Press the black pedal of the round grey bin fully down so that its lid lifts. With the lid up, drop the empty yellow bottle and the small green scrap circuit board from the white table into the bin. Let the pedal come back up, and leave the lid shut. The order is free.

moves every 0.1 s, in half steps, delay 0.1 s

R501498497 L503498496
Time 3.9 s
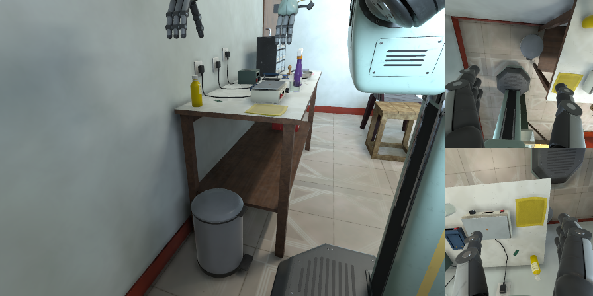C524 R566507528500600500460500408126t500425645i523574647m500574647r477574647e639424510 L475496461499600500538500592126t500576645i523426647m500426647r477426647e519430396

Ri500503499r500503499
Ri500511495r500511495
Ri500517491r500517491
Ri500521487r500521487
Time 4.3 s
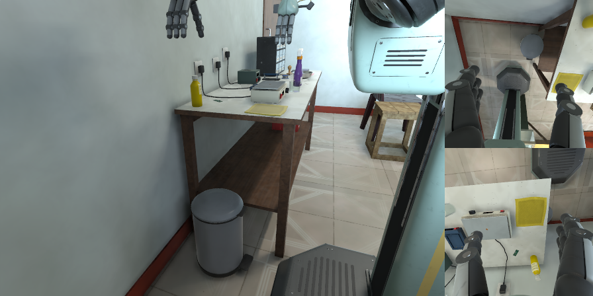C524 R566507528501600500460500408126t500425645i523580644m500574647r477580644e638424510 L475496461500600500538500592126t500576645i523426647m500426647r477426647e519430396

Ri500517489r500517489
Ri500512492r500512492
Ri500508494r500508494
hold
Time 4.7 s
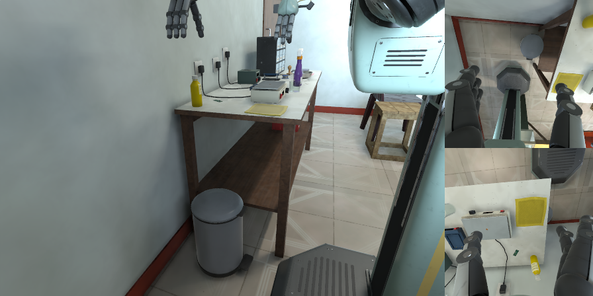C524 R566507528501600500460500408126t500424645i523600631m500574647r477600631e638424510 L475496461500600500538500592126t500576645i523426647m500426647r477426647e519430396

hold
R500500500502494499500t500504500m500496500 L505510497t500496500i500504500m500504500r500504500
R497502506503486501500t500507500m500493500 L510524497503498501500t500495500i500505500m500505500r500505500e482500483
R489506513504476500500t500510500m500490500 L518542499504494500500t500495500i500505500m500505500r500505500e468502470
R483508516504468500500t500511500m500490500 L525556500504492500500t500496500i500504500m500504500r500504500
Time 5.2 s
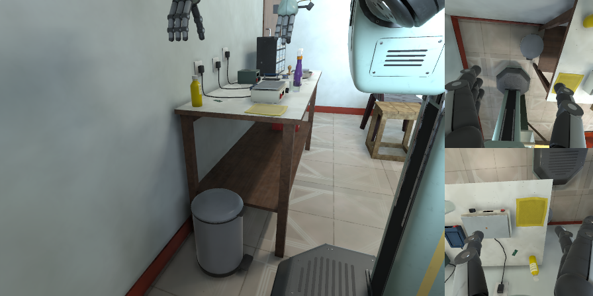C524 R565507529501600501465501406124t500428645i523603629m500570647r477603629e638424510 L476499461499600501538500593125t500572645i523430647m500430647r477430647e517430394

R480512518507464501500t500509500m500490500 L529566503506492499500t500496500i500505500m500505500r500505500
R478512519507464501500t500508499m500490499 L531568503506492499500
R477512517504464500500t500506499m500489499 L532566501506492499500t500497500i500504500m500504500r500504500
R476512518506464499500t500506500m500489500 L532568501508492498500t500497500i500504500m500504500r500504500
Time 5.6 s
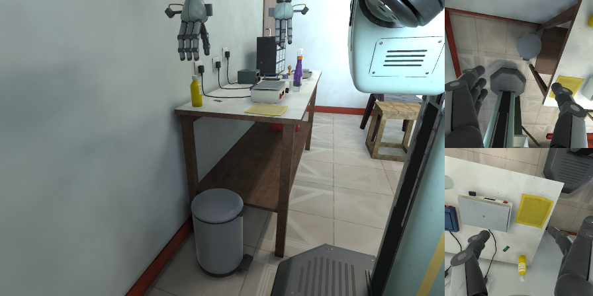C524 R561510534500600505490505401101t500439645i523603629m500557647r477603629e633422511 L481513462500600504532496595115t500568645i523435647m500435647r477435647e507434387

R473512517507464501500t500507500m500489499e470502512 L530568502509492500500t500497500i500504500m500504500r500504500
R472512515507464501500t500508500m500489494e473512521 L530570500509492500500t500497500i500504500m500504500r500504500
R472514515506464499500t500509499m500489489e471514522 L530570500508492498500t500497500i500504500m500504500r500504500
R469514514506466499500t500509499m500489486 L530570500508492498500t500497500i500504500m500504500r500504500e465554489
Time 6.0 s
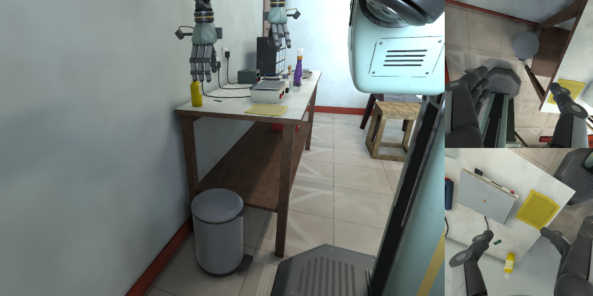C524 R555513538499600509518509402080t500446645i523603629m500543645r477603629e627423513 L488528463500600510526491596107t500564645i523440647m500440647r477440647e498442382

R468512513506466499500t500509496m500490489e468506513 L529570498511492499500t500496500i500504500m500504500r500504500
R466512514506464499500t500509493m500490494e469512519 L526570497511492499500i500504500m500504500r500504500
R466512514506464499500t500509490m500496498e468514517 L529570498511494499500t500496500i500504500m500504500r500504500
R466514514506464499500t500509488m500496500 L530570500511494499500t500496499i500504500m500504500r500504500
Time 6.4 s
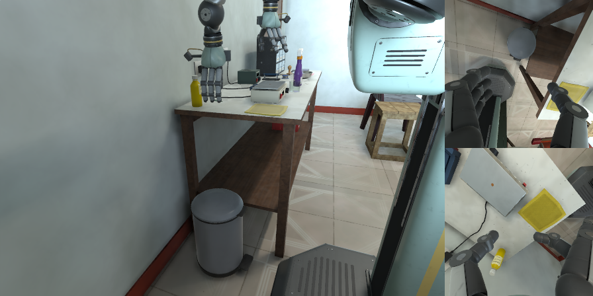C524 R548517542498599512544512411056t500457642i523603629m500529631r477603629e621425517 L493544464500599517520484597099t500560646i523444647m500444647r477444647e491452379

R466512514506464499500t500509490m500497500e466504509 L529570498511494499500t500496499i500504500m500504500r500504500
R466512514508464498500t500509494e467512515 L525570496512494498500t500496500i500505500m500505500r500505500
R464512513508464498500t500508497e465514515 L525572496512494498500t500496500i500505500m500505500r500505500
R462514514508466498500t500498504m500496499 L527572495512494498500t500496500i500505500m500505500r500505500
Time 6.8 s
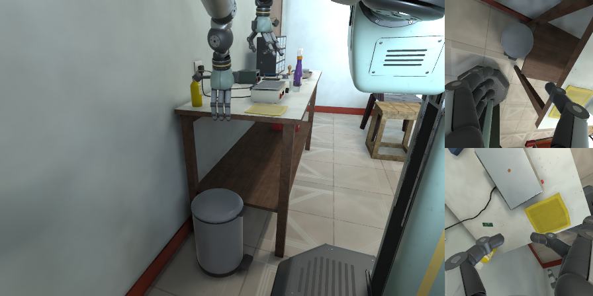C524 R540520546495599516567515427040t500468629i523603629m500525631r477603629e614427519 L499560464501597525516475596090t500556645i523449647m500449647r477449647e486463377

R462512514508466498500t500505500i500497502m500486494r500497502e462506505 L525570496512494498500t500496500i500505500m500505500r500505500
R464512513508464498500t500503500i500500499m500500501r500500499e465516510 L525572496512496498500t500496500i500505500m500505500r500505500
R462510514507464496500i500501499m500504501r500501499e465516510 L525570496512496501500t500496500i500505500m500505500r500505500
R463512515507466496500m500507503e463514507 L527570495512496501500t500495500i500505500m500505500r500505500
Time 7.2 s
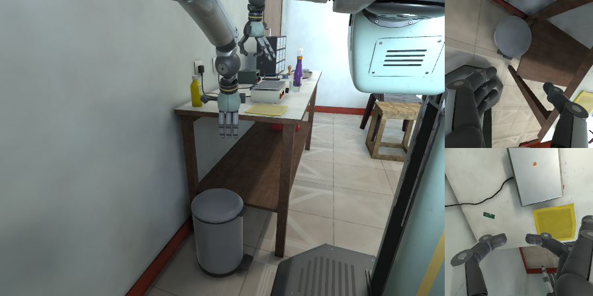C524 R531523549493598520584516449027t500472630i523600631m500517628r477600631e607429521 L504576464501594533511467594080t500552645i523455647m500455647r477455647e483476376

R462512514507466496500e464516508 L526570497512496498500t500495500i500505500m500505500r500505500
R462510514507464496500e465520512 L525572496512496498500t500495500i500505500m500505500r500505500
R463508515507464496500e465522512 L525570496511494499500t500495500i500505500m500505500r500505500
R463510515509466495500e464518506 L525570496509496500500t500496500i500505500m500505500r500505500
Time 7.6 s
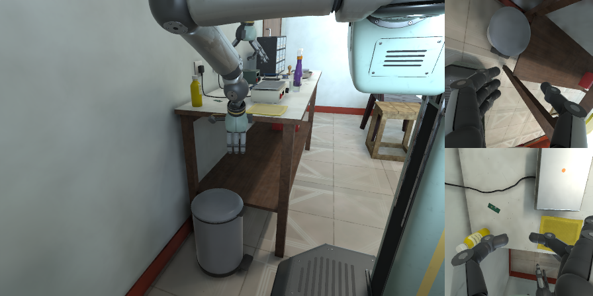C524 R522526554491597522595515474032t500474629i523603629m500524631r477603629e599432523 L510593464501591541508459591070t500548645i523460647m500460647r477460647e482489374

R464510517509466495500e462516502 L526570497509496500500t500495500i500505500m500505500r500505500
R461508516509464495500e463518504 L527570499509496500500t500495500i500505500m500505500r500505500
R461508516509464495500e464522506 L527572499509496500500t500495500i500505500m500505500r500505500
R462508518509466495500e464524506 L529570498506496499500t500495500i500505500m500505500r500505500
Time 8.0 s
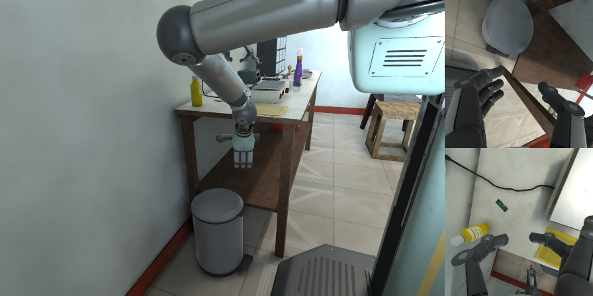C524 R514529558489596525599511501032t500474629i523603629m500524631r477603629e592436524 L515609464500588547505453588059t500543645i523466647m500466647r477466647e484502374

R463510520509466495500e462520502 L530570500506496499500t500495500i500505500m500505500r500505500
R465508519509466495500e460512494 L528568501506496499500t500495500i500505500m500505500r500505500
R463506520508466493500e459514492 L528570501504496500500t500495500i500505500m500505500r500505500e528568501
R463506520510466493500e460520497 L530570502502496499500t500495500i500505500m500505500r500505500e533572498
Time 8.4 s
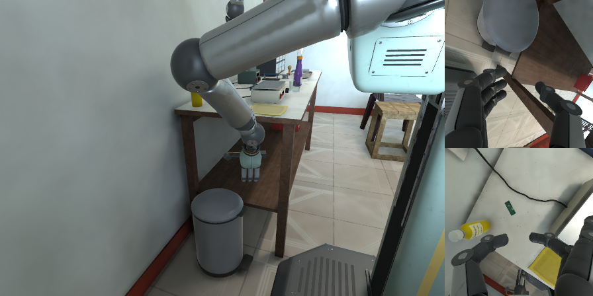C524 R505532563486595527596506528032t500474629i523603629m500524631r477603629e585439524 L521624464499586551502449586049t500538645i523472647m500472647r477472647e489516376

R463506520510466493500e461520496 L529566503502496499500t500495500i500505500m500505500r500505500e537574493
R467506523508466493500 L528564501502496499500t500495500i500505500m500505500r500505500e539564497
R472504520508470493500 L523554501502496499500t500495500i500505500m500505500r500505500e532546505
R478502514507476496500 L517538502t500494500i500505500m500505500r500505500
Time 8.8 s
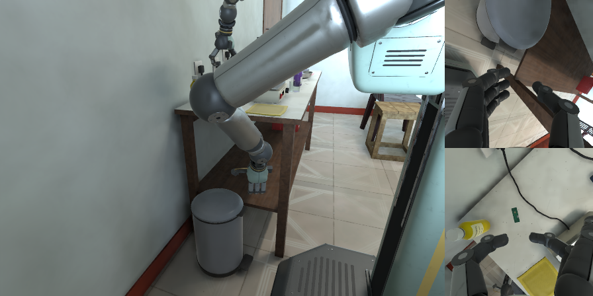C524 R497533568485594529586498552032t500474629i523603629m500524631r477603629e577443523 L527640465499586552499448586038t500533645i523477647m500477647r477477647e497531375

R486498508504486498500 L511520499t500494500i500505500m500505500r500505500
Lt500494500i500505500m500505500r500505500
Lt500494500i500506500m500506500r500506500
L502498499t500494500i500506500m500506500r500506500
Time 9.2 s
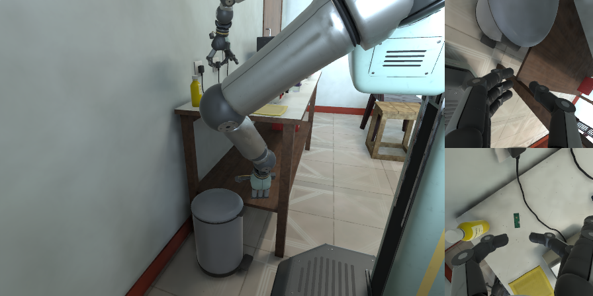C524 R493534571483594530579494562032t500474629i523603629m500524631r477603629e573444521 L529646465498585552498448585026t500526645i523483647m500483647r477483647e500535376

Lt500494500i500506500m500506500r500506500
Lt500494500i500506500m500506500r500506500
Lt500494500i500506500m500506500r500506500
R504496495 L501496497t500494500i500506500m500506500r500506500
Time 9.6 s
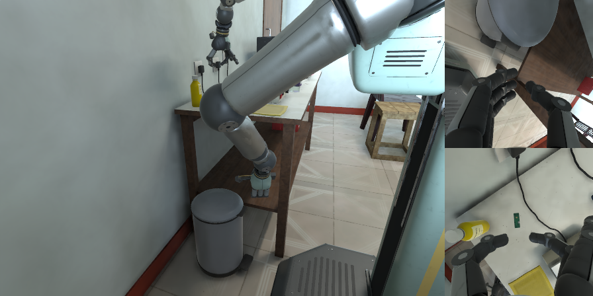C524 R493534571483594530579494561032t500474629i523603629m500524631r477603629e573444522 L530646466498585552498448585015t500521645i523489647m500489647r477489647e500535376

Lt500494500
R503496496 Lt500494500
Lt500494500
Lt500494500
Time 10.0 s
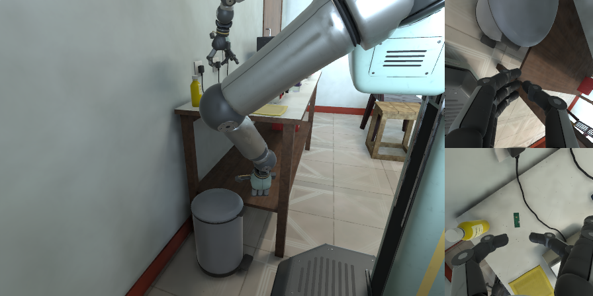C524 R494534571483594530579495561032t500474629i523603629m500524631r477603629e574444522 L530645465498585552498448585001t500514645i523495647m500495647r477495647e500535376

Lt500494500
R503508496e495512498 L502508499t500495498i500503499m500503499r500503499e503510501
R503522496e495528498 L502524499t500486493i500508497m500509496r500508497e503526501
R501538497e493542499 L502538499t500494497i500503499m500505498r500503499e503540501
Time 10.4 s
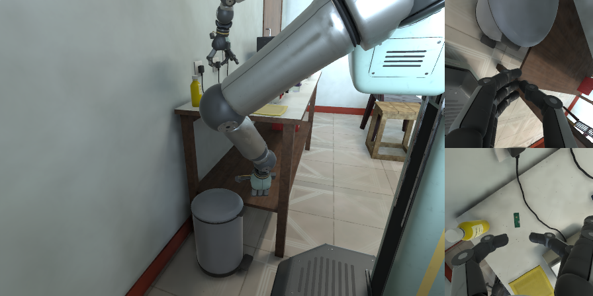C524 R494534570483594530579495561032t500474629i523603629m500524631r477603629e574444522 L530646465498585552498448585000t500509646i523496647m500494648r477496647e500536376

R499548498e494548501 L499548498t500498499i500499500m500503499r500499500e505546502
R501544497e494546501 L499546498i500497501r500497501e505544502
R503536496e496542500 L499538498t500499499e501540502
R501534497e495542498 L502536499e501540502
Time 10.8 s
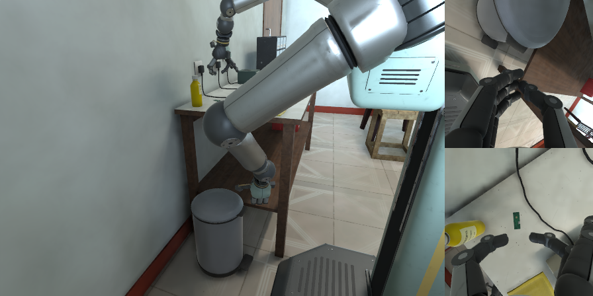C524 R494545570484594530579494561032t500474629i523603629m500524631r477603629e573453522 L529656465498585552498448585000t500508645i523498646m500494648r477498646e501545376

R502534499e495542498 L502536499e501540502
R502538499e495544498 L502538499e501540502
R501538497e495544498 L500538500e501540502
R501534497e495542498 L499534498e498538501
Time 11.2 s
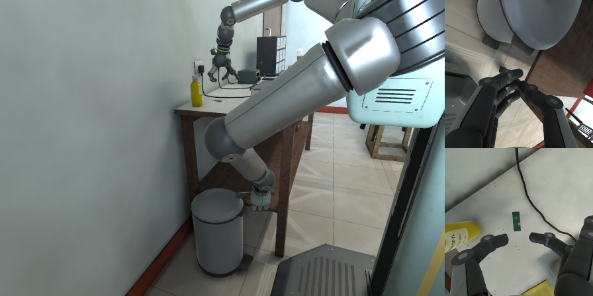C524 R494553571483594530579495561032t500474629i523603629m500524631r477603629e573462522 L530665465498585552498448585000t500508645i523498646m500494648r477498646e501554376

R501522497e495536496 L501522497t500497499m500504498e493532499
Re496522497
L500500500
hold
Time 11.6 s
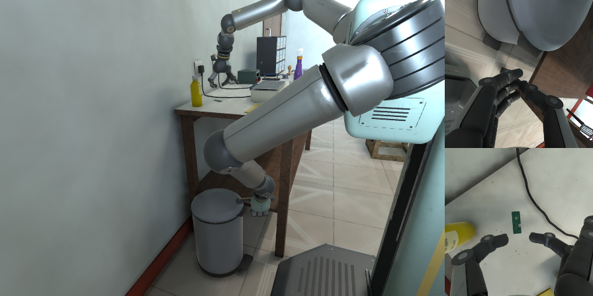C524 R494559571483594530579494561032t500474629i523603629m500524631r477603629e574469522 L530670465499585552498448585000t500508645i523498646m500494647r477498646e500560376

Lt500498499m500503499
hold
R501504497
R496528497
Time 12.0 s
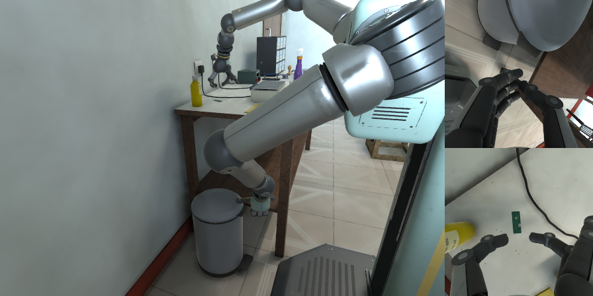C524 R494559571483594530579494561032t500474629i523603629m500524631r477603629e574469522 L530670465498585552498448585000t500508645i523498646m500494647r477498646e500560376

R491556500503498501500
R488572502
R490574503
R494556501
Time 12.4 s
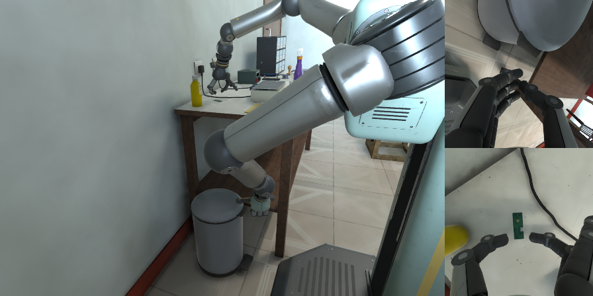C524 R492570571483594531578494562032t500474629i523603629m500524631r477603629e570474523 L530670465498585552498448585000t500508645i523498646m500494647r477498646e500560376

R499534498
R500522500
R503524501 Lt500497499
R504524503t500498502
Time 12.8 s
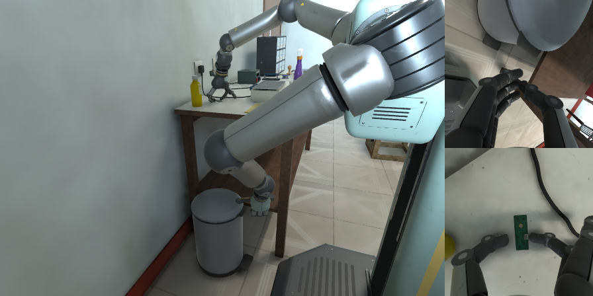C524 R490578571482593531578495562031t500476627i523603629m500524631r477603628e568478523 L530670465498585552498448585000t500508645i523498646m500494647r477498646e500560376

R505524502
Rt500497504r500498502 Lm500504498
hold
R505522502t500496506 Lt500498499
R505518502m500500502r500499501 Lm500503499
R505516502t500495506
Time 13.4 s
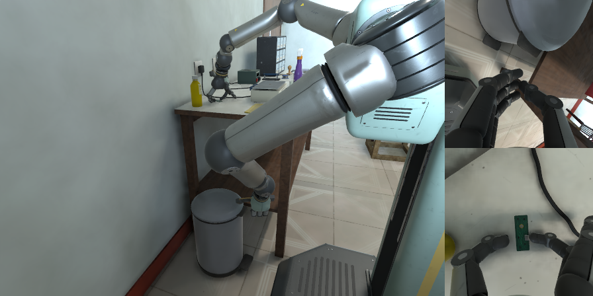C524 R490578571482593531578495562031t500476626i523603629m500525630r477604628e567479523 L530670465498585552498448585000t500508645i523498646m500494647r477498646e500560376

Rt500495506
Rt500494506
Rt500494506
Rm500500501
Rt500498504m500498501r500498501
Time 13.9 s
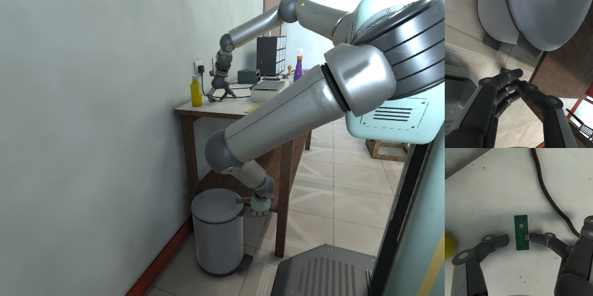C524 R490578571482593530578495562031t500476628i523603629m500524631r477604628e568479524 L530670465498585552498448585000t500508645i523498646m500494647r477498646e500560376

Rt500502502m500495500
Rr500499501
Rt500503501m500495500 Lm500504499
Rm500495500
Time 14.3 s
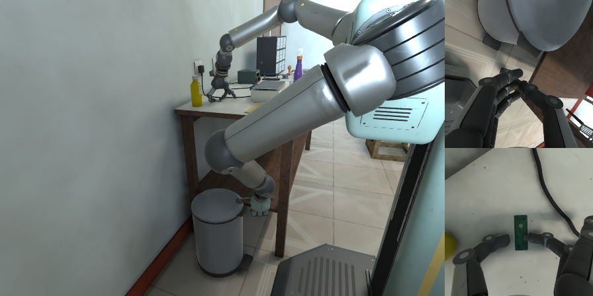C524 R490578571482593530578495562026t500477627i523603629m500521630r477604627e568479523 L530670465498585552498448585000t500508645i523498646m500494647r477498646e500560376

Lm500504498
Rt500502502m500496501 Lm500504498
Rm500496501 Lt500497499
Rt500502502m500496501
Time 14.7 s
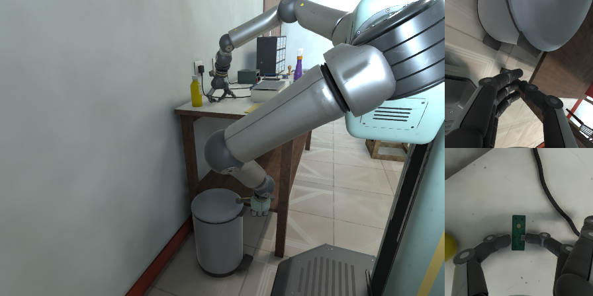C524 R490578571482593531578495562020t500479627i523603629m500516630r477604627e567479523 L530670465498585552498448585000t500508645i523498646m500494647r477498646e500560376

Rt500503502m500496501 Lt500498499m500503499
Rt500499502m500499500
Rt500501501i500497503m500497499r500497503
Ri500494505m500496498r500493506
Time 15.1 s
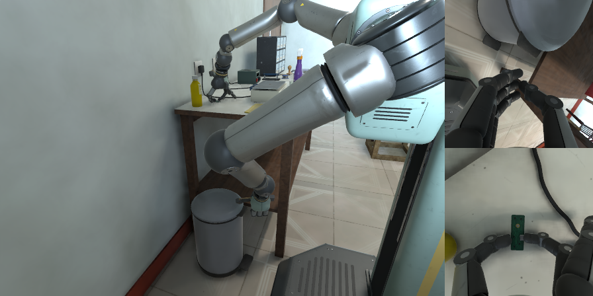C524 R490578571482593531578495562018t500479627i523603629m500514630r477604628e567479523 L530670465498585552498448585000t500508645i523498646m500494647r477498646e500560376

Rt500502501i500494505m500495498r500492507
Ri500494505
Ri500494505m500496499r500493506
Ri500494505
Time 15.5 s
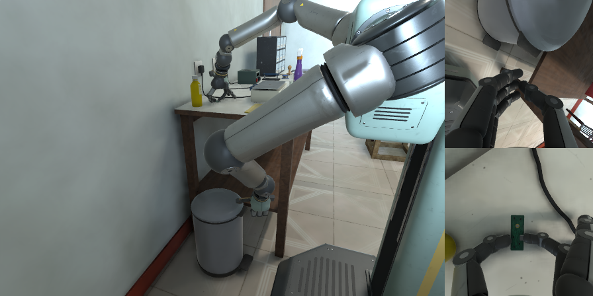C524 R490578571482593531578495562018t500479626i523597634m500514630r477603629e567479523 L530670465498585552498448585000t500508645i523498646m500494647r477498646e500560376

R508514502
R508506502
R508498502
R505488502t500504500m500495498 Lt500497499m500504498
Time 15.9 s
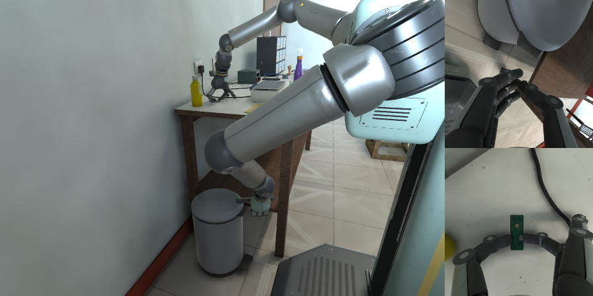C524 R490578572483594531578494562017t500479627i523591638m500513630r477602630e567479523 L530670465498585552498448585000t500508645i523498646m500494647r477498646e500560376

R504478498t500504500r500494505
R502464495m500495498r500494505e506490499
R503454494i500501499m500496499r500494505e508486498 Lt500498499m500503499
R505448493t500502499i500503498m500497499r500497502e506480494
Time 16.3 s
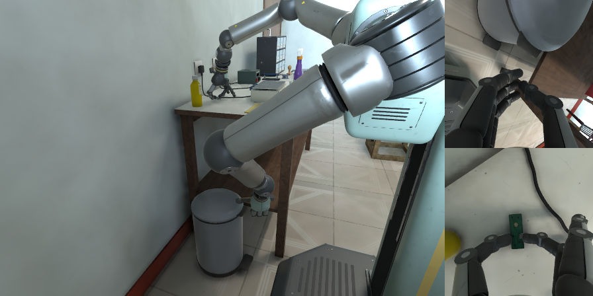C524 R491574572483594531578494562016t500480629i523591639m500513630r477596635e569476523 L530670466498585552498448585000t500508645i523498646m500494647r477498646e500560376

R504450491r500500499e505478493
R503468494r500502498
Ri500502498r500499500
Rr500497502
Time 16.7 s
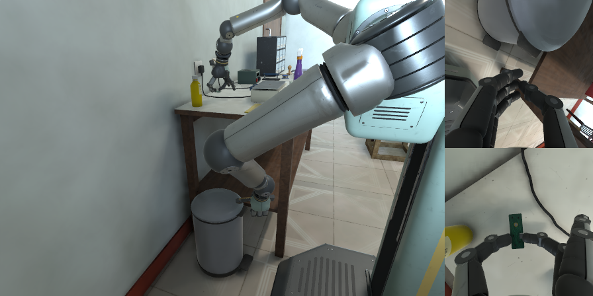C524 R492565571483594531578494562016t500480629i523594636m500513631r477594636e571472522 L530670465498585552498448585000t500508644i523498646m500494647r477498646e500560376

hold
R502494492500498500500
R510484472494492501500 Lm500504498
R519472451488486502500
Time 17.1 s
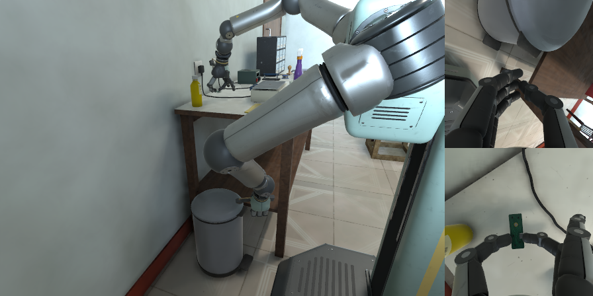C524 R492564570482594530577494563016t500480629i523591639m500513631r477590638e571471522 L530670465498585552498448585000t500508644i523498646m500494647r477498646e500560376

R526462429482480505500
R525458412481478506500 Lm500504499
R520460403484476509500 Lm500503499
R512464400488476511500e558492514
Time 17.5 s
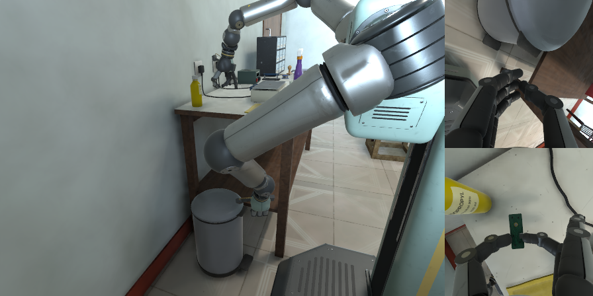C524 R496558556476596517569505572016t500480629i523591639m500513631r477590638e583466524 L530670466498585552498448585000t500508645i523498646m500494647r477498646e500560376

R504470398496478514500t500503499m500495498e547498511
R498476394503480514500i500504497r500499501e531494503
R491482391508480514500r500498501e514490497 Lt500497499m500504499
R489488392512480514500m500496498r500499501
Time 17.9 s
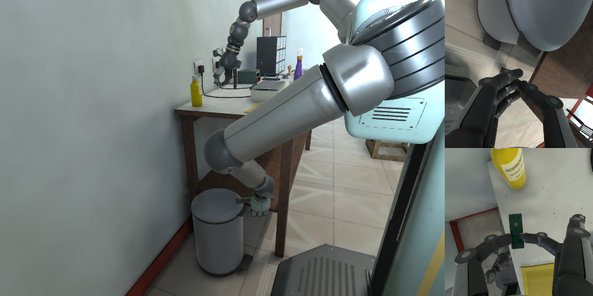C524 R496551531463593509553513584016t500480629i523591639m500513631r477590639e595463526 L530670466498585552498448585000t500508644i523498646m500494647r477498646e500560376

R490492394515480515500i500504497
R492492393517478514500r500501499 Lm500504498
R496492391517476511500i500504497r500501499e472490486
R497492390516476509500e465510498 Lt500498499
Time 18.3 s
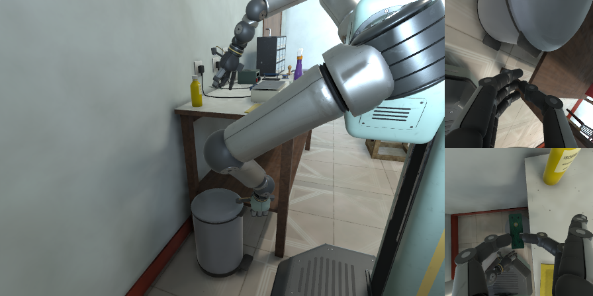C524 R493549507452587513537507593016t500480629i523593638m500513631r477589639e594459523 L530670465498585552498448585000t500508645i523498646m500494648r477498646e500560376

R502492394514474509500e463508495
R505492400513474507500e462502489 Lm500503499
R507490417510478506500e467502489
R507494442507484505500e476500490
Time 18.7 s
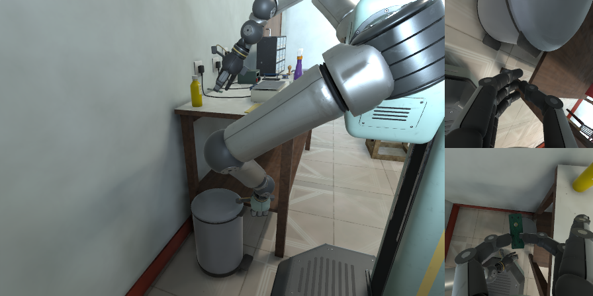C524 R493547485445583512519498598016t500480629i523594636m500513631r477590638e586459521 L530670465498585552498448585000t500508645i523498646m500494647r477498646e500560376

R504496470e487498493
Re495502498
hold
hold
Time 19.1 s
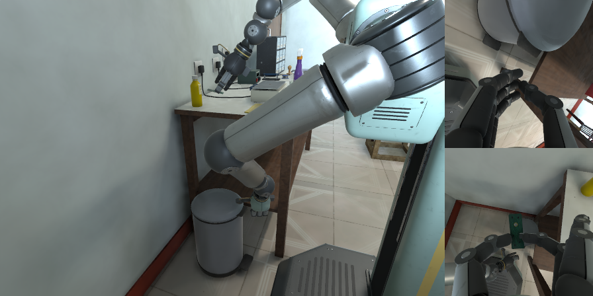C524 R494547480443581511514496599016t500480629i523594636m500513631r477590638e583459519 L530670465498585552498448585000t500508645i523498646m500494648r477498646e500560376

hold
R501498497
R501500497 L499500498
R501506497e497510499 L499506498e500508500
R501514497e497518499 L501516497e500518500
R501524497e497528499 L502524499e500528500
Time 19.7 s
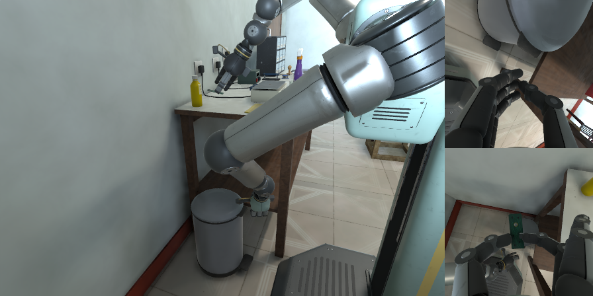C524 R494548480443581511514496599016t500480629i523594636m500513631r477590638e583460519 L529671465498585552498448585000t500508645i523498646m500494648r477498646e500561376

R501530497e497534499 L502530499e500534500
R502538499e497540499 L500538500e500540500
R502544499e496544500 L499544498m500504498e503544501
R501546497e494546501 L502548499e505546502
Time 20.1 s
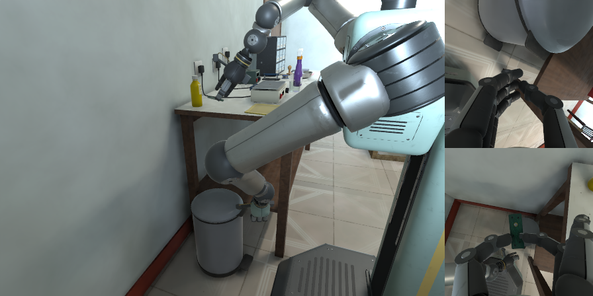C524 R494555480443581511514496599016t500480629i523594636m500513631r477590638e583467519 L530678465498585552498448585000t500508645i523498646m500494648r477498646e500568376

R501544497e494544501 L502544499e504544503
R501540497e497542499 L500538500e501540502
R501540497e497542499 L500540500e501542502
R501540497e497544499 L502542499m500503499e502544499
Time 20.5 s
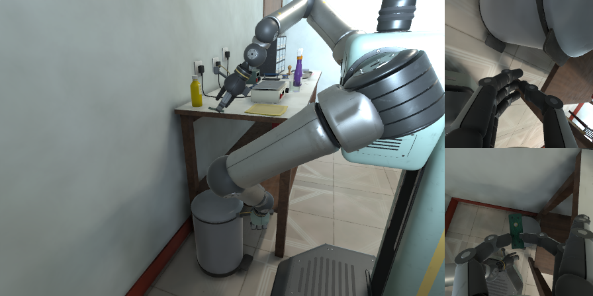C524 R494564480443581511514496599016t500480629i523594636m500513631r477590638e582476520 L530687465498585552498448585000t500508645i523498646m500494647r477498646e501577376

R501538497e498542501 L501538497e499542498
R501538497e498542501 L499538498e500540500
R502536499e498540501 L500536500e500538500
R502534499e497538499 L502536499e500538500
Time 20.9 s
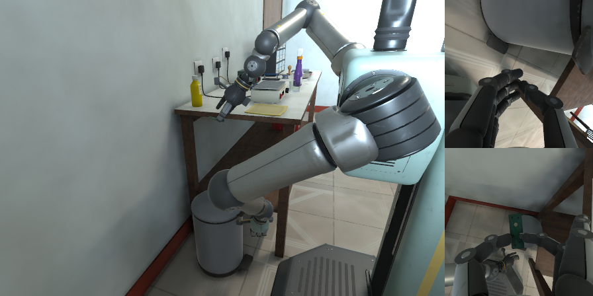C524 R493575480443581511514496599016t500480629i523594636m500513631r477590638e582485520 L529698465498585552498448585000t500508644i523498646m500494647r477498646e501587376

R501534497e497540499 L502536499e500538500
R501536497e497540499 L500536500e498538501
R501540497e497542499 L500538500e500540500
R501538497e497542499 L499538498e500540500
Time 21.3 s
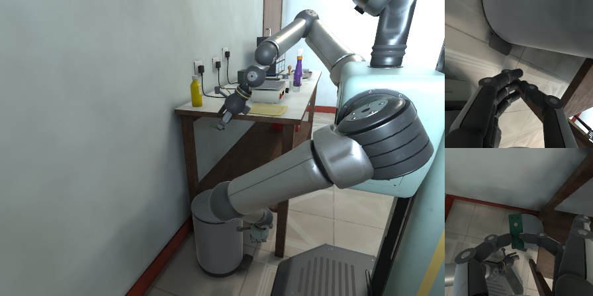C524 R494583480443581511514496599016t500480629i523594636m500513631r477590638e582494520 L530706465498585552498448585000t500508644i523498646m500494647r477498646e501595376

R501536497e498542501 L499538498e500540500
R502538499e498542501 L500540500e501542502
R502540499e497542499 L502538499e500542500
R502538499e497542499 L502538499e500540500
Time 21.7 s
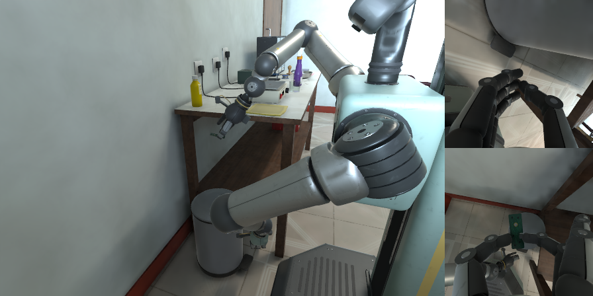C524 R493590479443581511514496599016t500480629i523594636m500513631r477590638e582503520 L529714465498585552498448585000t500508644i523498646m500494647r477498646e501604376

R501540497e497542499 L500540500e501542502
R501540497e497542499 L500540500e500542500
R501538497e497542499 L500538500m500504498e500542500
R501536497e498542501 L499536498e500540500
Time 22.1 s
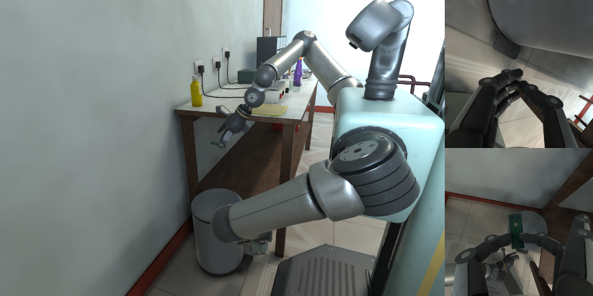C524 R494601480443581511514496599016t500480629i523594636m500513631r477590638e582512519 L530724465498585552498448585000t500508644i523498646m500494647r477498646e501613376

R502536499e498540501 L500536500e500540500
R500538500e497542499 L502538499e500540500
R499538498e497542499 L502538499m500503499e500540500
R501538497e497542499 L500540500e500542500
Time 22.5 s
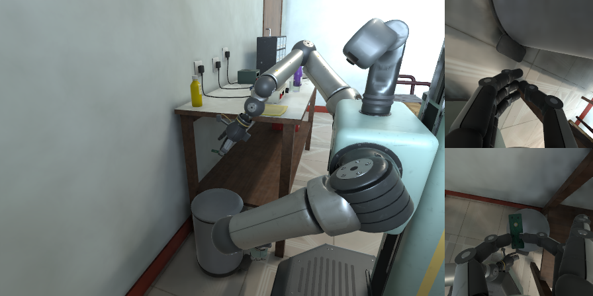C524 R494610480443581511514496599016t500480629i523594636m500513631r477590638e582520520 L530733465498585552498448585000t500508644i523498646m500494647r477498646e501622376

R502538499e497542499 L500538500e500542500
R502532499e500540500 L500532500e497538499
R501526497e502538499 L499526498e495534498
R501518497e502528499 L499520498e496524500
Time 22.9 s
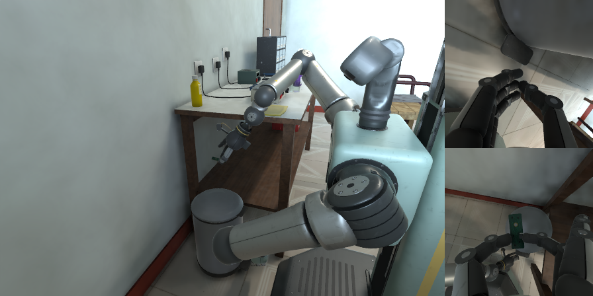C524 R494617480443581511514496599016t500480629i523594636m500513631r477590638e582529520 L530740465499585552498448585000t500508644i523498646m500494647r477498646e501631376

R500510500e499514498 L500510500e498514501
Re497504499
hold
Lm500504499
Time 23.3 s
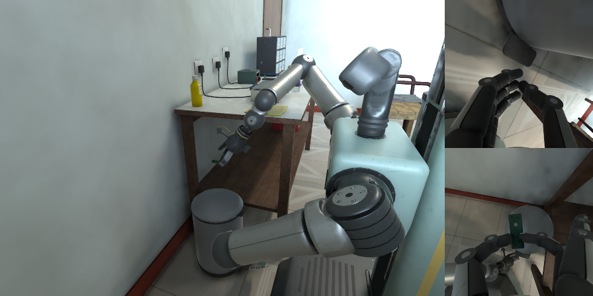C524 R493621480443581511514496599016t500480629i523594636m500513631r477590638e583533519 L530744465498585552498448585000t500508644i523498646m500494647r477498646e500634376

hold
hold
R501498497 L483514516m500504498
L466530534
L459544542
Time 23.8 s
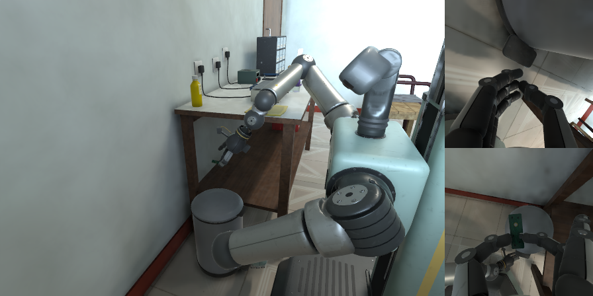C524 R493621480443581511514496599016t500480629i523594636m500513631r477590638e583533519 L529745466499585552498448585000t500508644i523498646m500494648r477498646e501635377

L460550540
L475546525e549538519
L490536507m500503499e539534504
L499530498
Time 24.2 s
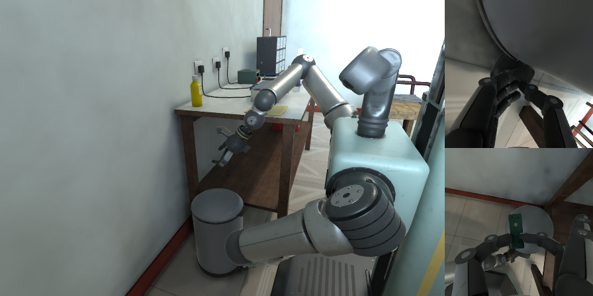C524 R493621480443581511514496599016t500480629i523594636m500513631r477590638e583533519 L521755475499585552498448585000t500508644i523498646m500494647r477498646e510641383

L499528498
L499536498t500497499m500499501
L499540498t500497498i500498501m500498501
L499542498e546530509
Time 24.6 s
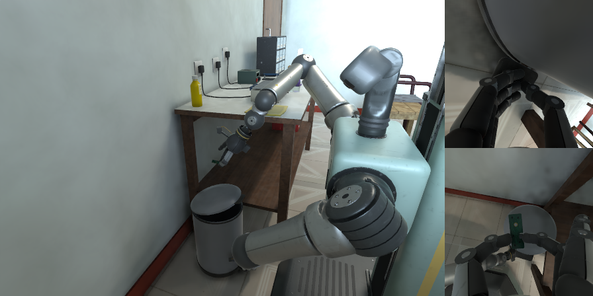C524 R494621479443581511514496599016t500480629i523594636m500513631r477590638e583533519 L520760475499585553498447585000t500511645i523500645m500499645r477498646e515644384

R501502502 L501542497m500496502e550532509
R503514514 L501540497t500497498
R505526527 L501536497
R504532532 L501532497m500494504
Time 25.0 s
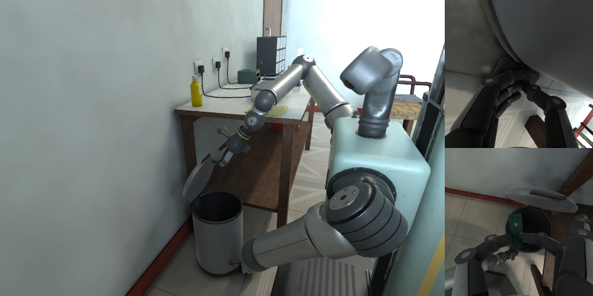C524 R494622481443581511514496599016t500480629i523594636m500513631r477590638e583534520 L520765475498585553498447585000t500513645i523504642m500500643r477499645e521648385

R503530530 Lm500491505
R501518518 Lt500495498r500496502
R499490489 L500500500500500500500r500495502
Lt500497499i500487506m500486506r500493503
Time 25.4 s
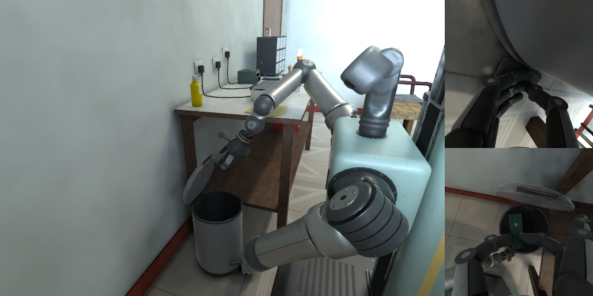C524 R495628486443581511514496599016t500480629i523594636m500513631r477590638e585538524 L520766475497585553498447585000t500516645i523508641m500503641r477502644e522649386

Lt500500499i500487505m500486505r500492502
R502498499 Lt500502500i500487504m500486504r500492502
L500508496t500501500i500486504m500486504r500492501
Rt500501500i500501499m500498500 Li500485505m500486505r500492502
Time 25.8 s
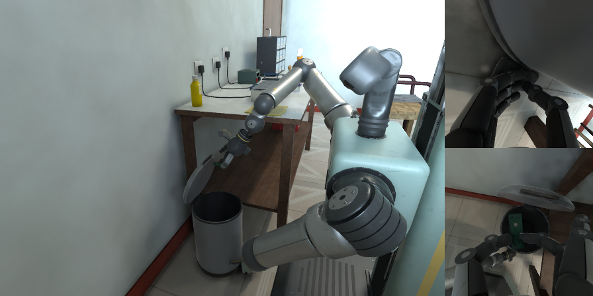C524 R494626485443581511514496599016t500480629i523594636m500513631r477590638e585537523 L520765476497585553498447585000t500515644i523502643m500498643r477497645e521648385

Rt500492509i500498501m500508509r500496502 Lt500499500i500483506m500486506r500491502
Rt500472518i500489506m500533518r500490505 Lt500498501i500482507m500486507r500492503
Rt500456516i500484508m500553515r500486507 Li500480507m500486507r500492503
Rt500455508i500489505m500551506r500488506 Lt500498500i500479507m500486507r500498501
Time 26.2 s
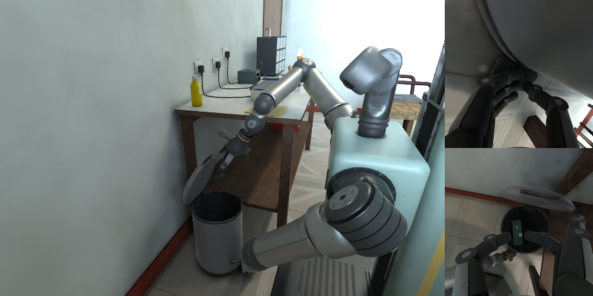C524 R494626485443581511514496599033t500472638i523588640m500522640r477586640e585537523 L520764476497584554498446584002t500515645i523499643m500496643r477491646e521648385

Rr500492504 Lt500498500i500478507m500485507r500502500
Ri500496501 Lt500498500i500477508m500484507r500503499
Rm500505499 Li500476508m500483507r500503499
Rt500496499 Li500475508
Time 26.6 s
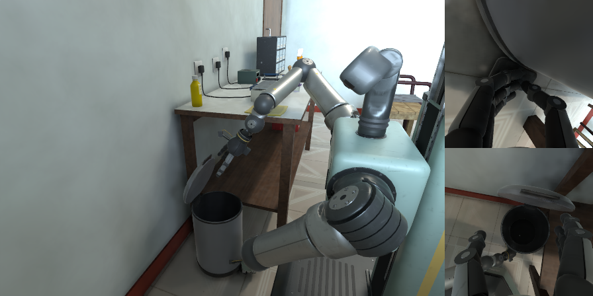C524 R495626485443581511514496599125t500429646i523576646m500572647r477575646e585537523 L520764476497584554499446584000t500513645i523497643m500495645r477489647e521648385

Rt500496499 Lt500499500i500474508m500482507
R495488498501500502500t500503499i500496500m500496500r500497500 Lt500499500i500473508m500482506
R486462496503500505500t500508499i500493500m500493500r500493500 L501518488t500499500i500472508m500482506
R479434495506500511500t500511500i500491500m500490500r500490500 L501518488i500472507m500481506
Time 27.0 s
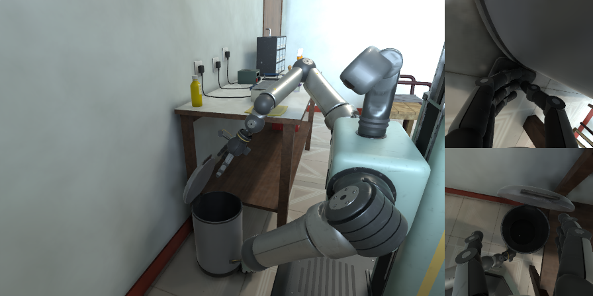C524 R494625485442581511514496599126t500426645i523573647m500573647r477573647e585536523 L520764477497584554499446584000t500512645i523496645m500494646r477491647e521648385

R470412496508500514500t500510500i500490500m500490500r500490500e514470483 Li500471507
R468400495506500515500t500508500i500490500m500489500r500490500e516470483 Li500470508m500480506
R470396498506500515500t500506500i500489500m500489500r500490500e520470482 Li500469507
R472396504506500515500t500505500i500490500m500490500r500490500e524474485 Li500468507m500480505
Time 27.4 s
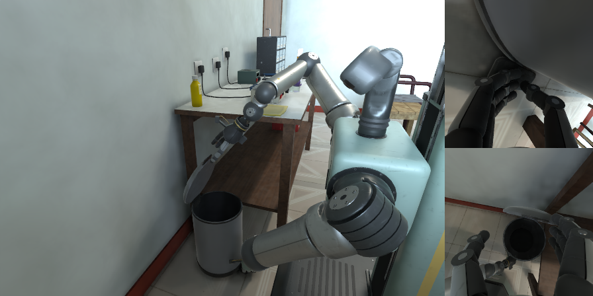C524 R488608484435575515515493599104t500439646i523561647m500560647r477561647e588530519 L520764477497584554499446584000t500511645i523495645m500493646r477491647e521648385

R473396510505500513500t500505500i500496500m500496500r500496500e526478488 Lm500479505
R479394516502500512500t500506500i500496500m500497500r500496500e530482493 Li500468507
R483394523500500513500t500502500m500497500r500497500e533488498 Li500467507
R489396535499502510500t500497499i500500499m500500499r500499500e535492502 Lm500480505
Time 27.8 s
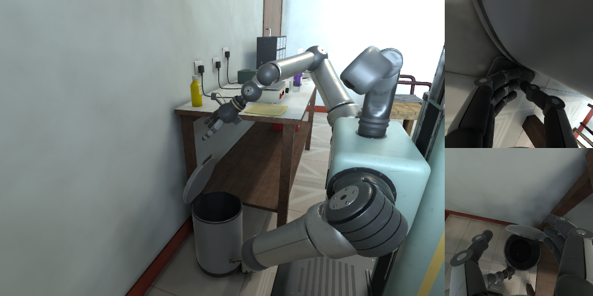C524 R482584486428567517515492598090t500444646i523553647m500552647r477553647e594525516 L520763477497584554499446584002t500511645i523493645m500492647r477491647e521648385

R495402546497502506500t500499499i500499500m500499500r500499500e534496504 Li500467507m500480505
R501410556496504505500t500504499e533500507 Li500466507
R506418570495506503500t500512500i500494500m500494500r500494500e529504507 Lm500480505
R509426579494508501500t500502500i500499500m500499500r500499500 Li500466508
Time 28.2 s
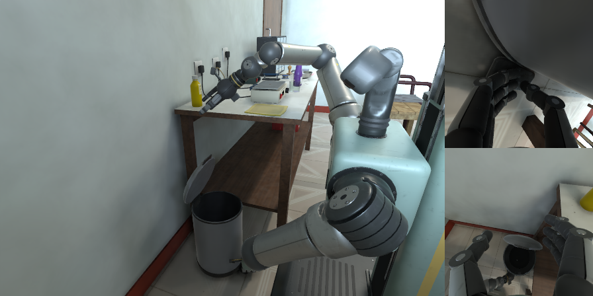C524 R481563496424563517517495598089t500444645i523551647m500551647r477551647e601524517 L520763477496584554499446584002t500511645i523493645m500491647r477491647e521647385

R510436586494510501500t500504500i500498500m500498500r500498500 Li500465508
R507442589496512500500t500498500i500502500m500503500r500502500
R503448594497516499500 Li500464507m500480505
R498450594499518503500e492494493
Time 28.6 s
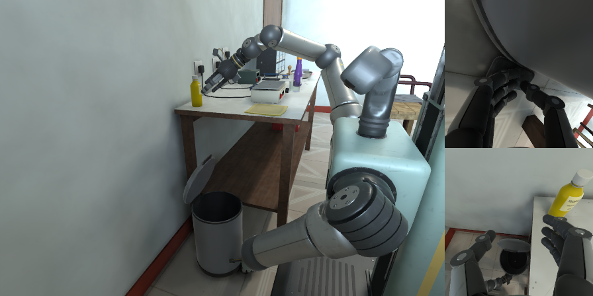C524 R483548515425564519524500597081t500449645i523549647m500548647r477549647e606524517 L520763477496584554499446584003t500511645i523492646m500490647r477491647e520647385

R494452594500518504500e485494492 Lm500481505
R490460587502518504500e480490488
R490466569505516504500e480490488 Li500464507
R492476543505512504500
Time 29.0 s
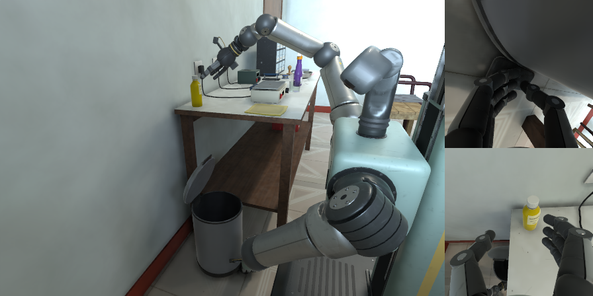C524 R483538536427563528537501593085t500448645i523550647m500550647r477550647e603522515 L520763477496584554499446584003t500511645i523492646m500490647r477491647e520647385

R496490518 Li500463507
hold
Lm500482505
hold
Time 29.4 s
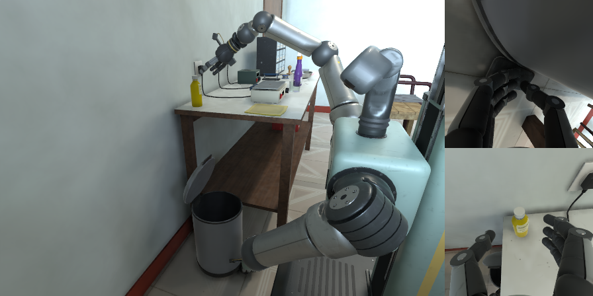C524 R482535542428561533541500591085t500448645i523550647m500550647r477550647e601521514 L520763477496584554499446584003t500511645i523492646m500490647r477491647e520647385

hold
Li500462507
R497500499
hold
Lm500483504
Li500462506
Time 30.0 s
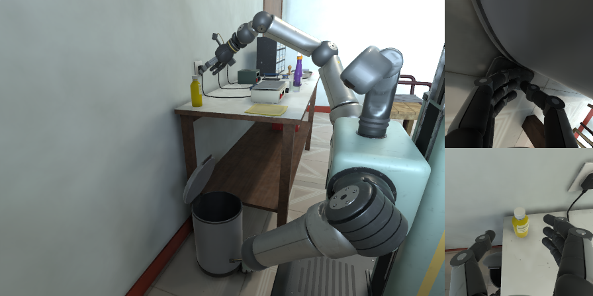C524 R481535542428561533542500591085t500448645i523550647m500550647r477550647e601521514 L520763477496584554499446584004t500511645i523492646m500490647r477491647e520647385

R500500500
R498504501t500503500i500499500m500499500r500499500 Li500461506
R490524503t500506500i500496500m500495500r500496500
R481550506
R465570515i500495500m500495500r500495500 Lm500484504
R451578522i500495500m500496500r500495500
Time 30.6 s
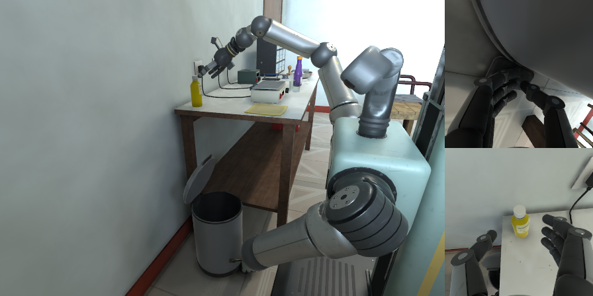C524 R479541543428561533542500591077t500452645i523547647m500547647r477547647e601523516 L520763477496584554499446584004t500511645i523492646m500490647r477491647e520647385

R451568519e465530519 Li500461506m500485504
R462548514t500501500m500498500
R470534512t500499500 Li500460506
R473526510t500509500i500495500m500494500r500495500 Lm500485505
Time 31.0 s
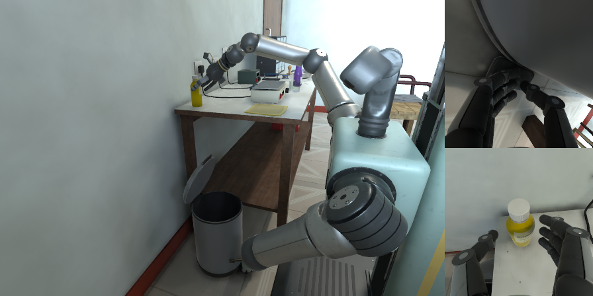C524 R470555547428561533541500591072t500454645i523543647m500544647r477543647e594528519 L520763477496584554499446584004t500511645i523492646m500490647r477491647e520647385

R483516507t500501500i500499500m500499500r500499500
Rt500504500i500498500m500498500r500498500 Lm500486505
Rt500499500i500502500m500502500r500502500
hold
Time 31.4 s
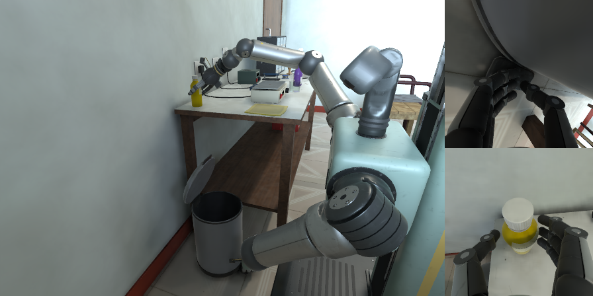C524 R466559549428561533542500591066t500457645i523541647m500541647r477541647e591529520 L520763477496584554499446584004t500511645i523492646m500490647r477491647e520647385

Rt500501500i500499500m500499500r500499500
Rt500505500i500495500m500495500r500495500 Lm500486504
Li500459506
Ri500495500m500495500r500495500 Lm500487504
Rt500505500i500495500m500495500r500495500
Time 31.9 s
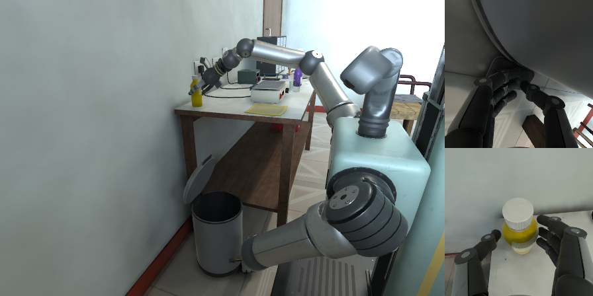C524 R466559549428561533541500591061t500460645i523538647m500538647r477538647e591529520 L520763477496584554499446584004t500511645i523492646m500490647r477491647e520647385

Rt500505500i500495500m500495500r500495500
Rt500505500i500495500m500495500r500495500
Rt500505500i500495500m500495500r500495500
Rt500506500i500495500m500495500r500495500
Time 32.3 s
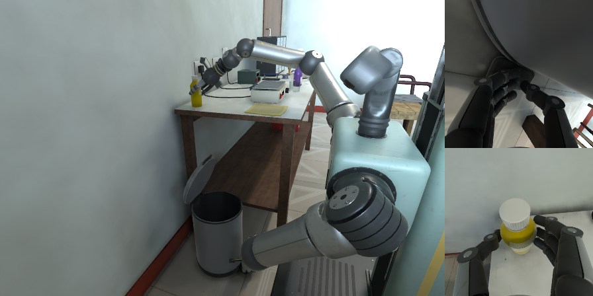C524 R466559549428561533541500591053t500464645i523534647m500534647r477534647e591529520 L520763477496584554499446584004t500511645i523492646m500490647r477491647e520647385

Rt500502500i500495500m500499500r500494500 Li500458506m500488504
Ri500494500r500499500
Ri500494500
Rt500501499i500494499
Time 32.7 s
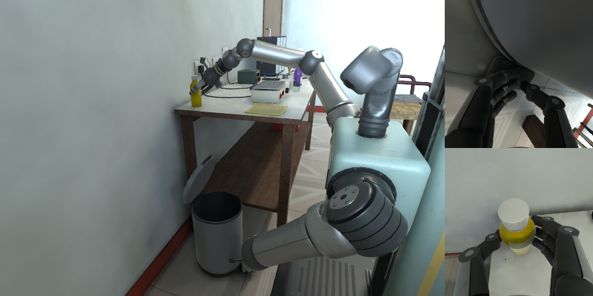C524 R466559549428561533541500591048t500466646i523527647m500532647r477530647e591529520 L520763477496584554499446584004t500511645i523492646m500490647r477491647e520647385

Rt500505499i500499499m500498499r500496499
Rt500509498i500498499m500496499r500495499
Rt500513497i500497499m500494499r500493498 Lm500489504
R500496500i500496499 Li500457506
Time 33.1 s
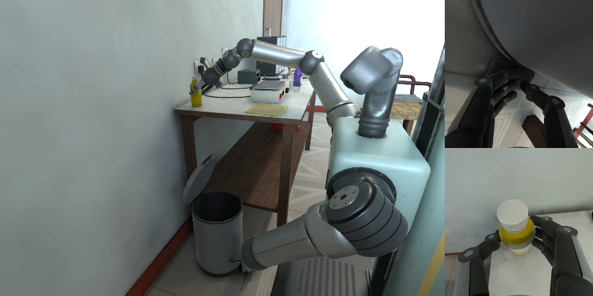C524 R466559549428561533541500591047t500466645i523526647m500531646r477529647e591529520 L520763477496584554499446584004t500511645i523492646m500490647r477491647e520647385

R504474498t500511498i500495499
R508448493t500510498
R515438490r500493499
R521446489500500500500
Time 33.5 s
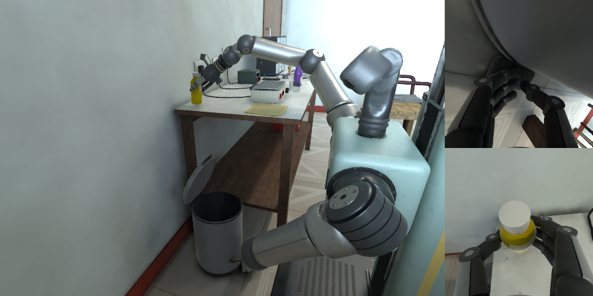C524 R467553548428561533541500591045t500468645i523525646m500531646r477529647e591527518 L520763477496584554499446584004t500511645i523492646m500490647r477491647e520647385

R514470492 Lm500490504
R505490497
hold
Li500456505
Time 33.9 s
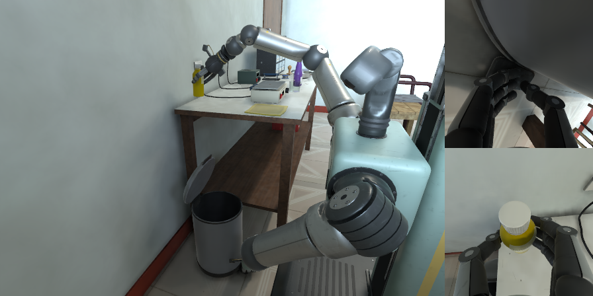C524 R470546547428560533542500591045t500468645i523525646m500531646r477529647e593524515 L520763477496584554499446584003t500511645i523492646m500490647r477491647e520647385

R500500496
R505502475498498501500 Lm500490503
R510506447496494502500e517506511
R519512422496492502500e525508514
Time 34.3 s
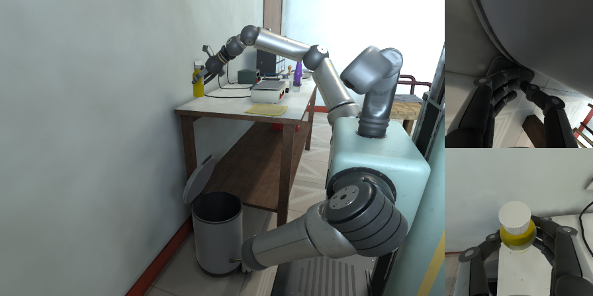C524 R470546545427561532541501591045t500468645i523525646m500531646r477529647e594524516 L520763477496584554499446584003t500511645i523492646m500490647r477491647e520647385

R525520407496492500500e528504510
R525524400495490498500e523502506
R527528399495492498500e519502506 Lm500491503
R529534402492494498500
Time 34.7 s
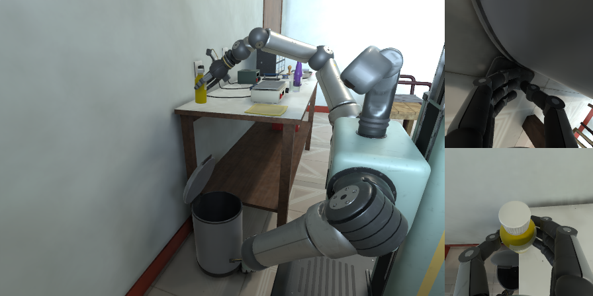C524 R475550525425561526535504594045t500468645i523525646m500531646r477529647e600525518 L520763477496584554499446584003t500511645i523492646m500490647r477491647e520647385

R530540404491494496500 Li500457506
R530548409490494494500
R531556415489496492500
R532566424491500491500
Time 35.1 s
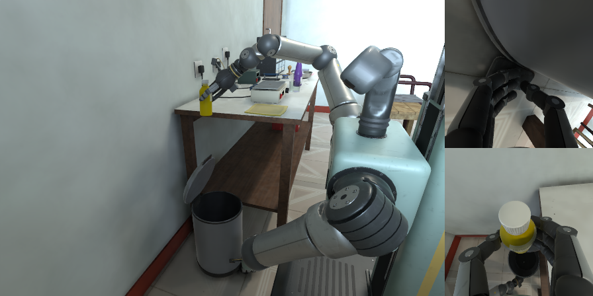C524 R481559504425564519531509595045t500468645i523525646m500531646r477529647e603525518 L520763477496584554499446584003t500511645i523492646m500490647r477491647e521647385

R532574433490502490500e488506502
R531584447492502489500e483512507
R529594461493504488500e481510506
R527600474496504488500e477512508 Lm500492503
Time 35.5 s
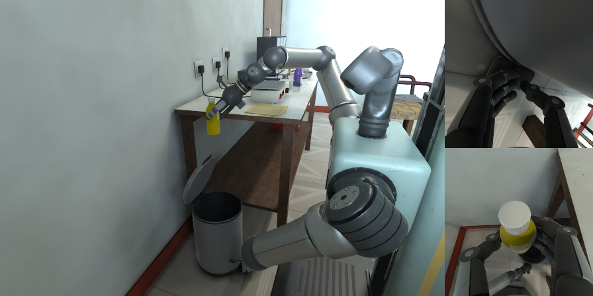C524 R488575489430570515533513593045t500468645i523525646m500531646r477529647e601526519 L520763477496584554499446584003t500511645i523492646m500490647r477491647e520647385

R522602486499504489500e473516510 Li500458506
R519604497502502492500e471520509
R516606505506500494500e467524511
R513606511512498496500e464528513
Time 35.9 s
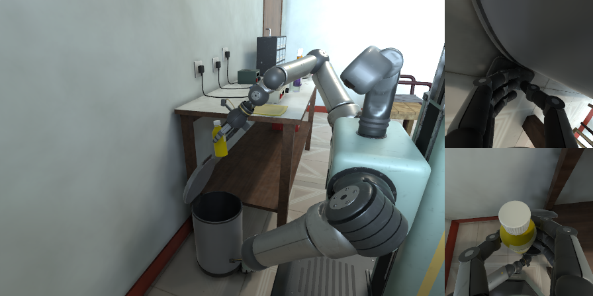C524 R494598486436575516537511592045t500468645i523525646m500531646r477529647e595529520 L520763477496584554499446584003t500511645i523492646m500490647r477491647e520647385

R509604516513496500500e461532512
R505588513514494501500e464532513
R503562510513494502500e472526511
R501534506508496502500e485516506
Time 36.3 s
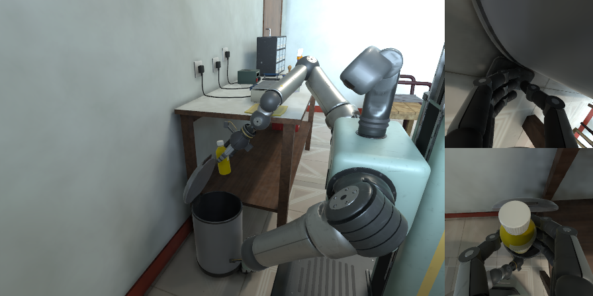C524 R496620489436574521534502594045t500468645i523525646m500531646r477529647e587536523 L520763477496584554499446584003t500511645i523492646m500490647r477491647e520647385

R501510502503498501500e496506502
hold
Li500459506m500493503
hold
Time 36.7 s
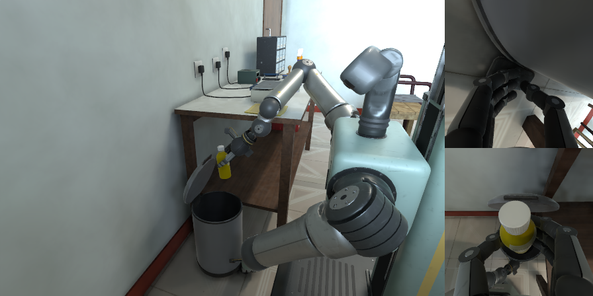C524 R496624490435572522532500595045t500468645i523525646m500531646r477529647e585538524 L520763477496584554499446584003t500511645i523492646m500490647r477491647e520647385

hold
R500500500
hold
R500500500
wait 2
Rt500505499i500498499m500497499r500496499
Rt500501500i500499500m500499500r500499500 Li500459507
Rt500499500i500501500m500501500r500501500
hold
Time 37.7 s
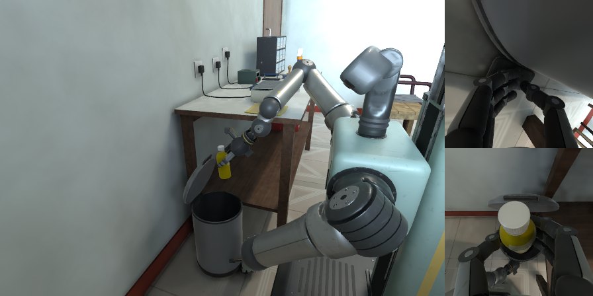C524 R496625490435572522532500595047t500467645i523525646m500531646r477530647e585538524 L520763477496584554499446584003t500511645i523492646m500491647r477491647e520647385

Rt500499500i500502500m500501500r500501500
Rm500502500r500501500 Li500459507
Rt500496500i500505500m500505500r500505500
Rt500492500i500511500m500508500r500508500
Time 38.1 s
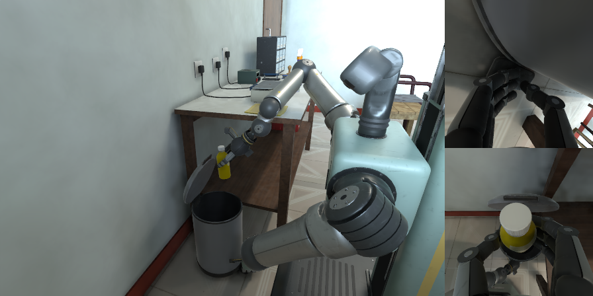C524 R496625490435572522532500595050t500466645i523527647m500533647r477531647e585538524 L520763477496584554499446584003t500511645i523492646m500491647r477491647e520647385

Rt500489500i500514500m500510500r500511500
Rt500488500i500515500m500511500r500511500
Rt500488500i500514500m500512500r500512500
Rt500488500i500513500m500512500r500512500
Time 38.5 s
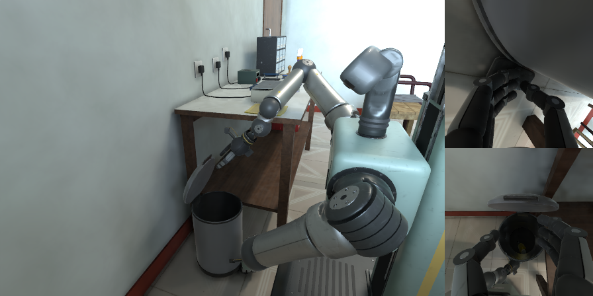C524 R496624490435572522532500595072t500455645i523542647m500544647r477543647e585538524 L520763477496584554499446584003t500511645i523492646m500491647r477491647e520647385

Rt500487500i500512500m500512500r500512500
Rt500489500i500510500m500509500r500510500
Rt500493500m500505500
hold
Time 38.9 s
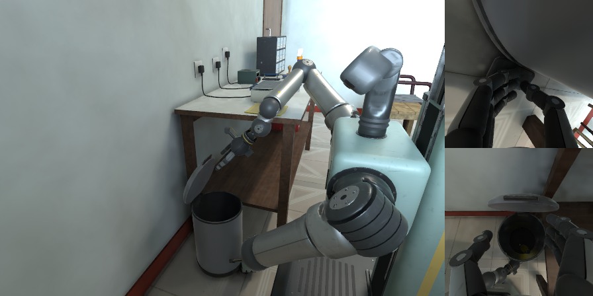C524 R496624490435572522532500595098t500442645i523556647m500557647r477556647e585538524 L520763477496584554499446584003t500511645i523492646m500491647r477491647e520647385

hold
hold
R500490500
R501470497501500497500
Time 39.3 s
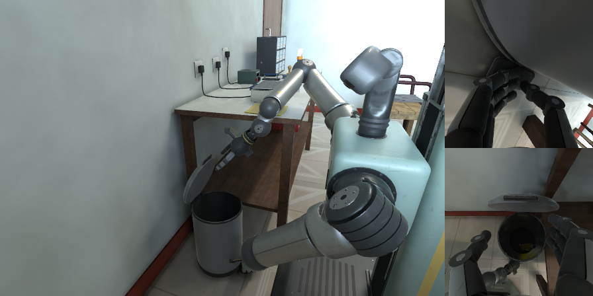C524 R496624490435572522532500595100t500441645i523558647m500558647r477558647e585538524 L520763477496584554499446584003t500511645i523492646m500491647r477491647e520647385

R500448496500500496500 L500518484
R497428495498498496500 L500508484
R500428496 L499498482
R498448492501500502500 L499490485497498495500
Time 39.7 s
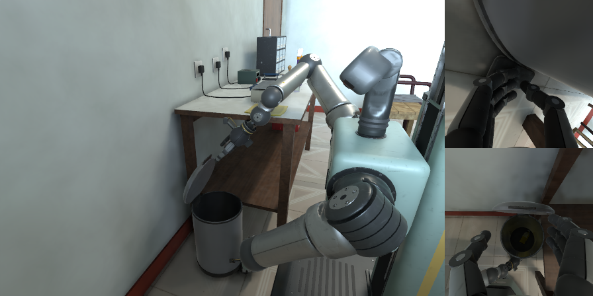C524 R496612489436574521531500595100t500440645i523558647m500558647r477558647e590533522 L521762476497584554499446584006t500511645i523488648m500487649r477491647e519647385

R497472490503502505500 L501482488497500495500i500466504m500501499
R498488492 L501470488497500495500i500472502m500505497
L508458482i500482501m500506497
L529444469i500495500
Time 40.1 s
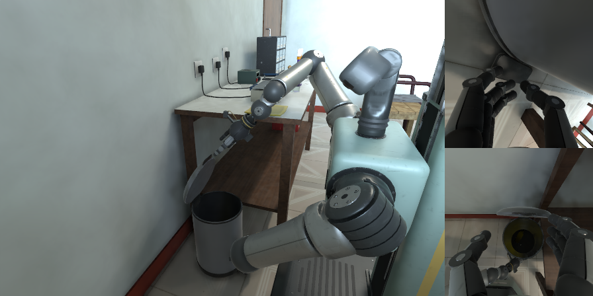C524 R495607488435572523532499595100t500440645i523558647m500558647r477558647e592529519 L521757474498585552498448585006t500511645i523460652m500487648r477491647e513644381

L542442459499500498500i500502500
L538454461i500525497
L526474472i500530495m500501500
L515490485i500527495
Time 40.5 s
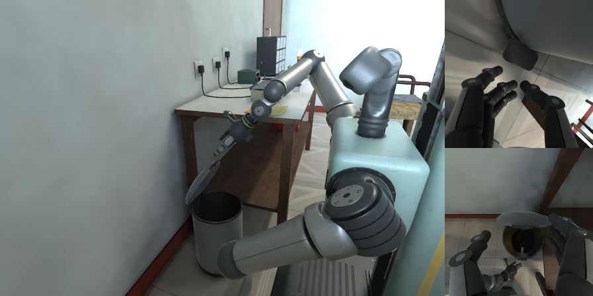C524 R495607488435572523532499595100t500440645i523558647m500558647r477558647e592529519 L528746466499586552497448586004t500511645i523470652m500490646r477491647e503640373

Li500515496
hold
hold
hold
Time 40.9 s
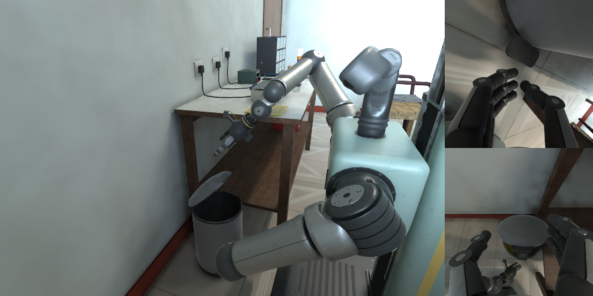C524 R495607488435572523532499595100t500440645i523558647m500558647r477558647e592529519 L529746465499586552497448586003t500511645i523490647m500491646r477491647e502639371

hold
L500500500
R503498496
L500500500
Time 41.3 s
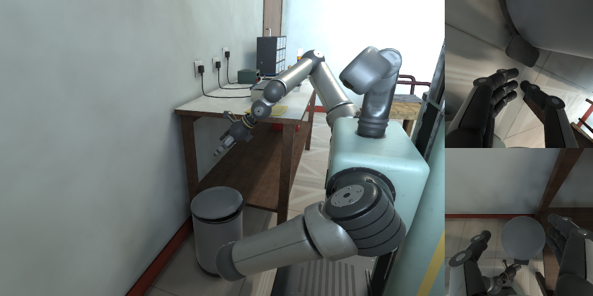C524 R495607488435572523532499595100t500440645i523558647m500558647r477558647e592529519 L529746465499586552497448586003t500511645i523490647m500491646r477491647e503639371

hold
hold
L500472500500502500500t500503500i500497500m500497500r500497500
L500444500502504499500t500506500i500494500m500493500r500493500
L501420497t500509500i500490500m500490500r500490500
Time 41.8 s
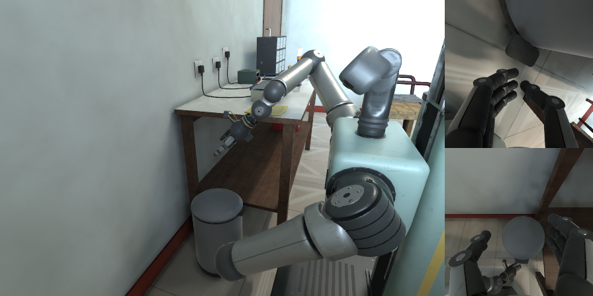C524 R496607488435572523532499595100t500440645i523558647m500558647r477558647e592529519 L530744465500586552498448586004t500512645i523490647m500490646r477490646e501638371

L503408494502502499500t500511500i500489500m500489500r500489500
L500418496t500512500i500488500m500488500r500488500
L496442497502500499500t500513500i500488500m500488500r500488500
L497470499t500513500i500488500m500488500r500488500
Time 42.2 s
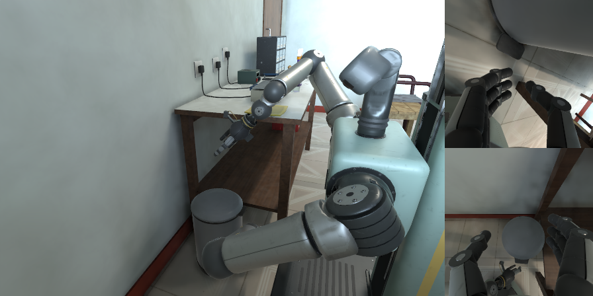C524 R496607488435572523532499595100t500440645i523558647m500558647r477558647e592529519 L530726464501585553499447585026t500522645i523479647m500479646r477479646e494630367

L500490500502500499500t500513500i500488500m500488500r500488500
L500498500t500510500i500490500m500490500r500490500
hold
Lr500497500
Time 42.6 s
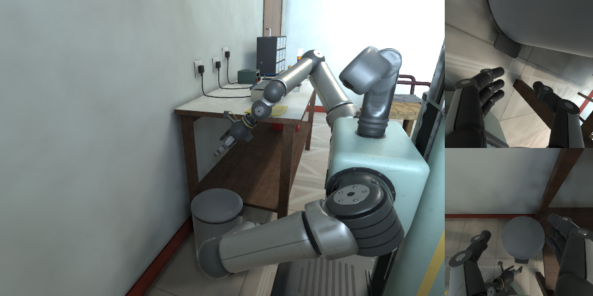C524 R496607488435572523532499595100t500440645i523558647m500558647r477558647e592529519 L530722464501585553498447585053t500536645i523465647m500465647r477465647e492629365

hold
hold
hold
hold
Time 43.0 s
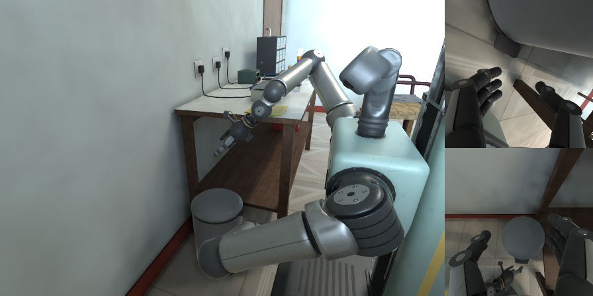C524 R496607488435572523532499595100t500440645i523558647m500558647r477558647e592529519 L529722464501584553498447584059t500539645i523462647m500462647r477462647e492629365

hold
hold
hold
hold
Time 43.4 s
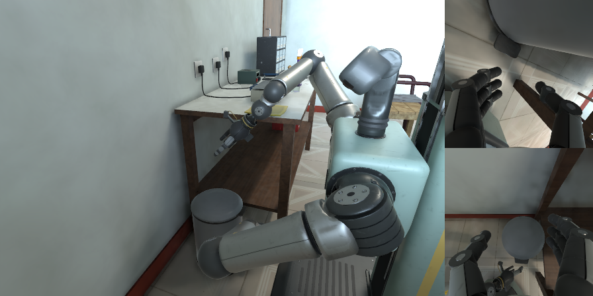C524 R496607488435572523532499595100t500440645i523558647m500558647r477558647e592529519 L529722464501584553498447584059t500539645i523462647m500462647r477462647e492629365

done
